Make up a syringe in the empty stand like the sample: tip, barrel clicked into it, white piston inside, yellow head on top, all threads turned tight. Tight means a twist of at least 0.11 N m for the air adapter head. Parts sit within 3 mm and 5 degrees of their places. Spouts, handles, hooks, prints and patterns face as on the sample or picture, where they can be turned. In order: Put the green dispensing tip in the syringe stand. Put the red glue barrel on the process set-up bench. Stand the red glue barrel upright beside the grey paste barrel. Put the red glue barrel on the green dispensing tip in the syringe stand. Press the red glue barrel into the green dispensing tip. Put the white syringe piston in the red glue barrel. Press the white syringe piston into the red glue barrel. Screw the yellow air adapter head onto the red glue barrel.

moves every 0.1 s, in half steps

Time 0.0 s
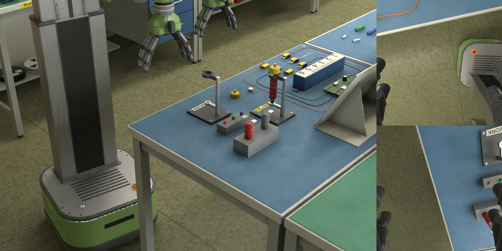C532 R480677627500600500585500552126t518426647i518574647m482574647r482426647e418630671 L521699747500600500415500448126t518574647i518426647m482426647r482574647e451664764

R496498501 L497498500
B503499495
B512497481
L497498500 B524494462
B534491445
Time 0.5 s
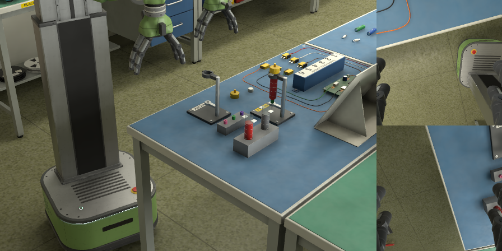C532 R472676617500600499589501546126t518426647i518574647m482574647r482426647e415629665 L522699734500600499411499454126t518574647i518426647m482426647r482574647e453664757

B540489436
B542488433
B539489438
B531491449
B521494465
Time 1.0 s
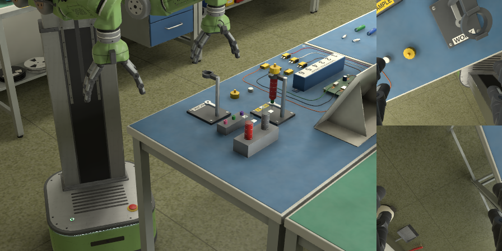C532 R445678580500600501596500527126t518426647i518574647m482574647r482426647e399630643 L518699684500600501404500473126t518574647i518426647m482426647r482574647e455664724

B509497484
R500492516
hold
hold
hold
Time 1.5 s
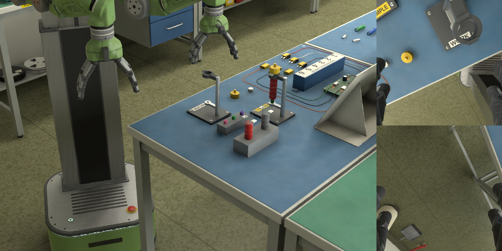C532 R443676581500600500597500525126t518426647i518574647m482574647r482426647e397630640 L517699684500600500403500475126t518574647i518426647m482426647r482574647e455664720

hold
hold
hold
hold
hold
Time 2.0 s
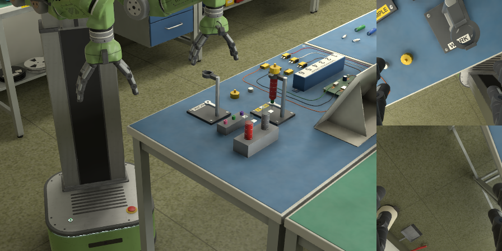C532 R443677580500600500597500525126t518426647i518574647m482574647r482426647e397630640 L517699683500600500403500475126t518574647i518426647m482426647r482574647e455664719

hold
L507494489503514497500t500494500i500506500m500506500r500494500
L514488476505532493500t500489500i500511500m500511500r500489500
L527478460510554490500t500488500i500512500m500512500r500488500
L535474451514570489500t500491500i500511500m500511500r500489500
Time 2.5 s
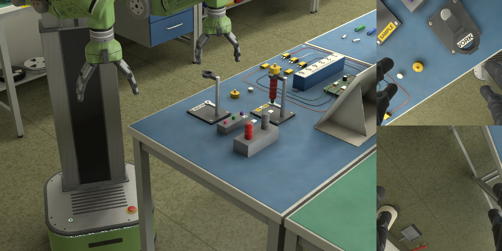C532 R443677580500600500597500525126t518426647i518574647m482574647r482426647e397629640 L522697677505600505400505502109t518563647i518437647m482437647r482563647e458662717

L542470443518582488500t500493500i500511500m500511500r500489500
L542472440522588490500t500495500i500511500m500511500r500489500
L542474438525592490500t500495500i500511500m500511500r500489500
L541476439529592492500t500494500i500511500m500511500r500489500
L539480440532590495500t500493500i500511500m500511500r500489500
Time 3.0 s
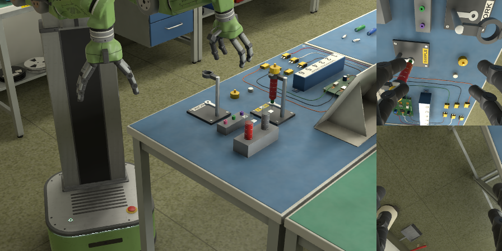C532 R443677580500600500597500525126t518426647i518574647m482574647r482426647e397630640 L534690662521596517432502573084t518553647i518453647m482453647r482547647e467655704

L537480441536588497500t500492500i500511500m500511500r500489500
L534486444537586498500t500491500i500512500m500512500r500488500
L531490446541586500500t500491500i500512500m500512500r500488500
L528496449544584503500t500491500i500511500m500511500r500489500
L525500451548582505500t500491500i500505500m500505500r500495500
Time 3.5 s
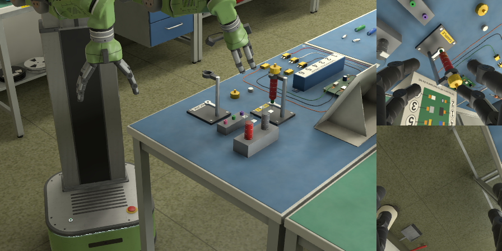C532 R443677580500600500597500525126t518426647i518574647m482574647r482426647e397630640 L543688648537588529500469595055t518540647i518469647m482469647r482531647e473648691

L519508456550580508500t500488500i500504500m500504500r500496500
L513516462553578508500t500499499i500503499m500503499r500497499
L505524471556574512500t500490497i500517495m500517495r500483495
L500530477558572512500t500497500i500501500m500501500r500499500
L493536488561570515500
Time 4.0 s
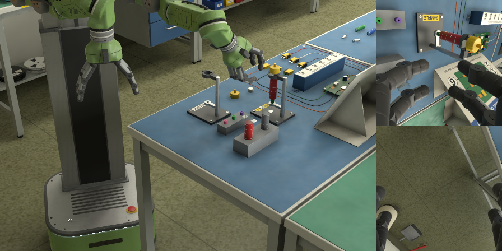C532 R443677580500600500597500525126t518426647i518574647m482574647r482426647e397630640 L546693639552575540557434549035t518529646i518478645m482478645r482522645e473645681

L488542494564566515500t500499501
L483546501568564517500
L478548505569560519500
L474554509572556522500t500499500
L472556513573552521500
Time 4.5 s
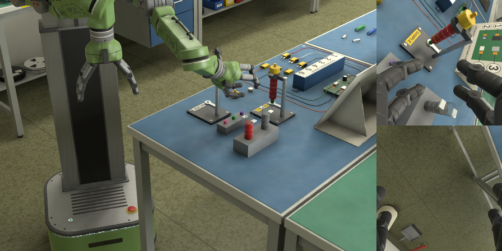C532 R443677580500600500597500525126t518426647i518574647m482574647r482426647e397630640 L542706640565557550575440471040t518528646i518473647m482473647r482527647e470647677

L470560517576550524500
L468562521577544525500
L468558521573536523500
L468552521565530520500
L475538517548522515500
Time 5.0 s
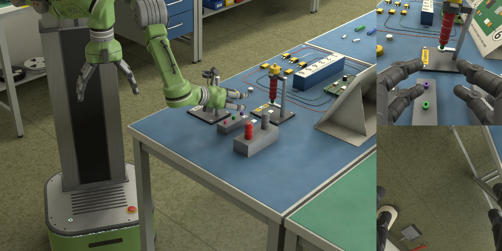C532 R443677580500600500597500525126t518426647i518574647m482574647r482426647e397630640 L535720644574537556563490423039t518528646i518473647m482473647r482527647e466657673

L483524511532514510500
L491510508515506506500
L495502504
hold
hold
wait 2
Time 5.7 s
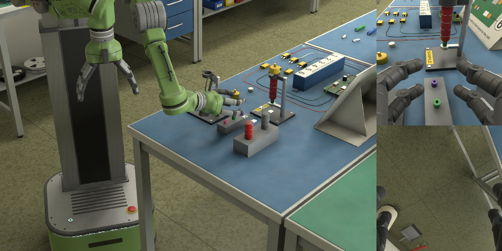C532 R443677580500600500597500525126t518426647i518574647m482574647r482426647e397630640 L534723645575534556560500420039t518528646i518473647m482473647r482527647e465659671

L495496504
Le490548529
L495496504
hold
L497496503
hold
L497502503t500495500i500505500m500505500r500495500
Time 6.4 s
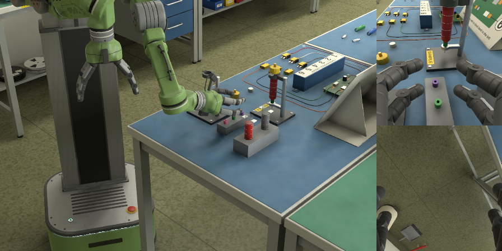C532 R443677580500600500597500525126t518426647i518574647m482574647r482426647e397630640 L533722646575534556560500420039t518528646i518473647m482473647r482527647e465659672

L497514503
L498522504i500505500m500505500r500495500
L498528504t500495500i500505500m500505500r500495500
L497524503i500505500m500505500r500495500
L497518503t500499500i500502499m500502499r500498499
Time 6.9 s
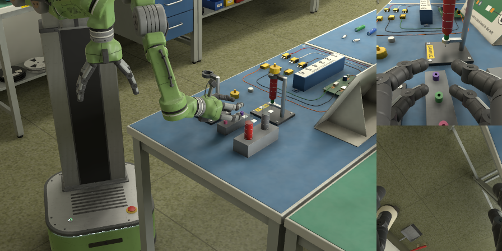C532 R443677580500600500597500525126t518426647i518574647m482574647r482426647e397630640 L533728646575534556560500420025t518521646i518479647m482479647r482521647e465661670

L497512503t500492498i500513496m500513496r500487496
L497510503t500498500i500501500m500501500r500499500
L497508503t500495499i500508498m500508498r500492498
Lt500502501i500495502m500495502r500505502e494534521
Lt500502501
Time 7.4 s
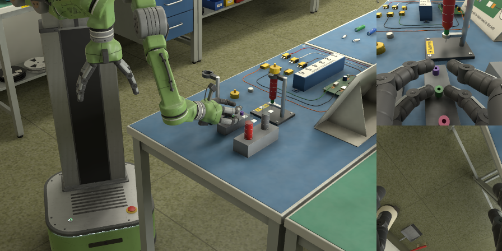C532 R443677580500600500597500525126t518426647i518574647m482574647r482426647e397630640 L533731646575534556560500420013t518516646i518487645m482486645r482514645e466662669

hold
L498496504
hold
hold
Lt500495500i500505500m500505500r500495500
hold
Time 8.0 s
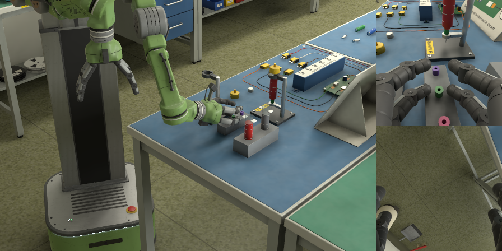C532 R443677580500600500597500525126t518426647i518574647m482574647r482426647e397630640 L533731646575534556560500420017t518516647i518483647m482483647r482517647e466662669

Lt500495500i500505500m500505500r500495500
Lt500495500i500505500m500505500r500495500
Lt500498499i500503499m500503499r500497499
Lt500495498i500508497m500508497r500492497
Lt500493496i500512494m500513494r500487494
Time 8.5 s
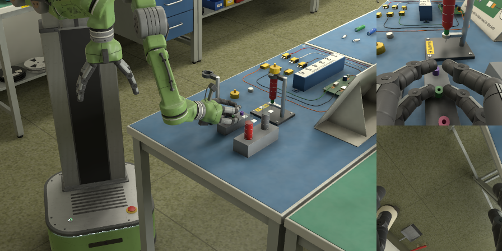C532 R443677580500600500597500525126t518426647i518574647m482574647r482426647e397630640 L533731646575534556560500420002t518510645i518491645m482488646r482512646e466662669

Lt500492497i500512495m500513494r500486494
Li500508497
Lt500502501i500497502m500503499r500496499
Li500497501
hold
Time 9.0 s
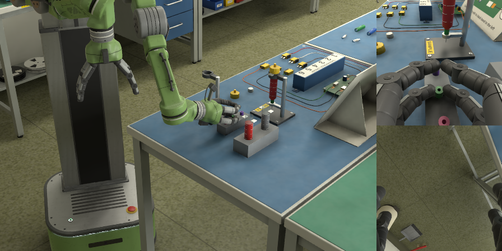C532 R443677580500600500597500525126t518426647i518574647m482574647r482426647e397630640 L533731646575534556560500420000t518509645i518493645m482488646r482512647e466662669

Lt500499499i500501499m500506498r500494497
Lt500495498i500506497m500511496r500489495
Lt500494497i500508496m500513494r500487494
Lt500495498m500513495
Lt500502501i500498501m500503499r500496499
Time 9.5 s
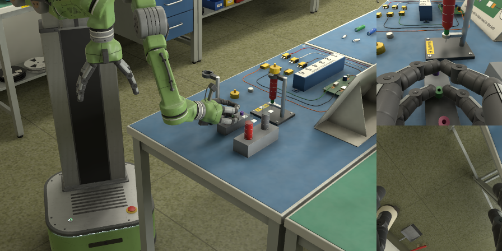C532 R443677580500600500597500525126t518426647i518574647m482574647r482426647e397630640 L533731646575534556560500420000t518507644i518494643m482489646r482511646e466662669

Lr500497499
hold
Lt500499500i500501500m500506498r500494498
Lt500496498i500506497m500511495r500488495
Lt500494497i500508496m500513494r500486494
hold
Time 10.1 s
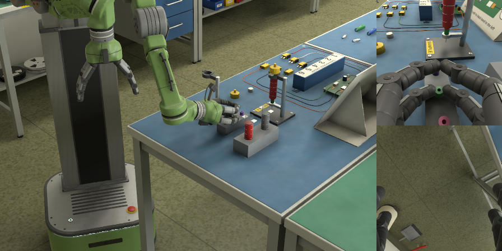C532 R443677580500600500597500525126t518426647i518574647m482574647r482426647e397630640 L533731646575534556560500420000t518507644i518494643m482489645r482512646e466662669

Lt500502501i500497501m500503499r500496498
hold
hold
Lt500499500i500501500m500506498r500494498
Lt500496498i500507498m500511496r500489496
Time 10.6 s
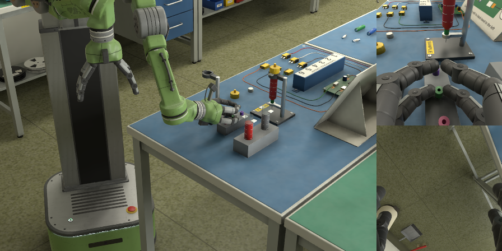C532 R443677580500600500597500525126t518426647i518574647m482574647r482426647e397630640 L533731646575534556560500420001t518509645i518492644m482488646r482512646e466662669

Lt500494498i500509497m500513495r500487495
Lt500495498
Lt500502501i500497501m500503499r500496499
hold
hold
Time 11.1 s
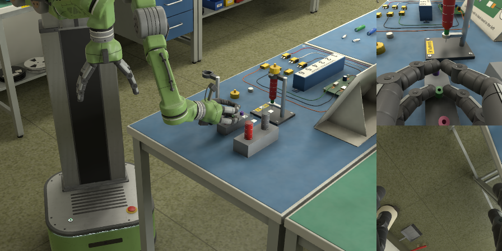C532 R443677580500600500597500525126t518426647i518574647m482574647r482426647e397630640 L533731646575534556560500420000t518509645i518493644m482489646r482512646e466662669

Lt500499499i500501499m500505498r500494497
Lt500495498i500507497m500511496r500488495
Lt500494497i500509496m500513494r500486494
Lm500513495
Lt500502501i500497501m500503499r500497499
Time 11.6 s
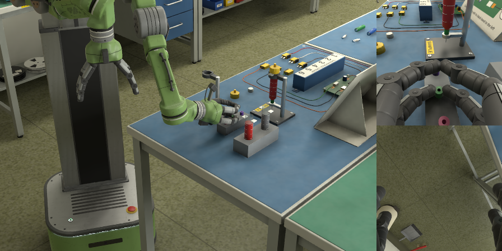C532 R443677580500600500597500525126t518426647i518574647m482574647r482426647e397630640 L533731646575534556560500420000t518507644i518495643m482489646r482511646e466662669

hold
hold
Lt500499500i500501500m500506498r500494498
Lt500496497i500507497m500511495r500489495
Lt500494497i500509496m500513494r500487494
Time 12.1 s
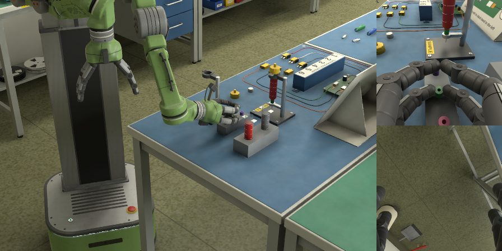C532 R443677580500600500597500525126t518426647i518574647m482574647r482426647e397630640 L533731646575534556560500420000t518507644i518494644m482489646r482512646e466662669

hold
Lt500502501i500497501m500503499r500496499
Lr500497499
hold
Lt500499500i500501500m500506498r500494498
Lt500495498i500507497m500511495r500489495
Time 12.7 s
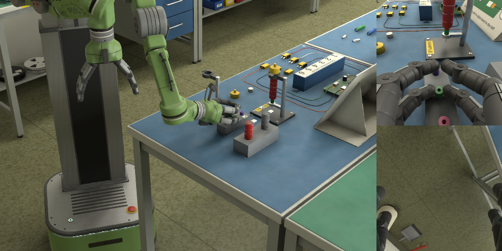C532 R443677580500600500597500525126t518426647i518574647m482574647r482426647e397630640 L533731646575534556560500420001t518509645i518492644m482488646r482512646e466662669

Lt500494497i500509496m500513494r500487494
Lm500513495
Lt500502501i500497501m500503499r500496499
Lr500497499
Lt500502501m500503499
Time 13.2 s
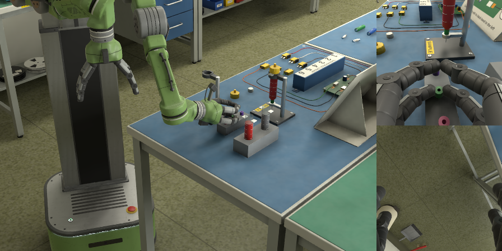C532 R443677580500600500597500525126t518426647i518574647m482574647r482426647e397630640 L533731646575534556560500420000t518508645i518493644m482488646r482512646e466662669

Lt500499500i500501500m500506498r500494498
L497488503t500496498i500507498m500511496r500489496
L497470503t500494497i500509496m500513494r500487494e492508519
L494454502500502500500m500513495
L487444503500504500500t500502501i500497501m500503499r500496499e478520546
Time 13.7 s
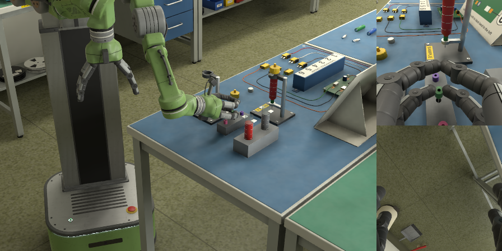C532 R443677580500600500597500525126t518426647i518574647m482574647r482426647e397629640 L533725646576535555559500419000t518507644i518495643m482489646r482511646e464663673

Re500502497 L467452501498512501500r500497499e465530559
L439474501498522504500
L411496508498532504500t500499500i500501500m500506498r500494498
L391512518498540501500t500495497i500507497m500511495r500489495
L392514538499542498500t500494497i500509496m500513494r500487494
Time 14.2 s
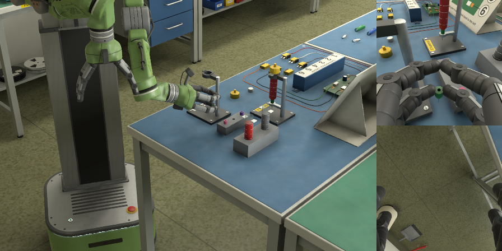C532 R443677580500600500597500525126t518426647i518574647m482574647r482426647e397630640 L514722647586538534537500407000t518507644i518494644m482489646r482512646e452671694

L407508563500540497500m500513495
L437496582502534496500t500502501i500497501m500503499r500496499
L467482593503526495500r500497499
L500480582502518493500t500502501
L527486558502512496500t500499500i500501500m500506498r500494498
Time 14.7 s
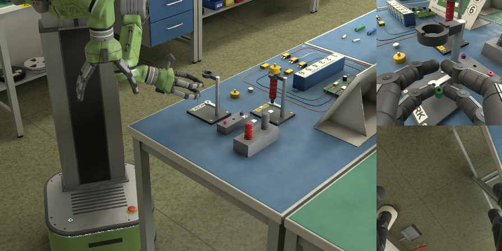C532 R443677580500600500597500525126t518426647i518574647m482574647r482426647e397629640 L505719666593535512513500401001t518509645i518492644m482488646r482512646e447671729

R497500500 L541494531t500496498i500507497m500511495r500489495
L540496514t500494497i500509496m500513494r500487494
L528498506500500497500m500513495
Lt500502501i500497501m500503499r500497499
hold
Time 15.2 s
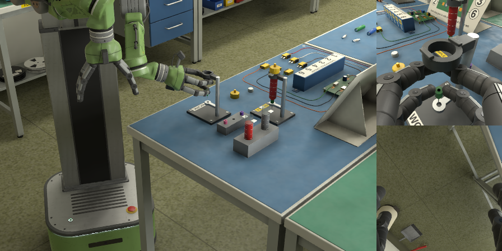C532 R443677580500600500597500525126t518426647i518574647m482574647r482426647e397630640 L512719668593534511511500401000t518508645i518494644m482488646r482512646e446671734

hold
Lt500499500i500502500m500506498r500493498
Lt500495497i500507497m500511495r500488495
Lt500494497i500509496m500513494r500487494
L500506500m500513495
L502518499t500502501i500498501m500503499r500497499
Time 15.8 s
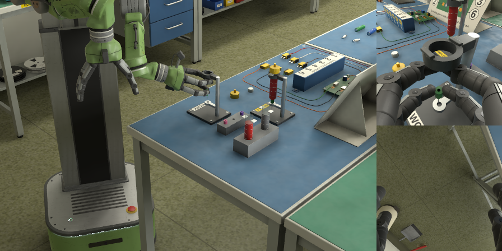C532 R443677580500600500597500525126t518426647i518574647m482574647r482426647e397630640 L512719668593534511511500401000t518507644i518495643m482489645r482511645e446671734

L503528500i500497501
L500530500t500502501
L498526501t500499500i500501500m500506498r500494498
L498520501t500496498i500507497m500511495r500489495
L498514501t500494497i500509496m500513494r500487494
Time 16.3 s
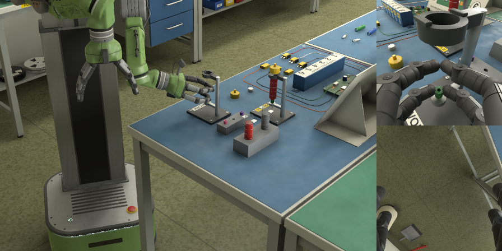C532 R443677580500600500597500525126t518426647i518574647m482574647r482426647e397630640 L513726668593534511511500401000t518508645i518493644m482488646r482512646e446674732

Lm500513495r500487495
Lt500502501i500497501m500503499r500497499
hold
Lm500503499
Lt500502500i500498501m500503499r500497499
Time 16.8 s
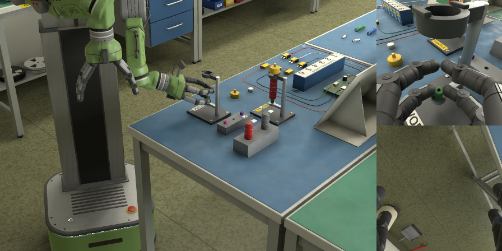C532 R443677580500600500597500525126t518426647i518574647m482574647r482426647e397630640 L513727668593534511511500401001t518509645i518492644m482488646r482512646e446674731

Lt500505501i500495502m500499500r500501500
Lt500508501i500491502m500495500r500505500
Lt500508502i500491502m500494501r500506501
Lt500505501i500493501m500494501r500506501
Lr500503500
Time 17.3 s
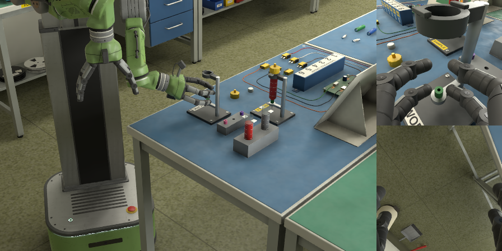C532 R443677580500600500597500525126t518426647i518574647m482574647r482426647e397630640 L513727668593534511511500401020t518518647i518482647m482482647r482518647e446674731

Lt500501500m500499500
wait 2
L479496499t500503500i500498500m500498500r500503500
L458494496t500505500i500495500m500495500r500505500
L440490492501500502500
L436484482502500506500i500497500m500497500
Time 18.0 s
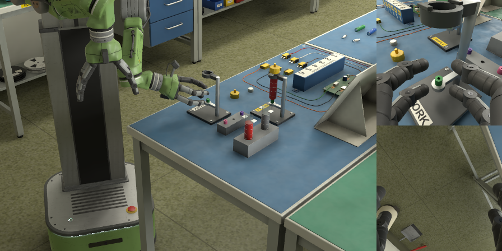C532 R443677580500600500597500525126t518426647i518574647m482574647r482426647e397630640 L506726667593534511511500401028t518522647i518478647m482478647r482522646e447673731

L452474459507502518500
L477464431511506532500
L508454408518514547500
L532446397523520556500
L556442398527526558500
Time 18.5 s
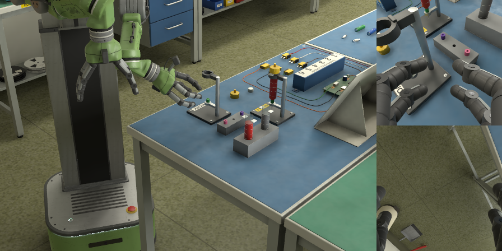C532 R443677580500600500597500525126t518426647i518574647m482574647r482426647e397630640 L502718649579560509500515401030t518523647i518477647m482477647r482523646e447669719

L571444404528532560500
L582446413525540560500
L587450420521544558500
L584460429514542553500
L581474437509538549500
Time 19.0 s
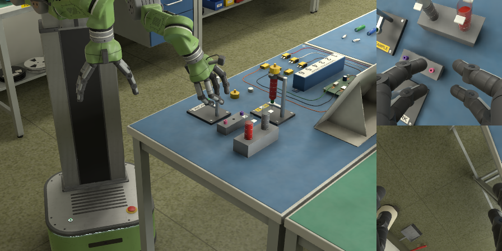C532 R443677580500600500597500525126t518426647i518574647m482574647r482426647e397630640 L522707626543590506459525412030t518523647i518477647m482477647r482523646e462655693

L576486444505534547500
L571496451501528543500e599448422
L567504456499526540500
L556510465498520535500
L545508473497516528500
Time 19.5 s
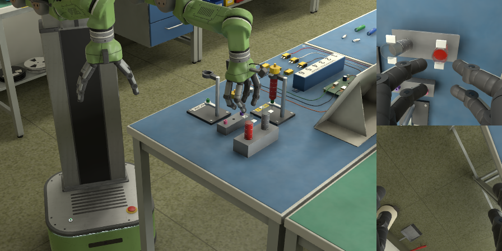C532 R443677580500600500597500525126t518426647i518574647m482574647r482426647e397630640 L539706613508600501433506426030t518523647i518477647m482477647r482523646e486640673

L524508488497508518500
L506504498498504507500
hold
hold
hold
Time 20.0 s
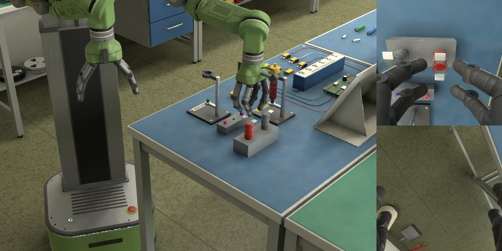C532 R443677580500600500597500525126t518426647i518574647m482574647r482426647e397630640 L543708611500600500429500429030t518523647i518477647m482477647r482523646e493636670

hold
hold
L496500501
hold
hold
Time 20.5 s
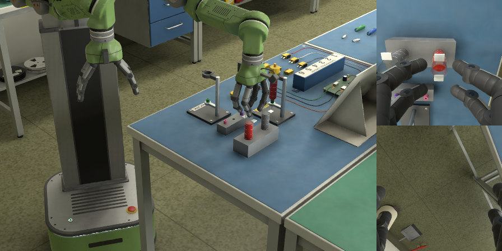C532 R443677580500600500597500525126t518426647i518574647m482574647r482426647e397630640 L543708611500600500429500429030t518523647i518477647m482477647r482523646e493636670

hold
L498510504t500497500i500503500m500503500r500498500
L498524504t500496499i500505499m500504499r500497500
L498528504t500493498i500510497m500509497r500491498
L497522503t500499500i500501500m500501500r500501500
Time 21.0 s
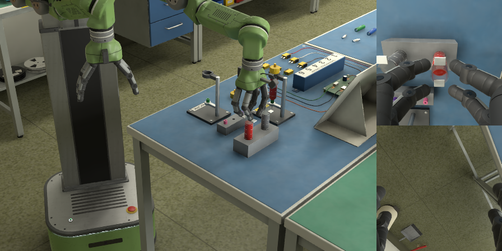C532 R443677580500600500597500525126t518426647i518574647m482574647r482426647e397630640 L543713611500600500429500429019t518518646i518483645m482483645r482518646e493638670

L495516504r500500501
L495512504
L495506504
L497500503
hold
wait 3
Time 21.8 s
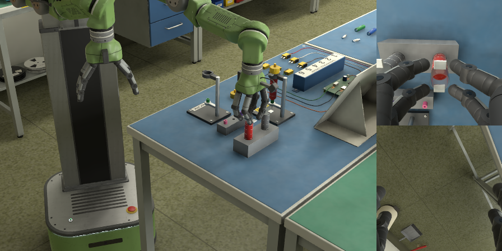C532 R443677580500600500597500525126t518426647i518574647m482574647r482426647e397630640 L543715611500600500429500429023t518520647i518480647m482480646r482520647e493639669

L495496504
hold
hold
L497496503
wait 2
Lt500495500i500505500m500504500r500494500
hold
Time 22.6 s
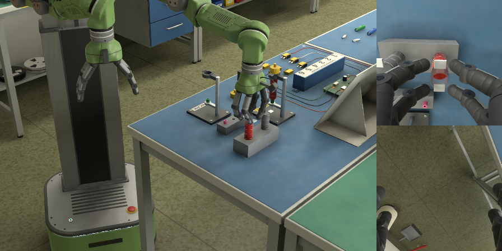C532 R443677580500600500597500525126t518426647i518574647m482574647r482426647e397630640 L543715611500600500429500429020t518518647i518482647m482482646r482518647e493639670

Lt500495500i500505500m500504500r500494500
Lt500495500i500505500m500505500r500494500
Lt500495500i500505500r500494500
Lt500495500i500505500m500505500r500494500
Lt500494497i500509496m500508497r500491496
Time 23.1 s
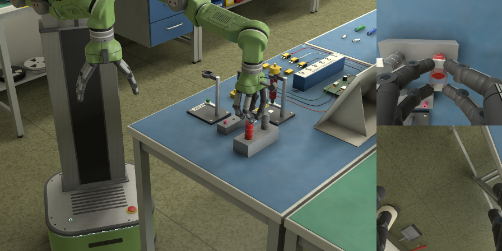C532 R443677580500600500597500525126t518426647i518574647m482574647r482426647e397630640 L543715611500600500429500429009t518512647i518487648m482486647r482512648e493639670

L495498504i500510495m500509496r500491495
hold
Lt500496499i500507498m500507498r500492497
Lt500496499i500508498m500508497r500490497
Lt500495499i500509497m500510497r500489496
Lt500494498i500510496m500511496r500488495
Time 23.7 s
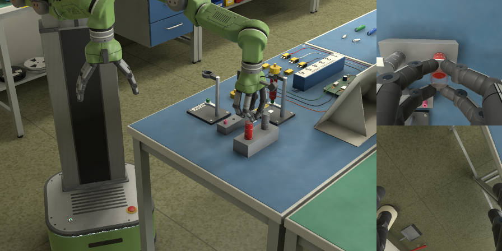C532 R443677580500600500597500525126t518426647i518574647m482574647r482426647e397630640 L543714611500600500429500429001t518508645i518491646m482489646r482509646e493639670

Lt500493497i500512495m500512495r500487494
Lt500492496i500513494m500513494r500485493
Li500514493m500515493r500484493
Lt500491495i500516492m500516492r500483491
Lt500490495i500517492m500517492r500482491
Lt500489495i500518491m500518491r500480490
Lt500488494i500519490m500519490r500479489
Lt500487493i500521489m500521489r500478488
Li500522488m500522488r500477487
L497492503t500486493i500523488m500523488r500476487
L497478503t500485492i500524487m500524487r500474486e498502501
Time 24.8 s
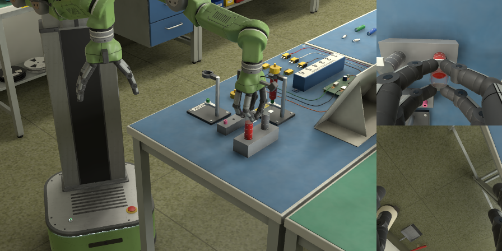C532 R443677580500600500597500525126t518426647i518574647m482574647r482426647e397630640 L542714611500600500429500429001t519508645i518491646m482490646r482509646e493639670

Re502498496 L497460503t500484492i500525486m500525486r500473485e498506501
L495448504t500483491i500526485m500526485r500472484
L493440503500496500500t500483490i500528484m500527484r500471483
L488436504500490500500t500482490i500529483m500528483r500470482
L469434507500474500500t500481489i500530482m500529482r500469481
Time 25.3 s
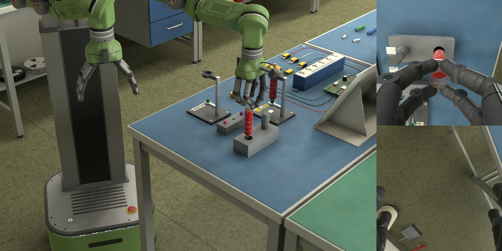C532 R443677580500600500597500525126t518426647i518574647m482574647r482426647e397630640 L542702611500600500431500427001t519508645i518491646m482490646r482509646e492638671

L444434510500452500500t500480488i500531481m500530481r500468480
L425440512500436500500i500532480m500531480r500467479
L419446514501428502500t500479487i500533479m500532479r500466478
L426458514501436502500t500478486i500534477m500533478r500465476
L446470510501452502500t500477486i500535477m500534477r500464476
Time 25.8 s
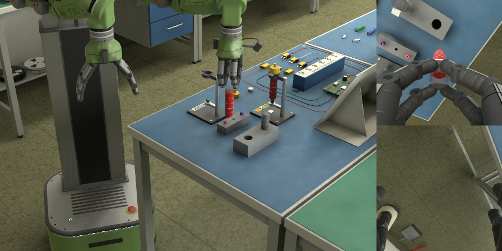C532 R443677580500600500597500525126t518426647i518574647m482574647r482426647e397630640 L526688614501600499475499403001t519507645i518491646m482490646r482509646e481639676

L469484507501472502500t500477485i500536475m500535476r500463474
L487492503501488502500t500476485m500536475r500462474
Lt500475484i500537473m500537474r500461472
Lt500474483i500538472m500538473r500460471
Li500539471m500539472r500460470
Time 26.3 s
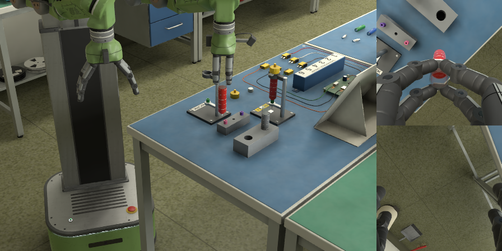C532 R443677580500600500597500525126t518426647i518574647m482574647r482426647e397630640 L522686614500600500488500401001t519507645i518491646m482490646r482509646e479639677

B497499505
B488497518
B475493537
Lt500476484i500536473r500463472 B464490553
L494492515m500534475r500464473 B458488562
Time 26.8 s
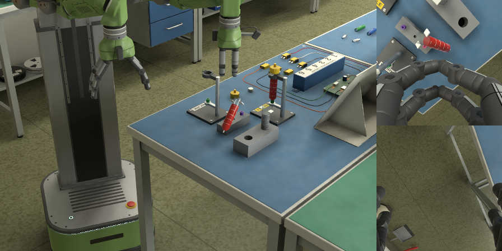C532 R453678591500600501594500534126t518426647i518574647m482574647r482426647e400631649 L528687632500600501497501400000t519504643i518494644m482495643r482504644e479639693

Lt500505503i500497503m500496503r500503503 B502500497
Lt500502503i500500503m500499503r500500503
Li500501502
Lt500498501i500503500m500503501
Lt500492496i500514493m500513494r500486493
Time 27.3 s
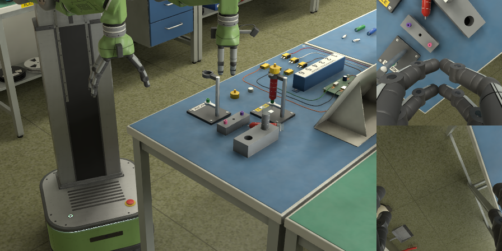C532 R451680587499600502594500533126t518426647i518574647m482574647r482426647e400630646 L527688628500600502495502400000t519507647i518493647m482492647r482506647e480639689

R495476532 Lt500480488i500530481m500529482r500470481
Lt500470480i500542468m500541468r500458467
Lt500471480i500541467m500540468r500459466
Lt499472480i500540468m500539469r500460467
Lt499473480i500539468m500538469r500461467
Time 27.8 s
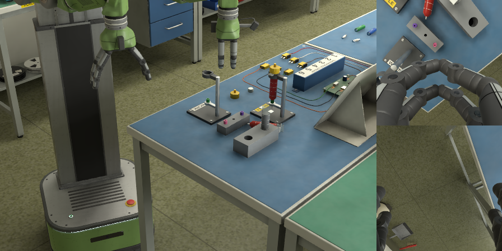C532 R450675595500600499594500534126t518426647i518574647m482574647r482426647e400631648 L526684636500600499496499400000t519504645i518495646m482495645r482504646e479639692

R506514479 L506512479t499474480m500537469r500462467 B500500500
Lt500475481i500538468r500463468
Lt500476481i500537469m500536470
Lt500476481i500536469m500535470r500464468
Lt500477482i500535470m500534471r500465469
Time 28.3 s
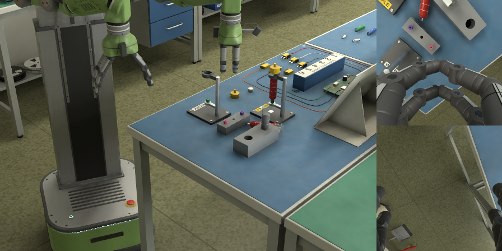C532 R452677592500600500594500533126t518426647i518574647m482574647r482426647e400631648 L527686633500600500496500400000t518505644i518496644m482495644r482504645e479639692

Lt500478483i500533472m500533472r500466471
R496502495 Lt500484488i500526481m500525481r500474480 B504501495
Lt500490493i500517489m500516489r500482488 B514504484
Lt500497498i500508496m500508496r500492495 B524506474
Lt500503501i500498501m500499501r500501500 B526507472
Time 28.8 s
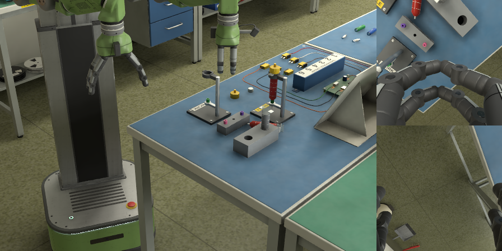C532 R448676587500600500595500530126t518426647i518574647m482574647r482426647e400630644 L525685625500600499492499400000t519507642i518496643m482494642r482504643e480639684

Lt500504502i500496503m500497502r500503502 B519505479
hold
Lt500499499i500502499m500502499r500497499
Lt500485492i500521487m500520488r500479487
Lt500474484i500535473m500535475r500465474
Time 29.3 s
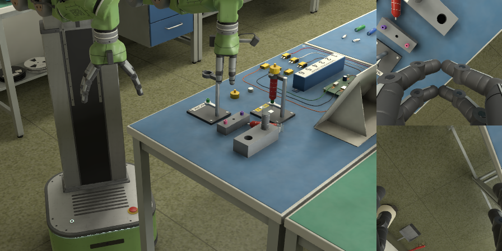C532 R446676580500600500596500526126t518426647i518574647m482574647r482426647e398631640 L524685615500600500489500401000t519508643i518496644m482493643r482505643e480639678

Lt500475485i500533474m500534475r500466474
Lt500482490i500525483m500526484r500474483
Lt500490494i500517490m500517491r500483490
Lt500497498i500508497m500507497r500492496
Lt500504502i500498502m500498502r500502502
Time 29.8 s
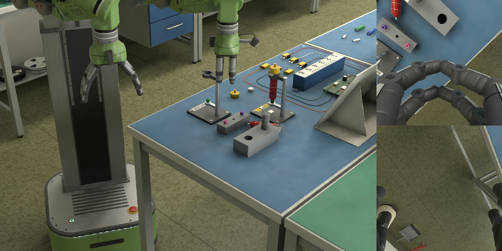C532 R446677579500600501596500526126t518426647i518574647m482574647r482426647e399630639 L524687614500600500489500401000t519507642i518496643m482494643r482505643e481639677

Lt500504502i500496503m500497502r500503502
hold
Lt500496499i500505498m500504498r500495498
Lt500483492i500523486m500522487r500477487
Lt500473484i500537472m500535474r500464473
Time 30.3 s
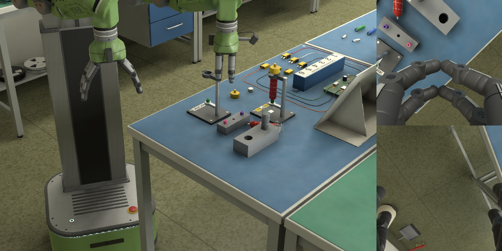C532 R446677580500600500596500526126t518426647i518574647m482574647r482426647e399630640 L524686615500600500489500401000t519507643i518496644m482493643r482505644e481639677

Lt500475484i500534473
R495498504 Lt500483490i500526483m500525484r500475483
Lt500490494i500517489m500516491r500484490
Lt500497498i500508496m500507497r500493496
Lt500504501i500498501m500497502r500503501
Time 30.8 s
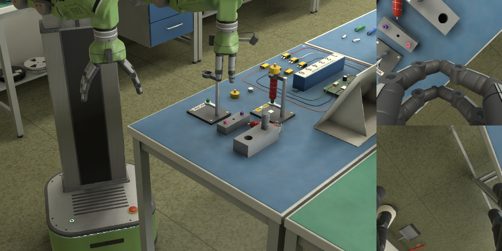C532 R446677580500600500596500526126t518426647i518574647m482574647r482426647e399631640 L524686615500600500489500401000t519506643i518495644m482494643r482504643e480639677

Lt500504501i500497502m500497502
Lr500502501
L498500504500502500500t500501501m500497501r500502501
L503506513500508500500t500510502i500489502m500488502r500513503
L510516528500514500500t500524503i500474502m500475503r500527503
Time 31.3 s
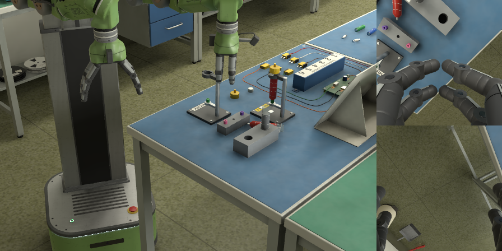C532 R446677580500600500596500526126t518426647i518574647m482574647r482426647e399630640 L525687616500600500486500401004t519511645i518491646m482489645r482509645e481639678

L517526540500522500500t500528502i500469501m500471502r500531502
L526534551499530498500
L532542559499536498500i500488499m500489499r500512499
L536548564500540500500t500502499r500504499
L542550564502540499500m500500499
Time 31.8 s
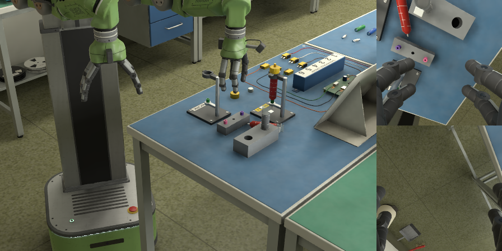C532 R446677580500600500596500526126t518426647i518574647m482574647r482426647e399630640 L532696628500600499461499408061t519539647i518462647m482461647r482539647e481645686

L545550562502540499500t500499500m500501500r500499500
L548550556500536500500i500501499
L552552551500530500500
L555554543499522498500i500501500r500499500
L552556535500516497500t500499500m500501500e529508505
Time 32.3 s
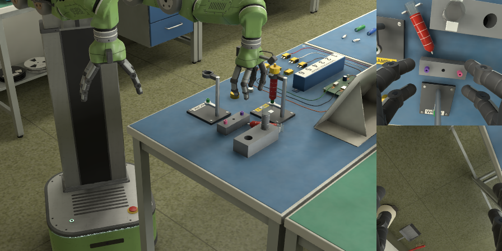C532 R446677580500600500596500526126t518426647i518574647m482574647r482426647e399630640 L545710642499600500436499423059t519538647i518463646m482462647r482538646e486650692

L540558527500512497500r500499500
L524556517
L509556508499502498500
L501550502
L498538501
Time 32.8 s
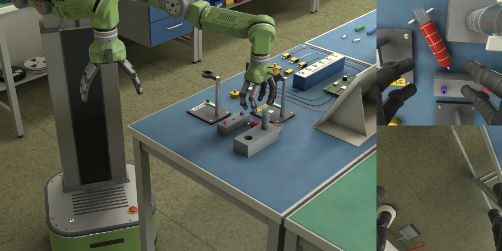C532 R446677580500600500596500526126t518426647i518574647m482574647r482426647e399630640 L552725645500600500431500427059t519537646i518463647m482462647r482538646e490654692

L496522501
L497508503
hold
hold
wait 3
L499498498
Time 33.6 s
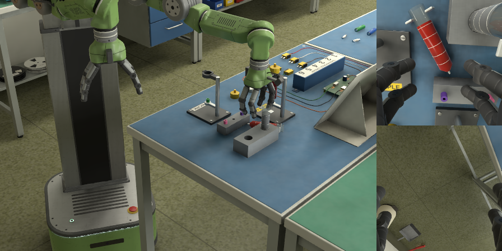C532 R446677580500600500596500526126t518426647i518574647m482574647r482426647e399630640 L552728645500600500431500427059t519537646i518463647m482462647r482538646e490655692

hold
L498496501
hold
hold
L498512501500502500500
L500528497
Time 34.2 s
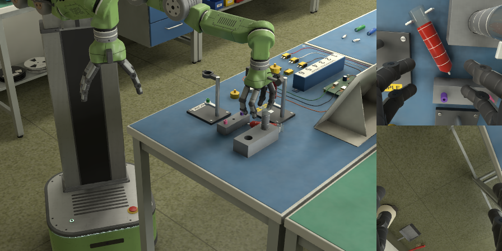C532 R446677580500600500596500526126t518426647i518574647m482574647r482426647e399630640 L552729645500600500431500427059t519537646i518463647m482462647r482538646e491655692

L500538497
L500540500500500500500
L497536503
L497528503
L497520503
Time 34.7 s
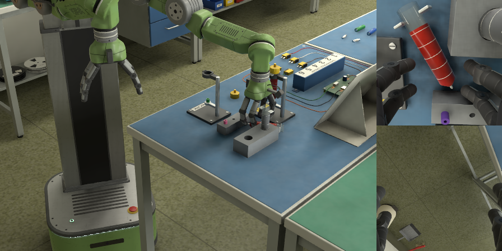C532 R446677580500600500596500526126t518426647i518574647m482574647r482426647e399630640 L553739644500600500431500428059t519537646i518463647m482462647r482538646e492658690

L497514503
L497508503
hold
hold
hold
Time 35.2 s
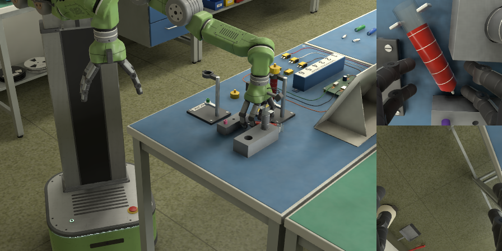C532 R446677580500600500596500526126t518426647i518574647m482574647r482426647e399630640 L553741645500600500431500428059t519537646i518463647m482462647r482538646e493659690

L501496504t500497500i500503500m500503500r500497500
L503496507t500495500i500505500m500505500r500495500
L505496509i500505500m500505500
L503498507t500495500i500505500m500505500r500495500
L503498507t500495500i500505500m500505500r500495500
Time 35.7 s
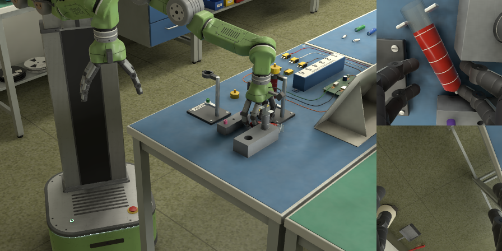C532 R446677580500600500596500526126t518426647i518574647m482574647r482426647e399630640 L554741646500600500431500428048t519532647i518468647m482468647r482533647e493658691

L503498507t500495500i500505500m500505500r500495500
L503496507t500495500i500506500m500505500r500495500
L503496507t500495500i500506500m500505500r500495500
L503498507t500495500i500506500m500505500r500495500
L503498507t500495500i500506500m500505500r500495500
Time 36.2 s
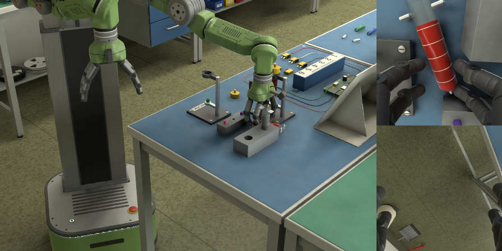C532 R446677580500600500596500526126t518426647i518574647m482574647r482426647e399630640 L556741647500600500431500428032t519524647i518476647m482475647r482526647e494658691

L502498506t500495500i500506500m500505500r500495500
L501496504t500495500i500506500m500505500r500495500
L498498504t500495500i500506500m500505500r500495500
Lt499500500i500501500m500505500r500495500
L497498503t500501500i500501499m500505500r500495500
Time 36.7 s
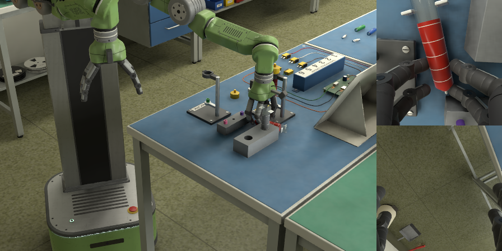C532 R446677580500600500596500526126t518426647i518574647m482574647r482426647e399630640 L556741648500600500431500428024t518520647i518480648m482482647r482520647e495658691

Lm500505500r500500499
Lm500505500r500501500
Lm500505500
Lm500505500
Lm500505500
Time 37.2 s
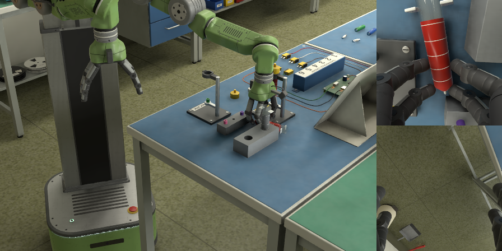C532 R446677580500600500596500526126t518426647i518574647m482574647r482426647e399630640 L556741648500600500431500428024t519521647i518481647m482489647r482520647e495658691

Lm500505500
Lm500505500
Lt500499500m500503500r500499500
Lt500491497i500512496m500511495r500487496
Lt500484494i500521491m500519489r500478491
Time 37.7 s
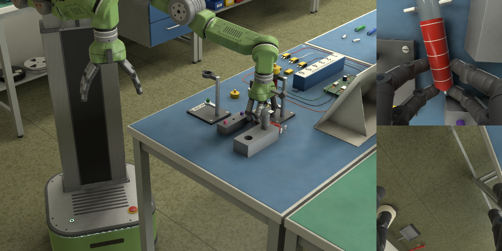C532 R446677580500600500596500526126t518426647i518574647m482574647r482426647e399630640 L556741648500600500431500428021t519519647i518482646m482494646r482518646e495658691

Lt500486494i500519492m500517490r500481492
Lt500485494i500521491m500518490r500481492
L497494503i500522491m500518490r500481492
L497482503t499485494
L498470501t499484493i500523490m500519489r500480491
L497456500
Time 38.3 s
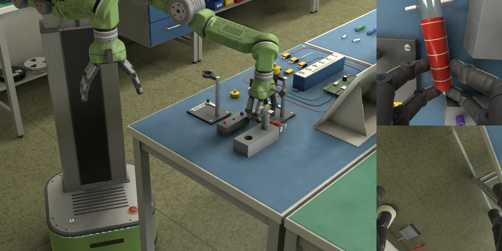C532 R446677580500600500596500526126t518426647i518574647m482574647r482426647e399630640 L556739648500600500431500428019t519518646i518483646m482495645r482516645e494658692

L494448502t500483493i500524489m500520489r500479491
L488430504t500481492i500527487m500522487r500477489
L478418505t500479491i500529486m500524485r500474488
L457414507500496500500
L438418509501494502500i500529485
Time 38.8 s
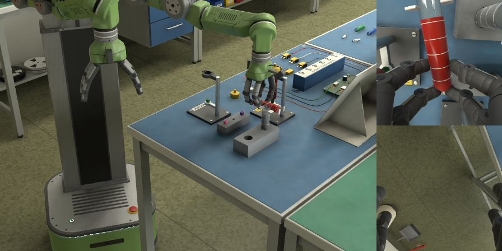C532 R446677580500600500596500526126t518426647i518574647m482574647r482426647e399630640 L552721649501600499431500427019t519518646i518483646m482496645r482515645e489654695

L425426512501494502500i500530485r500475488
L419430509501494502500
L415442497501492502500
Re502496499 L414456480501492502500e457506504
L419484457501492502500
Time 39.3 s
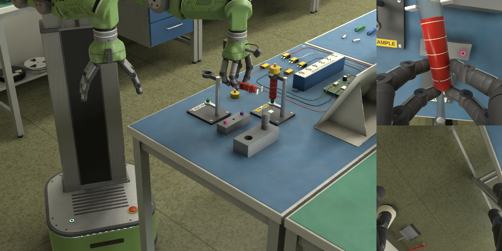C532 R445677580500600500596500526126t518426647i518574647m482574647r482426647e399630639 L532706648501600499436500423019t519518646i518483646m482496645r482515645e475652700

L428508440501492502500
L433532436501492502500
L432548442500494500500
L433560452498494501500
L432566460498494501500
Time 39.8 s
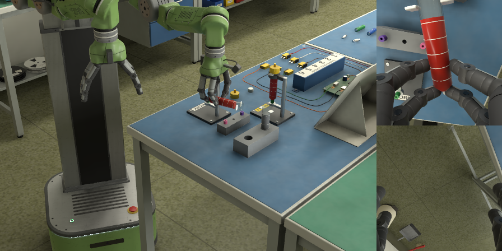C532 R446677580500600500596500526126t518426647i518574647m482574647r482426647e399630640 L515714634500600501441501419019t519518646i518483646m482496645r482515645e469659696

L434570466
L438574471499496498500
L447576476
L458572483497498500500
L475558492
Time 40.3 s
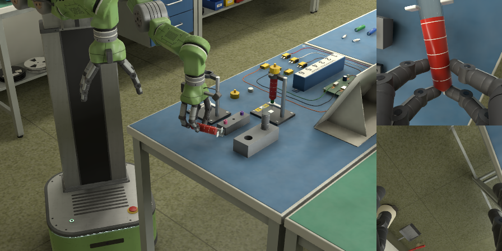C532 R446677580500600500596500526126t518426647i518574647m482574647r482426647e399630640 L501734626500600501443501418019t519518646i518483646m482496645r482515645e464667694

L490540498t499479490m500523486
L498526501
L498518501
L500510503500500500500
hold
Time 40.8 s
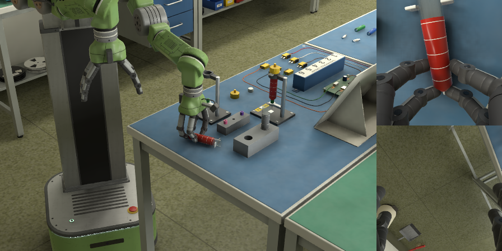C532 R446677580500600500596500526126t518426647i518574647m482574647r482426647e399630640 L500741626500600500444500417019t519518646i518483646m482496645r482515645e464670694

L497498503
hold
Lt500484493i500524489m500518490r500481492
L498498501t500495498i500509497m500506497r500493498
Lt500501500i500499500m500499500r500501500
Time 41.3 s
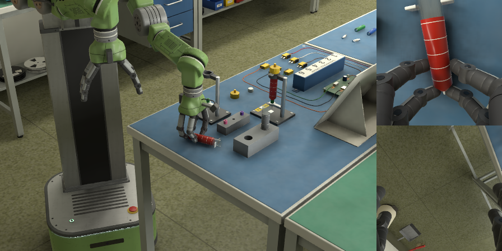C532 R446677580500600500596500526126t518426647i518574647m482574647r482426647e399630640 L500741626500600500444500417020t519518646i518482646m482495645r482516646e464670694

Lt500501500m500499500r500501500
Lt500501500i500498500m500499500r500501500
Lt500502500i500498500m500499500r500502500
Lt500506500i500495500m500493500r500506500
Lt499509500i500492500m500481500r500509500
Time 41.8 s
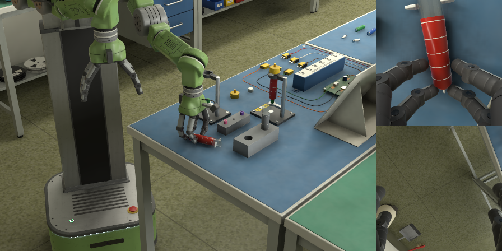C532 R446677580500600500596500526126t518426647i518574647m482574647r482426647e399630640 L500741626500600500444500417029t519523646i518478646m482490646r482520646e464670694

Lt499506500i500494500m500481500
Lt500502501m500486501r500505501
hold
hold
L513498494500492500500e511484486
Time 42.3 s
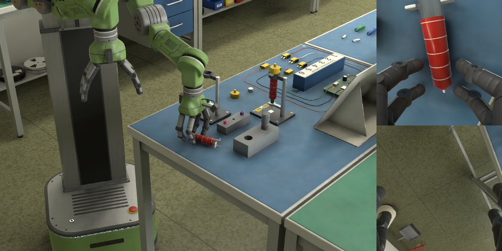C532 R446677580500600500596500526126t518426647i518574647m482574647r482426647e399630640 L500741626500600500444500417038t519527647i518473646m482474646r482527647e464670694

L527498486500486500500t500500499
L538496480500482500500
L540500480500482500500
L538498480499482498500
L529498485499486498500
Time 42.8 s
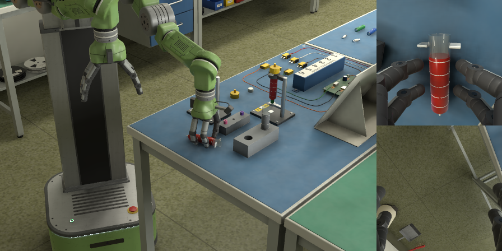C532 R446677580500600500596500526126t518426647i518574647m482574647r482426647e399630640 L510742620500600500457500410038t519527646i518473646m482474646r482527647e470666687

L515496493499492498500
hold
hold
hold
L498498501t500498500i500502500m500503500r500497500
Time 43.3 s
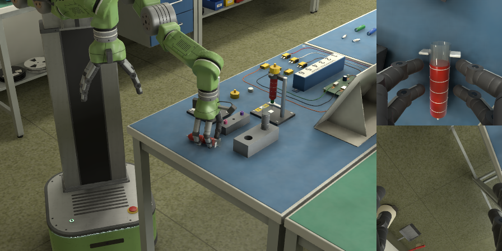C532 R446677580500600500596500526126t518426647i518574647m482574647r482426647e399630640 L512741620500600500459500409038t519527646i518473646m482474646r482527647e471666685

Lt500496500i500504500m500505500r500495500
Lr500495500
Lt500496501i500504501m500505500r500495500
L497498503t500496500i500504500m500505500r500495500
Lt500496500i500504500m500505500r500495500
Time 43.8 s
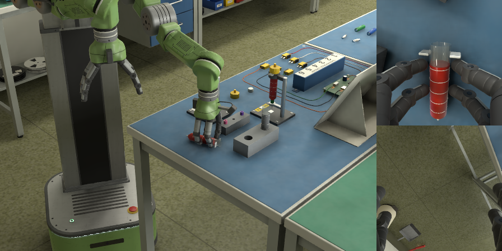C532 R446677580500600500596500526126t518426647i518574647m482574647r482426647e399630640 L512741620500600500459500409027t519521647i518478647m482480647r482520647e472666685

Lt500495500i500505500m500505500r500495500
Lt500495500i500505500m500501500r500499500
Lt500498500i500505500m500500499
Lt500496498i500507498m500509497r500491497
Lt500488495i500518493m500521492r500479492
Lt499480491i500528486m500530486r500469485
Lt500479490i500529485m500531485r500468484
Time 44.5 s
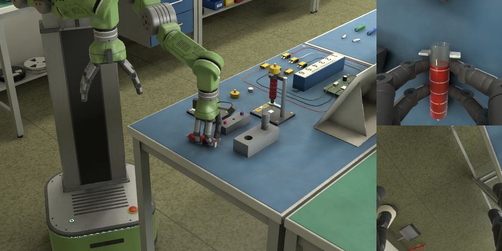C532 R446677580500600500596500526126t518426647i518574647m482574647r482426647e399630640 L512741620500600500459500409019t519517646i518483646m482483646r482517647e471666685

hold
hold
L498484501
L498470501
L498456501499498496500
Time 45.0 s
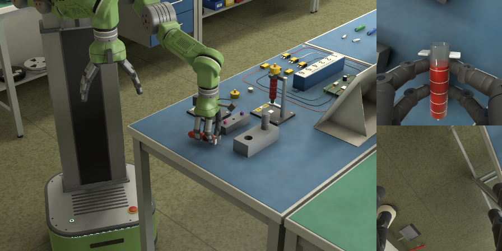C532 R446677580500600500596500526126t518426647i518574647m482574647r482426647e399630640 L512738620500600500459500409018t519517646i518483646m482483646r482517647e471665686

L501446502498498488500
L507436499494498474500
L513428497490496459500
L516430495488496450500
L516438495487496449500
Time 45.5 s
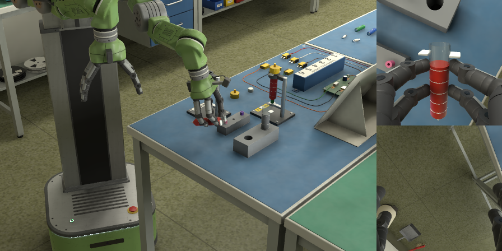C532 R446677580500600500596500526126t518426647i518574647m482574647r482426647e399630640 L516722619530595493463505407018t519517646i518483646m482483646r482517647e464666692

L519446495487496449500
L522448495486494447500
L525450495484494449500
L527456496484494449500
L530464496483494450500
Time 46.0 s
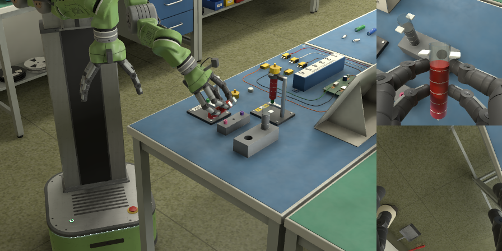C532 R446677580500600500596500526126t518426647i518574647m482574647r482426647e399629640 L524709617569571484470507405018t519517646i518483646m482483646r482517647e456671700

L532474495481494448500
L535488492481494448500
L537500488481496448500
L537512488481498448500
L537520488483498450500
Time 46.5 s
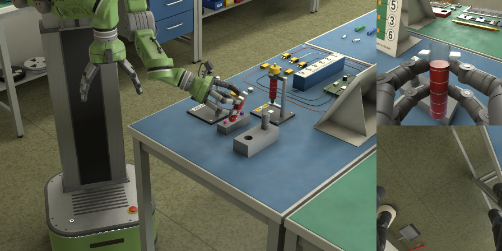C532 R446677580500600500596500526126t518426647i518574647m482574647r482426647e399630640 L534707614593531478476503403018t519517646i518483646m482483646r482517647e454678702

L535526489484498451500
L532528489485500456500
L525530493489500468500
L515524496494500479500
L504514499497502490500
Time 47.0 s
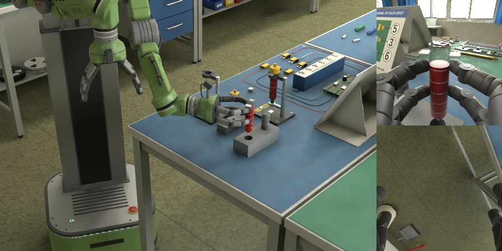C532 R446677580500600500596500526126t518426647i518574647m482574647r482426647e399630640 L541713611597501477477500403018t519517646i518483646m482483646r482517647e458682694

hold
hold
hold
L498510504500498500500
L498524504
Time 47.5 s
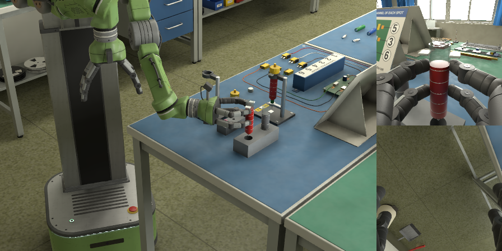C532 R446677580500600500596500526126t518426647i518574647m482574647r482426647e399630640 L541715611597500477477500403018t519517646i518483646m482483646r482517647e458683693

L498532501
L498534501
L498532501e509486470
L497532503e510486468
L497524503
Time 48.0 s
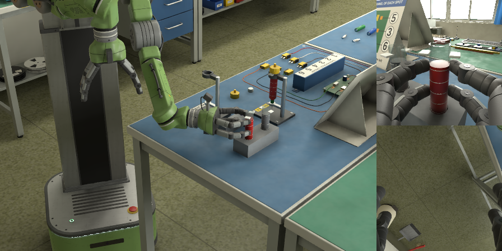C532 R446677580500600500596500526126t518426647i518574647m482574647r482426647e399629640 L541724611597500477477500403018t519517646i518483646m482483646r482517647e460681688

L497520503
L498508501
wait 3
Lt500490496i500516494m500516494r500483493
Lt500501500i500501500m500501500r500499500
Li500499500m500499500r500501500
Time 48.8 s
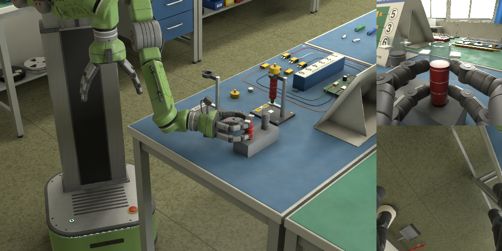C532 R446677580500600500596500526126t518426647i518574647m482574647r482426647e399629640 L541726611597500477477500403020t519518646i518482646m482482646r482518647e460680685

Lt500501500i500498500m500499500r500501500
Lt500501500i500498500m500498500r500501500
Lt500502500i500498500m500498500r500502500
Lt500509500i500492500m500491500r500510500
Lt500508500m500492500r500509499
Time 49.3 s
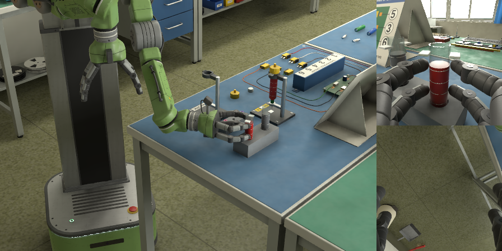C532 R446677580500600500596500526126t518426647i518574647m482574647r482426647e399629640 L541726611597500477477500403028t519522646i518478647m482478647r482522647e460680685

Lr500506499
hold
hold
hold
hold
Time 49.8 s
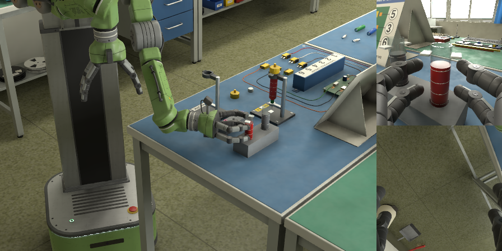C532 R446677580500600500596500526126t518426647i518574647m482574647r482426647e399629640 L541726611597500477477500403040t519528646i518472647m482472647r482528646e460680685

L479494506t499496500i500505500m500505500r500496500
L458490511
L434484517495500507500t500496500
L427476521488498517500t500497500i500505499m500505499r500496500
L433470519478496536500t500491497i500514495m500514495r500486496
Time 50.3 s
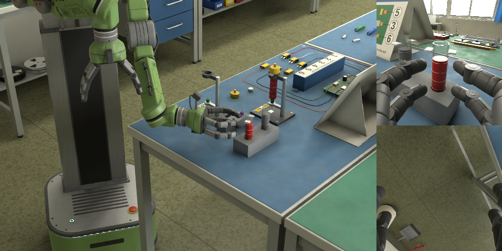C532 R446677580500600500596500526126t518426647i518574647m482574647r482426647e399629640 L530724614597505477477495403030t518524646i518477646m482477647r482524646e454683695

L447466514467492555500t500498500i500504499m500504499r500497500
L464462509462486564500t500501501i500497501m500497501r500502501
L479460506463482569500e499484518
L497456503464476570500e512480496
L512452498466472569500t500501500
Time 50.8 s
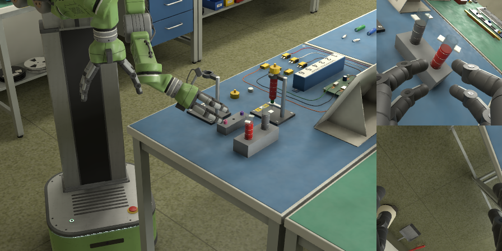C532 R446677580500600500596500526126t518426647i518574647m482574647r482426647e399629640 L522716617585550481503460408028t518522647i518478646m482478646r482522647e452680704

L526446497470466568500
L536446497474462567500
L545452495479458566500
L548464492483456565500
L550480488489452566500
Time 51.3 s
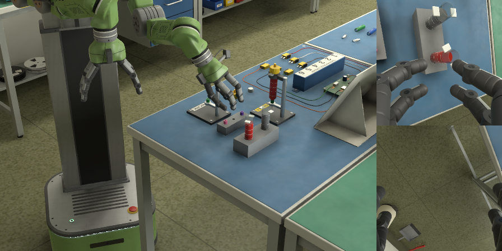C532 R446677580500600500596500526126t518426647i518574647m482574647r482426647e399629640 L530705615549586489557459429029t518523646i518478646m482477647r482523647e465668689

L551494487495450563500
L550504485498452558500
L546508486500456551500
L532506489503466539500
L521504494502478524500
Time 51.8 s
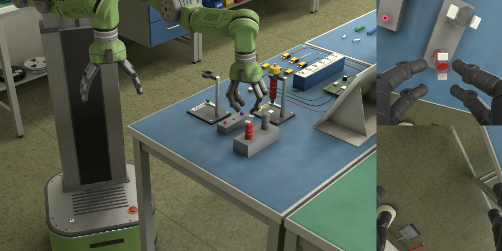C532 R446677580500600500596500526126t518426647i518574647m482574647r482426647e399630640 L541707611505600499591495460029t518523646i518478646m482477647r482523647e489649672

L507500499502490512500
L501498502500496503500
L497496503
hold
L497500503t500498500i500502500m500503500r500497500
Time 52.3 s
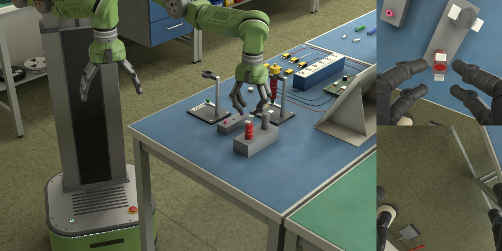C532 R446677580500600500596500526126t518426647i518574647m482574647r482426647e398629640 L542708611500600500593500464029t518523646i518478646m482477647r482523647e493646671

L498514501500506500500t500497499i500504499m500505499r500495499
L498528501500508500500t500490497i500514495m500515495r500485495
L498530504499508498500t500498499i500503499m500503499r500497499
L498524504t500492498i500511497m500511497r500489497
L497520503t500504502i500494503m500493503r500507503
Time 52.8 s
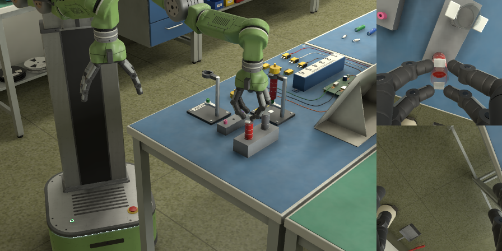C532 R446677580500600500596500526126t518426647i518574647m482574647r482426647e399629640 L543714611500600500592500460015t518517645i518486644m482486644r482514644e493648671

L497514503
L497508503i500492503m500491503
Li500493503m500492503
Lm500493502
Li500495502m500493502
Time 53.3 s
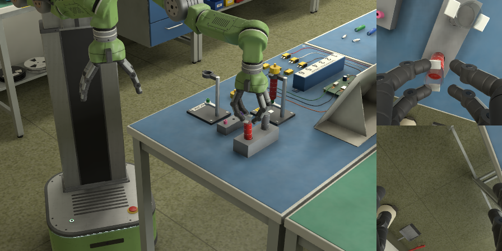C532 R445677580500600500596500526126t518426647i518574647m482574647r482426647e399629640 L543715611500600499592499460022t518520646i518482646m482482646r482520647e493648670

Lt500503500i500492502m500491502r500503500
L495502504t500507500i500486501m500490501r500507500
L493494503i500485502m500495500r500507500
L496486501i500494500m500498499
L495488504i500501499m500501499
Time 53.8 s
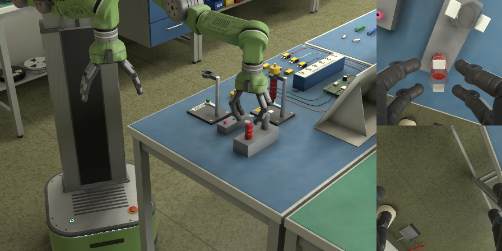C532 R446677580500600500596500526126t518426647i518574647m482574647r482426647e399629640 L543715611500600500592500460042t518526647i518469647m482472647r482526647e493648671

Li500504499
L497498505
L498502501
L498506501
L497508503
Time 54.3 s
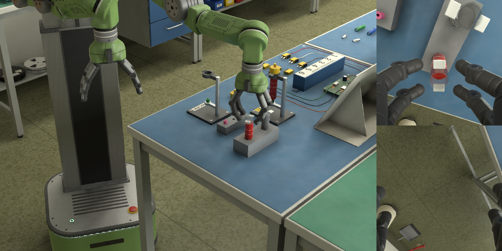C532 R446677580500600500596500526126t518426647i518574647m482574647r482426647e399629640 L543715611500600500592500460038t518527647i518472647m482473646r482527647e493648671

L497506503
hold
L497498503
hold
hold
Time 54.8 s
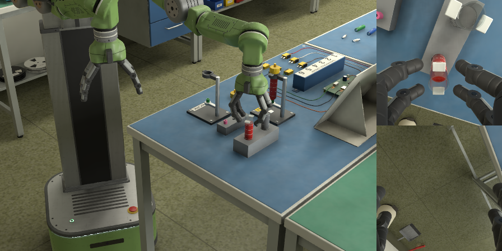C532 R446677580500600500596500526126t518426647i518574647m482574647r482426647e398629640 L543716611500600500592500460038t518527647i518472647m482473646r482527647e493649671

Lt500497500i500503500m500503500r500497500
Lt500495500i500505500m500505500r500494500
hold
Lt500495500i500505500m500505500r500494500
Lt500495500i500505500m500505500r500494500
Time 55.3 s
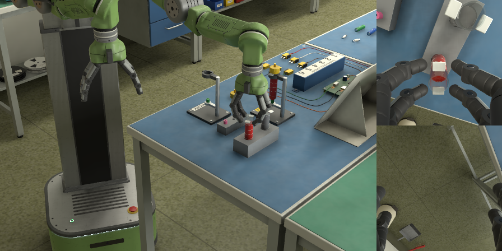C532 R446677580500600500596500526126t518426647i518574647m482574647r482426647e399629640 L543717611500600500592500460027t518521646i518478647m482478646r482521647e493649671

Lt500495500i500505500m500505500r500494500
Lt500495500i500505500m500505500r500494500
Lt500495500i500505500m500505500r500494500
Lt500495500i500505500m500505500r500494500
Lt500495500i500505500m500505500r500494500
Lt500499500i500502500m500502500r500497499
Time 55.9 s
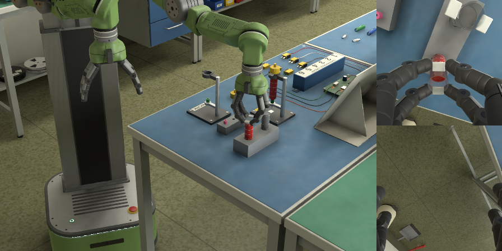C532 R446677580500600500596500526126t518426647i518574647m482574647r482426647e399629640 L543716611500600500592500460013t518513647i518484647m482484647r482513648e493649671

Lt500493497i500512495m500512495r500487494
Lt500486493i500522489m500523489r500478488
Lt500481490i500528485m500529484r500472484
Li500526487m500528486
Lm500527486r500474486
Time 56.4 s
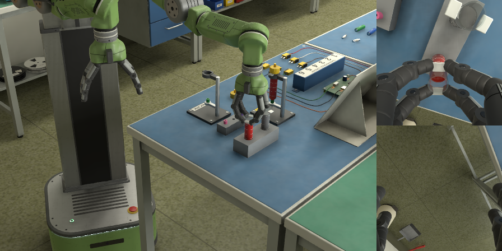C532 R446677580500600500596500526126t518426647i518574647m482574647r482426647e399629640 L543717611500600500592500460010t518512646i518486646m482486646r482511646e493649671

Li500526487
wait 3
L497480503
L497464503
L497450503
L494444502500498500500
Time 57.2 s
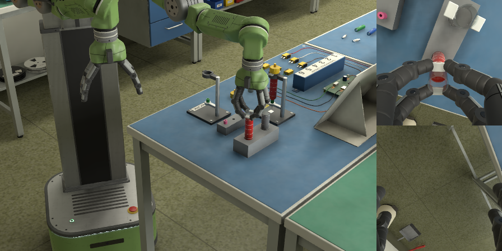C532 R446677580500600500596500526126t518426647i518574647m482574647r482426647e398629640 L543711611500600499592500460010t518512646i518486646m482486646r482511646e492647671

L488430504500486500500
L478418505500470500500
L462410507501440502500
L446410510501414502500
L438412509501398502500
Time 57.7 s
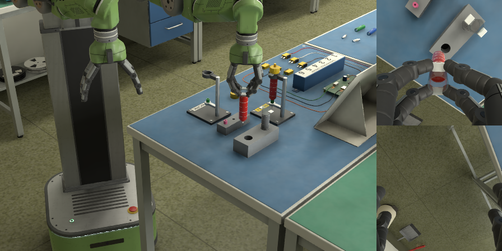C532 R446677580500600500596500526126t518426647i518574647m482574647r482426647e398629640 L537691612500600499600499497010t518512646i518486646m482486646r482511646e489644672

L436420510501396502500
L442428508501404502500
L449438507501414502500
L461452506501434502500
L472468507501456502500
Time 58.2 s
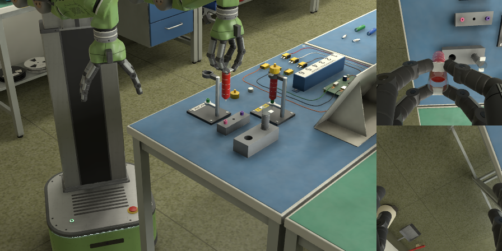C532 R446677580500600500596500526126t518426647i518574647m482574647r482426647e399629640 L524675614501600499573500568010t518512646i518486646m482486646r482511646e482640674

L485484504501478502500
hold
hold
hold
hold
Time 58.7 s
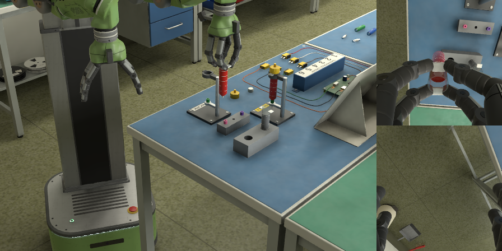C532 R446677580500600500596500526126t518426647i518574647m482574647r482426647e399629640 L522673614500600500566500575010t518512646i518486646m482486646r482511646e482638674

L495496504
hold
L495498504
hold
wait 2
B497499505
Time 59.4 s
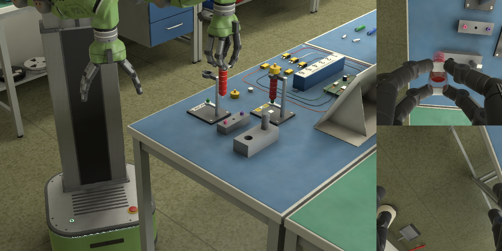C532 R446677580500600500596500526126t518426647i518574647m482574647r482426647e399629640 L522673614500600500566500575010t518512646i518486646m482486646r482511646e481638674

B487497518
B474493537
L494492512 B462490553
B456488562
B457489561
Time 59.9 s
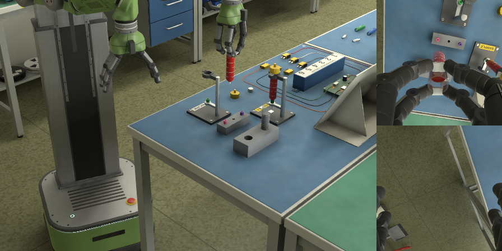C532 R459677600500600500592500539126t518426647i518574647m482574647r482426647e403630654 L530673644500600500556500583010t518512646i518486646m482486646r482511646e480638699

B463490552
B474493536
B488497517
hold
hold
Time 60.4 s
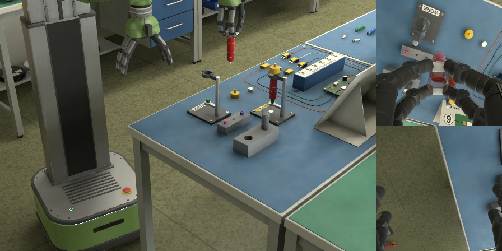C532 R465676619500600500587500549126t518426647i518574647m482574647r482426647e406629664 L531672670500600499546500589010t518512646i518486646m482486646r482511646e478638718

hold
hold
hold
hold
hold
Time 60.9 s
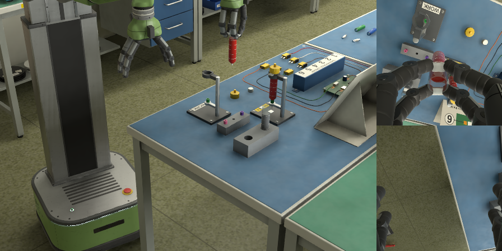C532 R466676618500600500587500549126t518426647i518574647m482574647r482426647e406630665 L532672670500600500546500589010t518512646i518486646m482486646r482511646e478638718

hold
hold
hold
L498500494500480500500
L494502487500456500500
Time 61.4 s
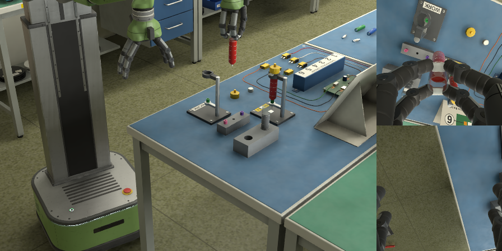C532 R466677617500600500587500549126t518426647i518574647m482574647r482426647e406629664 L532673669500600500542500591010t518512646i518486646m482486646r482511646e478638717

L488502476500430500500e505500481
Re502500496 L480500475499412498500e495492484
L463492483499404498500
L442486498500402500500
L423488513500406500500
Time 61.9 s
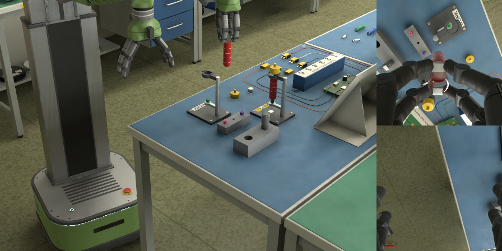C532 R466677617500600500587500549126t518426647i518574647m482574647r482426647e406630664 L526673664500600500470500595010t518512646i518486646m482486646r482511646e475638716

L415496520500414500500
L433508519500438500500
L458518511501464502500
L481516505501484502500
hold
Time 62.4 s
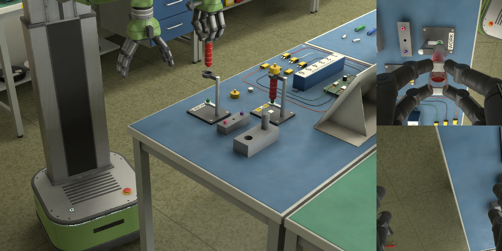C532 R466677618500600500587500549126t518426647i518574647m482574647r482426647e406630664 L512675667500600500429500571010t518512646i518486646m482486646r482511646e465640722

hold
hold
hold
hold
L495496504
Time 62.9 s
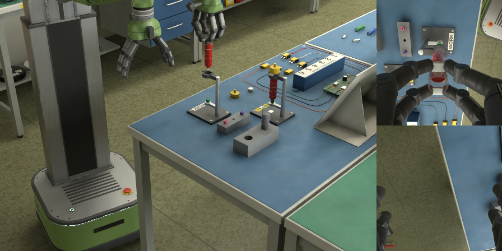C532 R466677618500600500587500549126t518426647i518574647m482574647r482426647e406630664 L512675667500600500429500571010t518512646i518486646m482486646r482511646e465640722

hold
hold
hold
L497512503
L495524504
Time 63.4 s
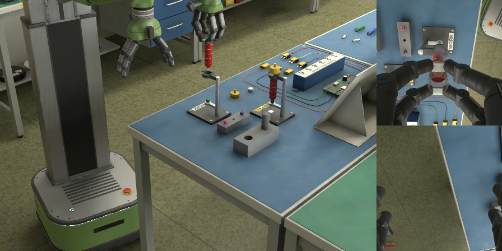C532 R466677618500600500587500549126t518426647i518574647m482574647r482426647e406630664 L512676667500600500429500571010t518512646i518486646m482486646r482511646e465641722

L494534502501502502500
L496538501
L497554500
L497570503
L497576503
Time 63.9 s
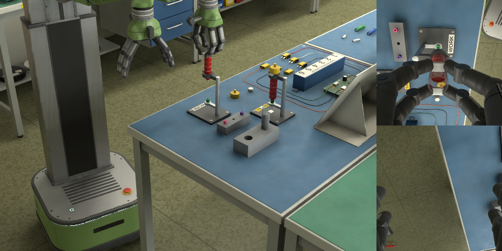C532 R466677618500600500587500549126t518426647i518574647m482574647r482426647e406630664 L512689668499600501430499571010t518512646i518486646m482486646r482511646e464652722

L497572503
L496556501
L496536501
L497516500499500498500
hold
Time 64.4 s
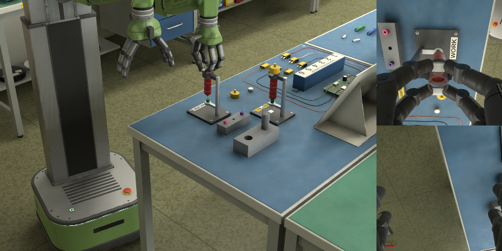C532 R466677618500600500587500549126t518426647i518574647m482574647r482426647e406630664 L512702668499600501430499571010t518512646i518486646m482486646r482512646e464661723

hold
hold
hold
hold
L496500501500500497500
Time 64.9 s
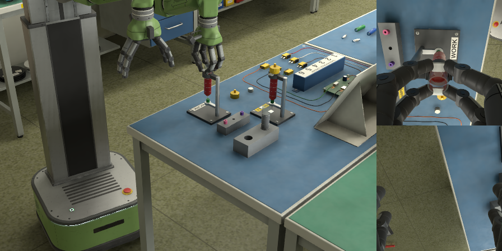C532 R466677618500600500587500549126t518426647i518574647m482574647r482426647e406630664 L512702668500600501430499571010t518512646i518486646m482486646r482512646e464662723

L496500501501500494500
L496502501
L497504500
L497504500
L497504500
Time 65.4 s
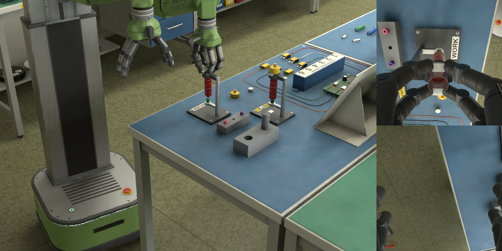C532 R466677618500600500587500549126t518426647i518574647m482574647r482426647e406630664 L512703668502600501430501571010t518512646i518486646m482486646r482512646e463663723

L497502500
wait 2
L497500500t500491496i500514494m500515494r500487494
Lt500499500i500501500m500501500r500499500
L497498500t500501500i500499500m500499500r500501500
Lt500501500i500498500m500498500r500501500
Lt500501500i500498500m500498500r500501500
Lt500502500i500497500m500497500r500502500
Lt500503499i500497500m500497500r500503500
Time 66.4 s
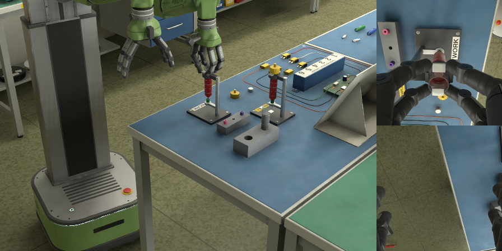C532 R466677618500600500587500549126t518426647i518574647m482574647r482426647e406630664 L512703667502600501430501571017t518515647i518482646m482482646r482515646e463663723

Lt500503499i500499500m500499500r500504500
hold
L497498503r500503500
L497496503498500501500t500499500
L500488503498502504500t500500501r500502500
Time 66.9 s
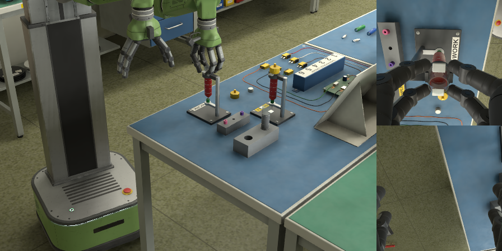C532 R466677618500600500587500549126t518426647i518574647m482574647r482426647e406630664 L512703668501600500430500572020t518517646i518482646m482482646r482518646e463663724

L501486502t500501501i500499500m500499500
hold
hold
Lt500501500
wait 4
L498500501
hold
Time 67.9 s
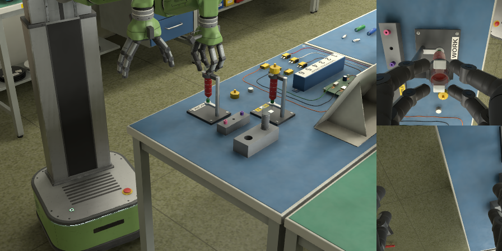C532 R466677618500600500587500549126t518426647i518574647m482574647r482426647e406630664 L512702668500600500431500572022t518519647i518481646m482481646r482519646e464662723

hold
hold
Lt500495500i500504500m500505500r500496500
hold
Lt500495500i500504500r500496500
Lt500495500i500504500m500505500r500495500
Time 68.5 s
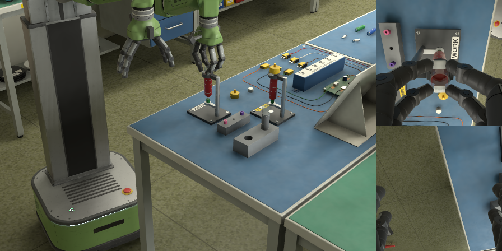C532 R466677618500600500587500549126t518426647i518574647m482574647r482426647e406630664 L513702668500600500431500572014t518515647i518485646m482485646r482516647e464662723

Lt501500500i500504500m500505500
Lt500501500i500504500m500505500r500501500
L497498500t500493497i500509496m500509496r500491496
Lt500479490i500524487m500525486r500473486
Lt500469483i500536476m500537475r500459474
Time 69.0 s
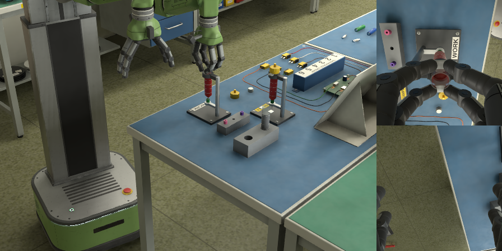C532 R466677618500600500587500549126t518426647i518574647m482574647r482426647e406630664 L513701667500600500431500572001t519509645i518491644m482492645r482512645e464662723

Lt500474485i500532480m500533478r500463477
Lt500478487i500531480m500532479r500466479
Lt500477486i500532479m500533478r500465478
Li500533478m500534477r500464477
Lt500476485i500534477m500535476r500463476
hold
L497502503t500474484i500535475m500536474r500462474
L498498501
L498500501501500502500
L498508501
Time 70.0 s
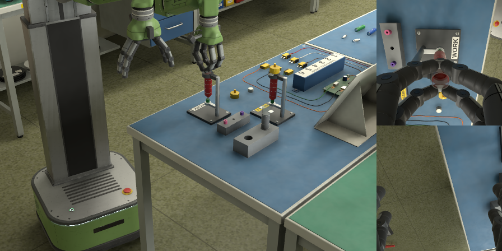C532 R466677618500600500587500549126t518426647i518574647m482574647r482426647e406630664 L513701667500600501431499572001t519508645i518491644m482491645r482511645e464661723

L497520503
L497536503
L498550501
L498562501
L498568501
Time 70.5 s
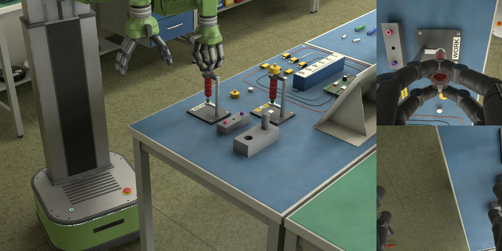C532 R465676619500600500587500549126t518426647i518574647m482574647r482426647e406629664 L512701667501600499430502572001t519508644i518491644m482491645r482511645e465662722

hold
R511508491 L511510491501500502500
hold
L509510492
hold
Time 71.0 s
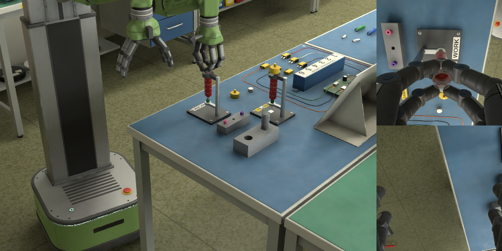C532 R466677618500600500587500549126t518426647i518574647m482574647r482426647e406630664 L513701667500600500430500572001t519510645i518493644m482493644r482513645e465662722

hold
L506510495
L505508496
hold
L503506497
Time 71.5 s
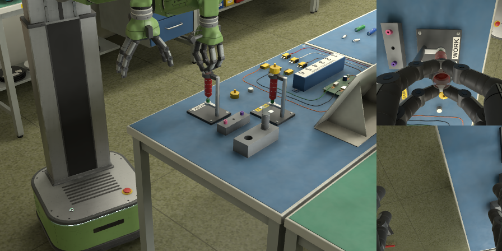C532 R465677618500600500587500549126t518426647i518574647m482574647r482426647e406630664 L513701667500600500430500572001t519510645i518493644m482493644r482513645e465662722

R502502499 L502504499
hold
L501502502
L500502503
L498500504
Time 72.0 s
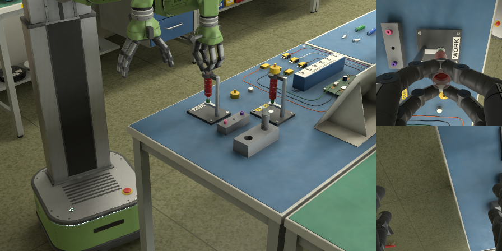C532 R466677618500600500587500549126t518426647i518574647m482574647r482426647e406630664 L513701667500600500431500572001t519510645i518493644m482493645r482513645e464662722

hold
L497498503
L497496503497500500500
L498492501
L498492501498500501500
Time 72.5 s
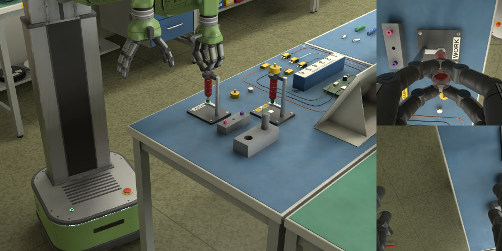C532 R466677618500600500587500549126t518426647i518574647m482574647r482426647e406630664 L513701667500600499431501572001t519509645i518493644m482493645r482512645e464662723

hold
hold
hold
hold
hold
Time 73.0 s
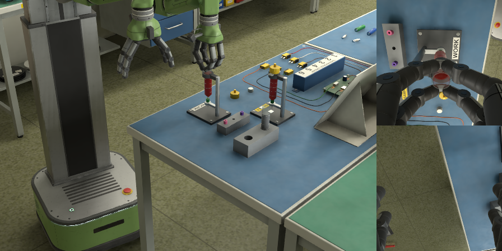C532 R466677618500600500587500549126t518426647i518574647m482574647r482426647e406630664 L513700667500600499431501572001t519509645i518493644m482493645r482512645e464662723

hold
L498500501501500502500
L498504501
L498508501
L498510501
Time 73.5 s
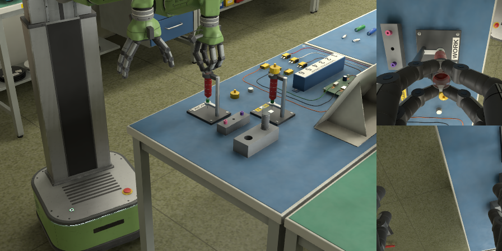C532 R466677618500600500587500549126t518426647i518574647m482574647r482426647e406630664 L513702667499600499431500572001t519509645i518493644m482493645r482512645e464662723

L498510501
L498510501
hold
hold
hold
L498520501502500499500
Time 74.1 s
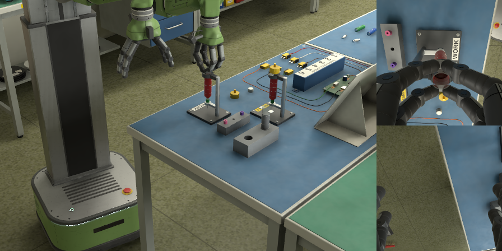C532 R466677618500600500587500549126t518426647i518574647m482574647r482426647e406630664 L513702667499600499430500572001t519509645i518492644m482493645r482512645e465662723

L498530501
L498538501
L498540501502500499500
hold
L500542503
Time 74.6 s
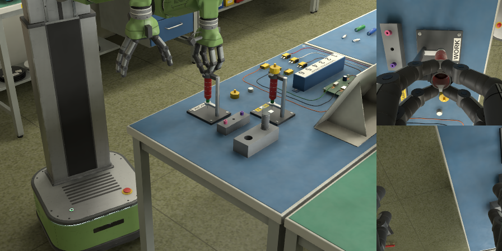C532 R465676619500600500587500549126t518426647i518574647m482574647r482426647e406630664 L513703667500600499430501572001t519509645i518492644m482492645r482512645e465664722

hold
hold
L500530503
L498518501
L498508501
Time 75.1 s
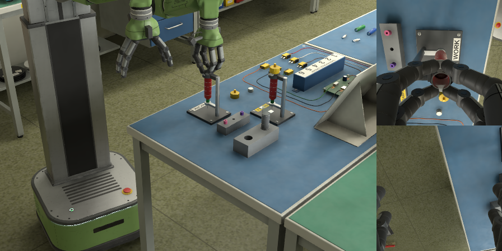C532 R465677618500600500587500549126t518426647i518574647m482574647r482426647e406630664 L513703667500600499430500572001t519509645i518492644m482493645r482512645e465663722

L498500501
hold
L497498503
hold
hold
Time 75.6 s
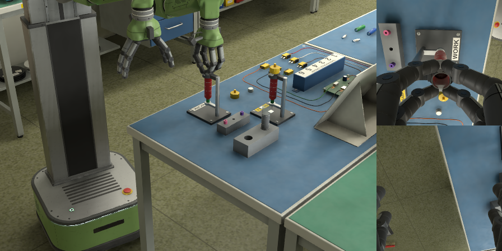C532 R466677618500600500587500549126t518426647i518574647m482574647r482426647e406630664 L513703667499600500430499572001t519509645i518492644m482493645r482512645e464663723

hold
L498498501t500482489i500524484m500525483r500471482
Lt500500498i500503497m500503496r500492496
Lt500513501i500486502m500486501r500509501
Lt500515502i500483503m500483502r500512502
Lt500515503i500482503m500482503r500515502
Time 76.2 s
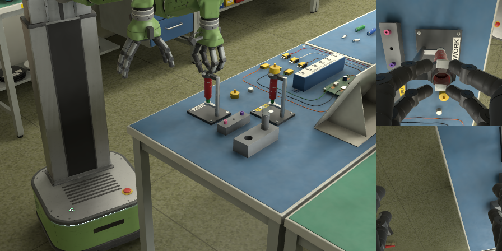C532 R466677618500600500587500549126t518426647i518574647m482574647r482426647e406630664 L513703667500600500430500572024t518521646i518481646m482481646r482519646e464663723

Lt500506501i500491501m500491502r500508501
Lt500501500i500498500m500498500r500502500
Lt500499500m500501500
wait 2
L497496503
L497494503
L497492503
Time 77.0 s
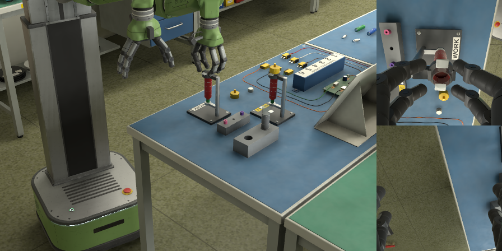C532 R466677618500600500587500549126t518426647i518574647m482574647r482426647e406630664 L513703667500600500430500572031t518524647i518476646m482476646r482524647e464663723

L497490500
hold
hold
hold
L498480504
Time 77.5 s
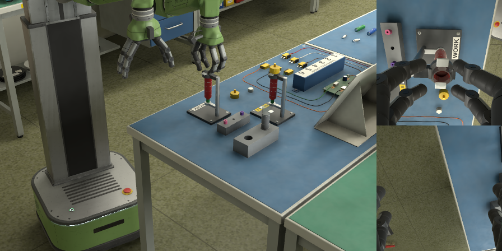C532 R466677618500600500587500549126t518426647i518574647m482574647r482426647e406630664 L513702667500600500430500572031t518524647i518476646m482476646r482524647e464662723

L502462509
L520462525500498500500
L538478544500496500500
L557506564500494500500
L570530577500494500500
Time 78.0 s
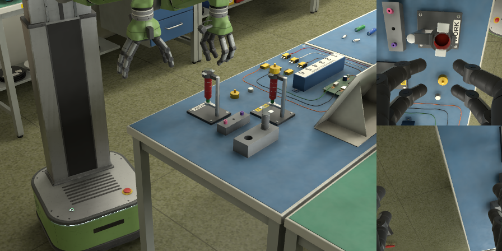C532 R466677618500600500587500549126t518426647i518574647m482574647r482426647e406630664 L522698677499600500428500570031t518524647i518476646m482476646r482524647e468659726

L574552582502492499500
L571564579500492497500
L566574575500494497500
L564576572499494498500
L562578571499494498500
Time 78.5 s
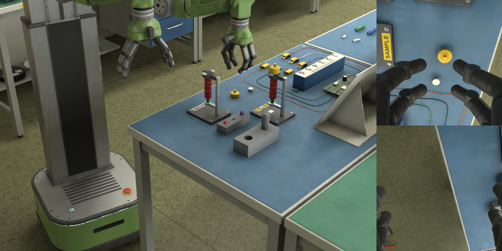C532 R466677618500600500587500549126t518426647i518574647m482574647r482426647e406630664 L541715696499600499424500565031t518524647i518476646m482476646r482524647e474667734

L562576571500494497500
L560572567500496497500
L555564561500496497500
L541548547
L527530530499498496500
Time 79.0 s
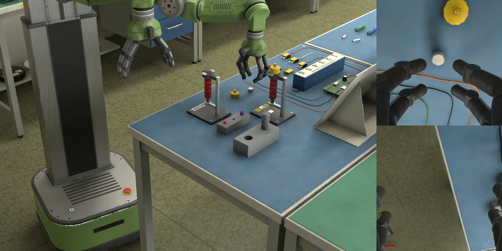C532 R466677618500600500587500549126t518426647i518574647m482574647r482426647e406630664 L555732711500600500422500563031t518524647i518476646m482476646r482524647e482669739

L511514514
L501502504
hold
Le506476498
hold
hold
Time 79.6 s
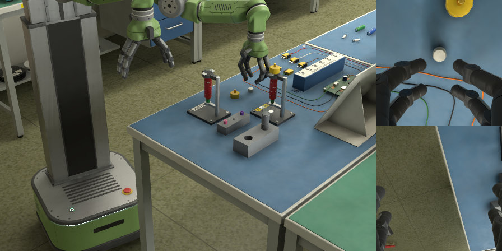C532 R466677618500600500587500549126t518426647i518574647m482574647r482426647e406630664 L556733712501600499422501562031t518524647i518476646m482476646r482524647e482670740

L497514500
L497528497501500502500
L496532498
L497524497
L497522500
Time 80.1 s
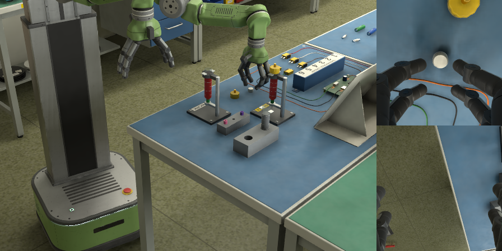C532 R466677618500600500587500549126t518426647i518574647m482574647r482426647e406630664 L556739711500600500422500562031t518524647i518476646m482476646r482524647e483670739

L497514500
L497506503
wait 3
L497498500
hold
Lt500495500i500505500m500505500r500495500
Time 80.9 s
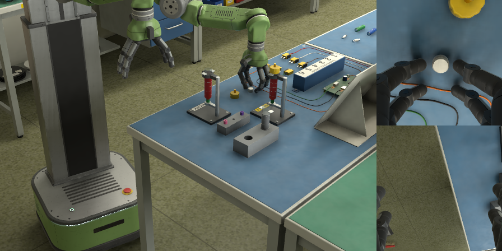C532 R466677618500600500587500549126t518426647i518574647m482574647r482426647e406630664 L556742711500600500422500562031t518524647i518476646m482476646r482524647e484670739

Li500510500
Lt500495500i500504500r500495500
Lt500495500i500505500m500505500r500495500
Lt500495500i500503500m500505500r500495500
Lt500498500i500501500
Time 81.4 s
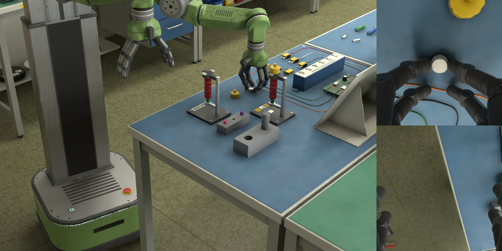C532 R466677618500600500587500549126t518426647i518574647m482574647r482426647e406630664 L556742711500600500422500562019t519517647i518482647m482483647r482517647e484670739

Lt500497498i500507498m500504498r500495498
Lt500492497i500513495m500509496r500490496
Lt500489495i500518493m500513494r500486494
Li500516493r500489495
Lt500487495i500517493m500508497r500492497
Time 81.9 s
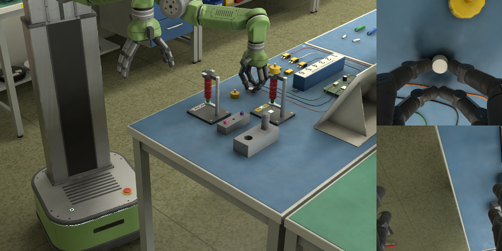C532 R466677618500600500587500549126t518426647i518574647m482574647r482426647e406630664 L556742711500600500422500562016t519516646i518484646m482493642r482506643e484670739

Lt500488496
hold
hold
hold
L496480501
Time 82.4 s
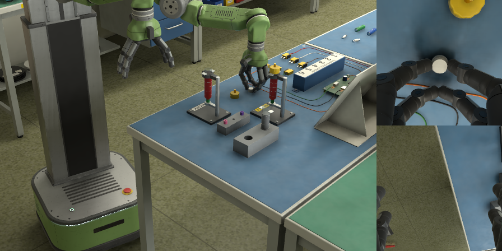C532 R466677618500600500587500549126t518426647i518574647m482574647r482426647e406630664 L556742711500600500422500562016t519516647i518484646m482494643r482506643e484670739

L493460498
L486440486
L472430471
L458418452
L445414439
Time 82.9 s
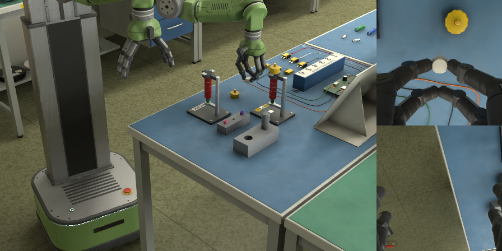C532 R466677618500600500587500549126t518426647i518574647m482574647r482426647e406630664 L551727706501600500422501562016t519516647i518484646m482494643r482506643e480670738

L440410435
L436410436
L429414434
L422424432
L418434427
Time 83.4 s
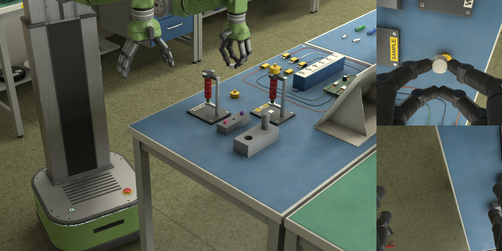C532 R466677618500600500587500549126t518426647i518574647m482574647r482426647e406630664 L535706689501600500422501562016t519516647i518484646m482494643r482506643e473666731

L416444424
L421458430
L431470440
L450486458
L469502474
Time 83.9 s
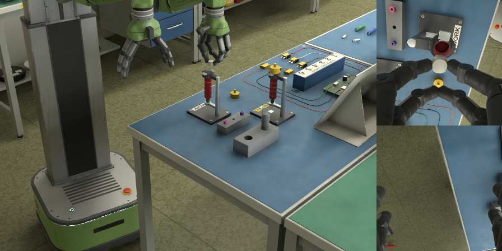C532 R466677618500600500587500549126t518426647i518574647m482574647r482426647e406630664 L517696673501600500422501562016t519516647i518484646m482494643r482506643e466661725

L484506490
hold
hold
L496498501
hold
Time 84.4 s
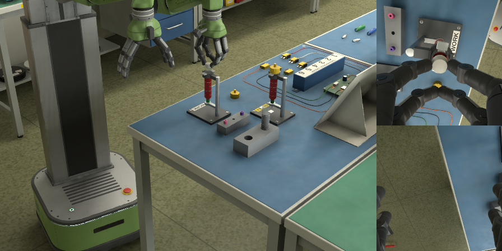C532 R466677618500600500587500549126t518426647i518574647m482574647r482426647e406630664 L515698671500600500422500562016t519516647i518484646m482494643r482506643e465662724

L496504501
L497510503500498500500
L497514503
L497514500e502504499
hold
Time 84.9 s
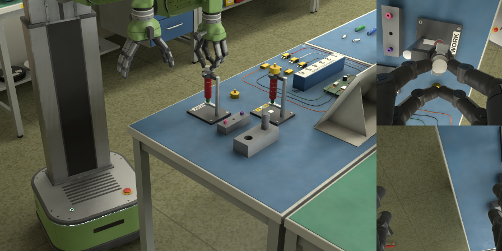C532 R466677618500600500587500549126t518426647i518574647m482574647r482426647e406630664 L515701671500600500421500562016t519516647i518484646m482494643r482506643e465664724

hold
hold
hold
L497496503t500491496i500513495m500504498r500496498
L497494503t500497499i500505499m500502500r500498500
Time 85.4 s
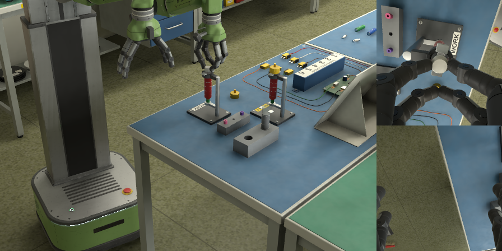C532 R466677618500600500587500549126t518426647i518574647m482574647r482426647e406630664 L515701671500600500421500562016t519516647i518484646m482493643r482506643e465664725

Lt500501500i500499500m500499500r500501500
L498494501t500501500m500499500r500501500
L498482501t500502500i500498500m500498500r500502500
L500470497t500502500i500498500m500497500r500503500
L511472488t500506500i500494500m500492501r500508501
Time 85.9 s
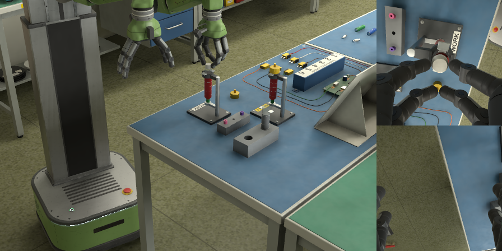C532 R466677618500600500587500549126t518426647i518574647m482574647r482426647e406630664 L516697671500600500421500562022t518519647i518481647m482491643r482509643e465661724

L524484478t500510500i500489500m500484502r500517502
L528500477t500510500m500482503r500518503
L523512481i500493500m500486502r500515502
L512520490m500492501
L503520497i500498500m500496501
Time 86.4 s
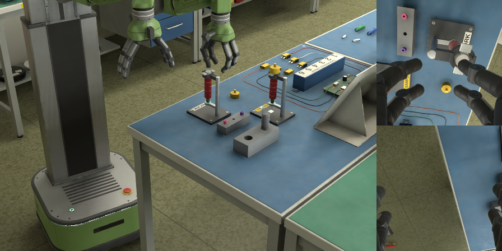C532 R466677618500600500587500549126t518426647i518574647m482574647r482426647e406630664 L522699666500600500421500562043t518530647i518471647m482472646r482528646e471660719

L497522503
L494520502
L496522501m500499500r500501500
L497522500
L497528503
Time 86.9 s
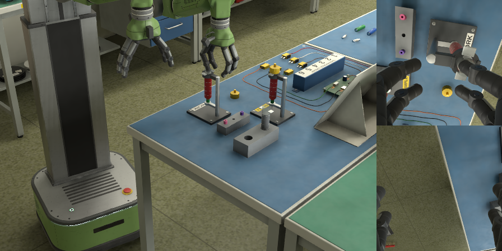C532 R466677618500600500587500549126t518426647i518574647m482574647r482426647e406630664 L522703666500600499421500562045t518531646i518470647m482470647r482529646e471663719

L497534503
L498534504t500499501
L498534504
hold
Lt501499502
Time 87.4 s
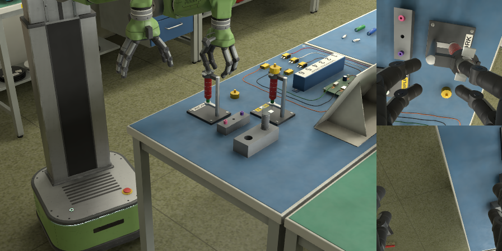C532 R465677618500600500587500549126t518426647i518574647m482574647r482426647e406629664 L521703666498600499421499562045t518531645i518470647m482470647r482530646e472662719

L498530504t501499503
L497514505
L497494505
L498468504t501499502
L501446507
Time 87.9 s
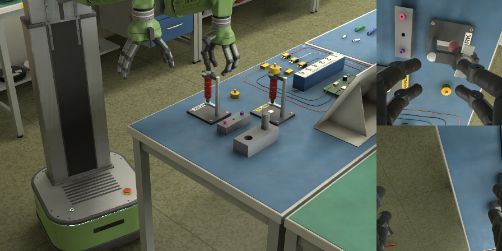C532 R467677617500600500587500549126t518426647i518574647m482574647r482426647e406630664 L522700666499600500421499562044t519530648i518470647m482470647r482530646e471661719

L507446528t500500499
L516470551
L528508573
L538540582
L540570581
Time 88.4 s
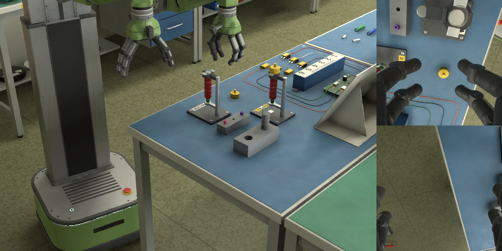C532 R466677618500600500587500549126t518426647i518574647m482574647r482426647e406630664 L529700681500600499421500562044t519530647i518470647m482470647r482530646e472661726

L538586572
L533596566
L529598564
L525592560
L522582552
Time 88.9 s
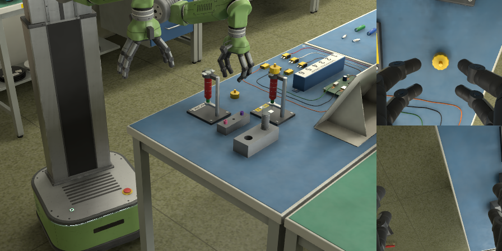C532 R466677618500600500587500549126t518426647i518574647m482574647r482426647e406630664 L538724697500600500421500562044t519530647i518470647m482470647r482530646e472673735

L516560539
L509540526
L504518512
L498506504
hold
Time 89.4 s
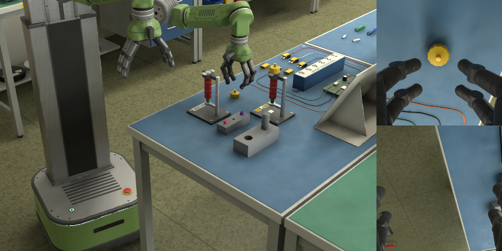C532 R466677618500600500587500549126t518426647i518574647m482574647r482426647e406630664 L540732702500600500421500562044t519530647i518470647m482470647r482530646e472676738

hold
hold
hold
L499514498
L500530497500502500500
L499538498
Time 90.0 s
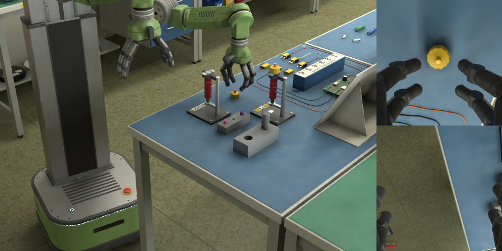C532 R466677618500600500587500549126t518426647i518574647m482574647r482426647e406630664 L540735701500600500421500562044t519530647i518470647m482470647r482530646e472676738

L499532498
L497524500
L497516500
L497508503
hold
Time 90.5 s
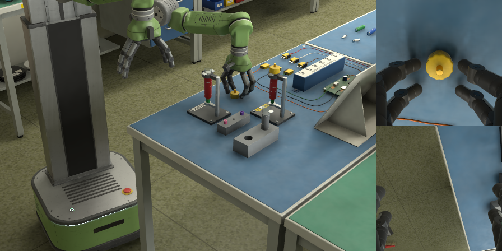C532 R466677618500600500587500549126t518426647i518574647m482574647r482426647e406630664 L540741701500600500422500562044t519530647i518470647m482470647r482530646e472677738

hold
hold
Lt500496500i500503500m500503500r500498500
Lt500494500i500509500m500508500r500492500
Li500511500m500511500r500490500
Lt500494500i500505500m500505500r500496500
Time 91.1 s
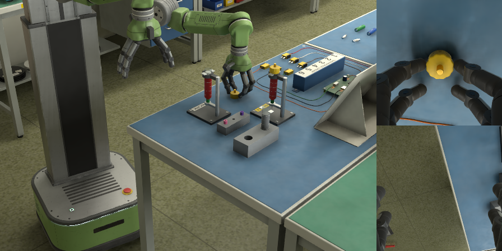C532 R466677618500600500587500549126t518426647i518574647m482574647r482426647e406630664 L540741701500600500422500562031t519525647i518478647m482478647r482522646e472677738

Lt500494500i500505500m500505500r500496500
Lt500494498i500507497m500506498r500495498
Lt500487495i500521492m500518493r500482494
Lt500480491i500532485m500527487r500473488
Lt500479491m500523489
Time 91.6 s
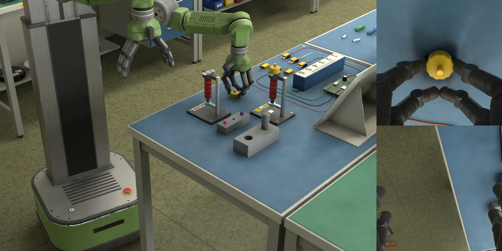C532 R466677618500600500587500549126t518426647i518574647m482574647r482426647e406630664 L540741701500600500422500562026t519522646i518479646m482495640r482506641e472677738

Lt500478491i500531486m500514493r500485493
Lt500481493i500528489m500509497r500490496
Lt500483494i500526490m500507498r500492497
Lt500484494i500524491m500506498r500494498
L497496500t500483494i500526490m500507497r500492497
L497480500t500477490i500533484m500515492r500485492
L496460498i500534483m500516491r500484491
L488436492500498500500t500475490i500535483m500517491r500483491
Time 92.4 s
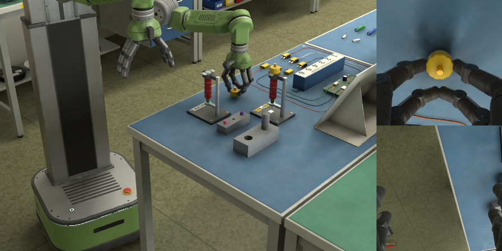C532 R466677618500600500587500549126t518426647i518574647m482574647r482426647e406630664 L540738701500600500422500562026t519521646i518479646m482495641r482506642e472677738

L479420481
L470404466500496500500
L461392455501494502500
L454388450501494502500
L453388448501494502500
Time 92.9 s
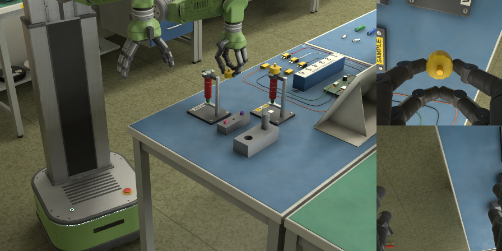C532 R466677618500600500587500549126t518426647i518574647m482574647r482426647e406630664 L533714692500600500420500559026t519521647i518479646m482495641r482506642e470672734

L445398439500494500500
L439414431500494503500
L434442428500496503500
L439466434501496502500
L453494451
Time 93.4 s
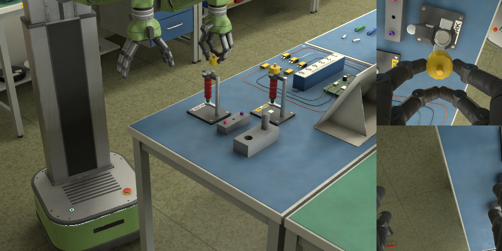C532 R466677618500600500587500549126t518426647i518574647m482574647r482426647e406630664 L518696676500600500417500556026t519521647i518479646m482495641r482506642e466661726

L470508470
L487510487
Le489466506
Le491464508
L497496503
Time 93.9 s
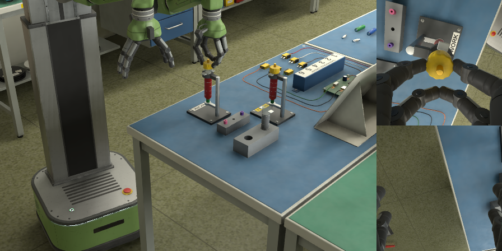C532 R466677618500600500587500549126t518426647i518574647m482574647r482426647e406630664 L515697671500600501417499555026t519521647i518479646m482495641r482506642e465662724

L496498501
L496504501499500498500
L496510501
L497514503
L498512501500502500500e500502500
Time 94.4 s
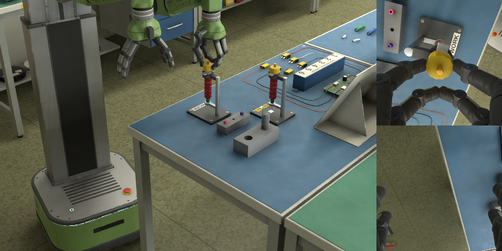C532 R466677618500600500587500549126t518426647i518574647m482574647r482426647e406630664 L515699671500600500417500555026t519521647i518479646m482495641r482506642e465664724

L500508500500522500500
L502502496500540500500
L502500496500544500500
L500500497500540500500
L500500497500536500500
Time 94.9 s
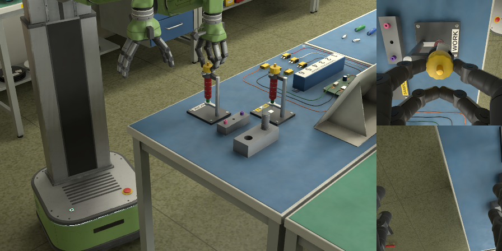C532 R466677618500600500587500549126t518426647i518574647m482574647r482426647e406629664 L516700671500600500435500576026t519521647i518479646m482495641r482506642e466662724

L500500497500534500500
L500500497499534498500
L499500496499538498500
L499500493500564500500
L500500487502592499500
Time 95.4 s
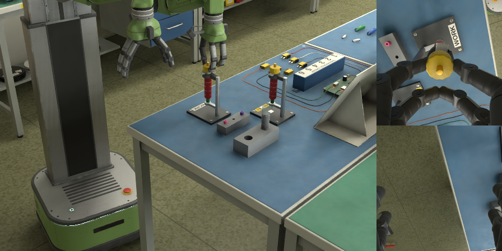C532 R466677618500600500587500549126t518426647i518574647m482574647r482426647e406629664 L517700669500600500468500595026t519521647i518479646m482495641r482506642e466661723

L499502483500608497500
L496500483499612498500
L492500483500614500500
L489502483500614500500
L486500486499612498500
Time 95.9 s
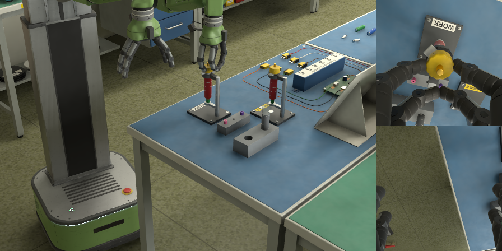C532 R466677618500600500587500549126t518426647i518574647m482574647r482426647e406629664 L516701665500600500561500579026t519521647i518479646m482495641r482506642e466656721

L484500490499612498500
L481500492499612498500
L481500495500612500500
L479500499500612500500
L480500504500612500500
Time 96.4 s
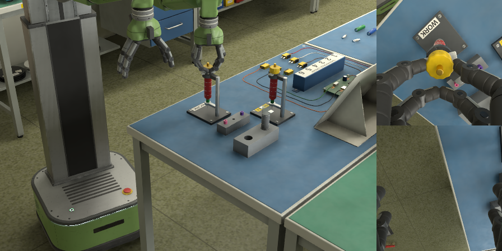C532 R466677618500600500587500549126t518426647i518574647m482574647r482426647e406629664 L512701663500600500600500493026t519521647i518479646m482495641r482506642e463653722

L479500506500612500500
L482500509500612500500i501535484m500516491
L485500510500604500500
L488500510500594500500
L490500510500582500500
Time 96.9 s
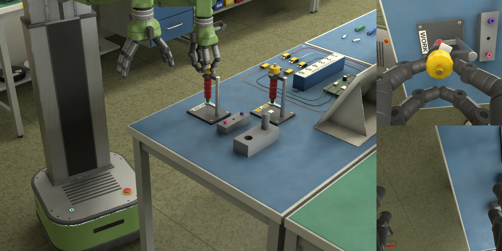C532 R466677618500600500587500549126t518426647i518574647m482574647r482426647e406629664 L509701665500600500554500416026t520521646i518479647m482495641r482506642e460650725

L493500511500572500500
L495500509500556500500t498476490i501535483
L495500507500540500500i501536483
L494500502500524500500i502536483
Li502535483
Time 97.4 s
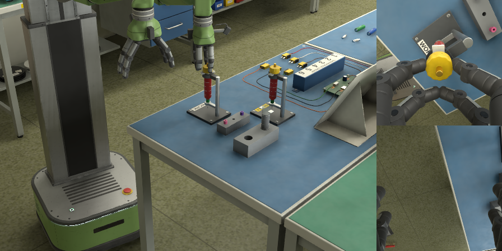C532 R466677618500600500587500549126t518426647i518574647m482574647r482426647e406629664 L508701667500600500514500401026t520520646i518479647m482495641r482506642e459648727

Li502535483
Li502535483
L496500501498498501500i502535483
L496500498498478501500t498477490i502536483
L498500494500456500500i502535483
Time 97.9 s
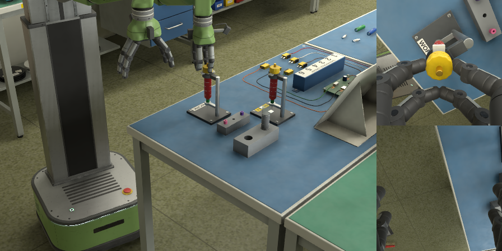C532 R466677618500600500587500549126t518426647i518574647m482574647r482426647e406629664 L508701667500600500523500403026t519521647i518479647m482495641r482506642e459649727

L500500490500438500500i502535483
L500500490500428500500i502535483
L500500490500428500500i502535483
L501500492500438500500i502535483
L498500494498462501500i502535483
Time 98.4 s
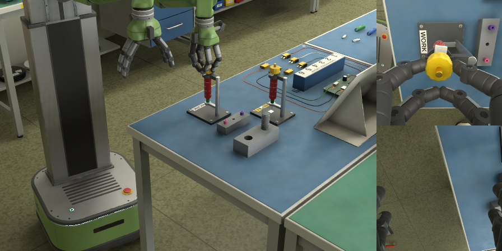C532 R466677618500600500587500549126t518426647i518574647m482574647r482426647e406629664 L510701665500600500570500429026t518520646i518479647m482495641r482506642e461651724

Li502535483
Li502535483
L496500498500498500500i502535483
L496500498500496500500i502535483
L496500498500490500500i502535483
L497500497500482500500i502535483
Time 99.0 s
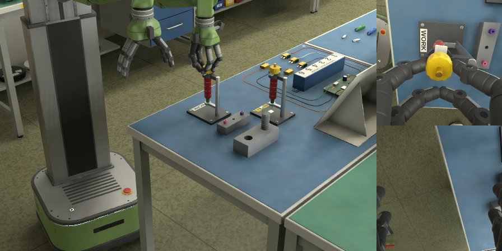C532 R466677618500600500587500549126t518426647i518574647m482574647r482426647e406629664 L510701665500600500574500432026t518520646i518479647m482495641r482506642e461651724

Li502535483
Li501535483
Li501535483
hold
L497498500500500500500
hold
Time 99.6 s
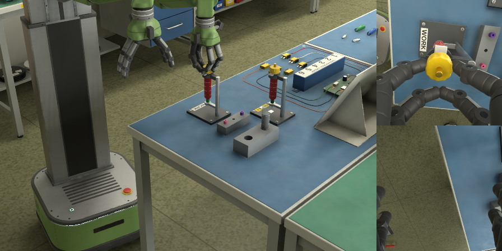C532 R466677618500600500587500549126t518426647i518574647m482574647r482426647e406629664 L510701665500600500577500436026t518520646i518479647m482495641r482506642e461651724

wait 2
Lt501480492i501531487m500514493r500486493
Lt500491497i500514496m500506497r500494497
Lt500501500i500500501m500499500r500501500
Li500499500m500498500r500502500
Lt500502500i500499500m500497500r500502500
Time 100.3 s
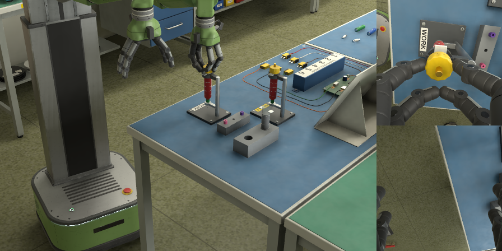C532 R466677618500600500587500549126t518426647i518574647m482574647r482426647e406629664 L510701665500600500577500436030t518522647i518477647m482493642r482508642e461651723

Lt500502500i500498499r500502500
Lt500504500i500496500m500495501r500505501
Lt500509500i500490499m500482503r500517503
Lt500514499i500486499m500476504r500524503
Lt500512500m500476504r500523503
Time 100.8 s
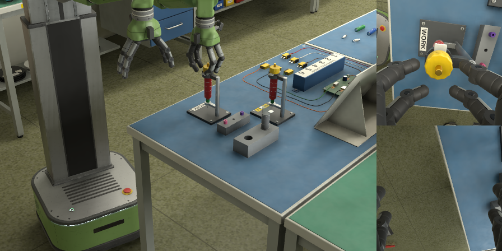C532 R466677618500600500587500549126t518426647i518574647m482574647r482426647e406629664 L510701664500600500577500436052t518534646i518466646m482475645r482525645e461651724

Lt500507500i500494500m500484502r500516502
Lm500491501
hold
Lr500502500
hold
L496486501500498500500m500499500
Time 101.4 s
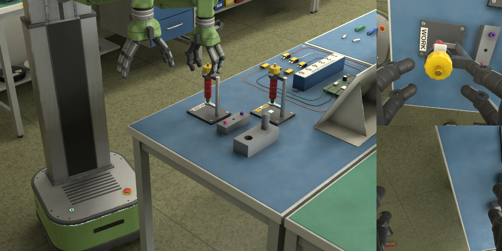C532 R466677618500600500587500549126t518426647i518574647m482574647r482426647e406629664 L510701664500600500577500436060t518538647i518462647m482463647r482537647e461651724

L496470501
L493456503
L488450510
L471456531
L454470555500500500500
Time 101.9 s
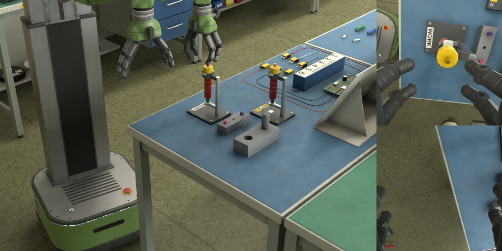C532 R466677618500600500587500549126t518426647i518574647m482574647r482426647e406629664 L506691668500600500578500437060t518538647i518462647m482462647r482538647e460647726

L441484571e451512560
Re503498497 L438490576e451524560
L446496564
L461498544
L478500523
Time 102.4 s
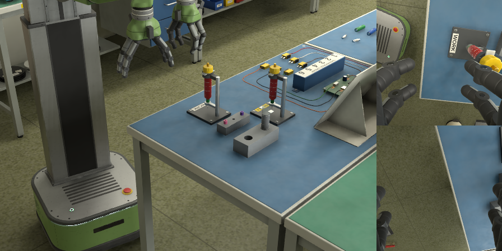C532 R466677618500600500587500549126t518426647i518574647m482574647r482426647e406629664 L494689683501600499578499437060t518538647i518462647m482462647r482538647e448651740

L490500510501500502500
hold
hold
hold
hold
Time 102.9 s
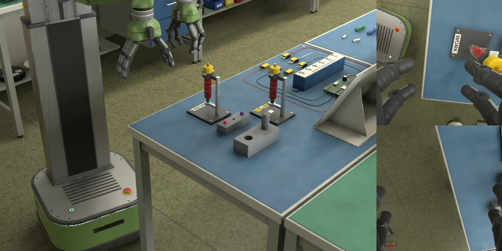C532 R466677618500600500587500549126t518426647i518574647m482574647r482426647e406629664 L494689684500600500578500437060t518538647i518462647m482462647r482538647e447651741

hold
hold
hold
hold
hold
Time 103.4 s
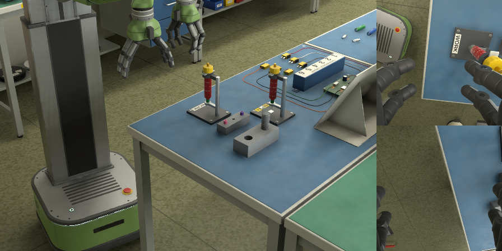C532 R466677618500600500587500549126t518426647i518574647m482574647r482426647e406629664 L494689684500600500578500437060t518538647i518462647m482462647r482538647e448651741

hold
hold
hold
hold
hold
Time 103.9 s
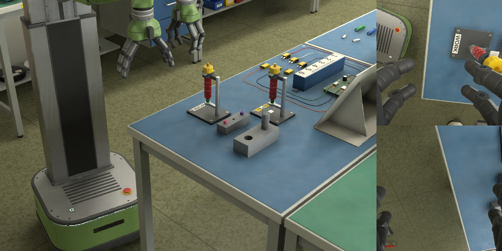C532 R466677618500600500587500549126t518426647i518574647m482574647r482426647e406629664 L494689684500600500578500437060t518538647i518462647m482462647r482538647e448651741

done
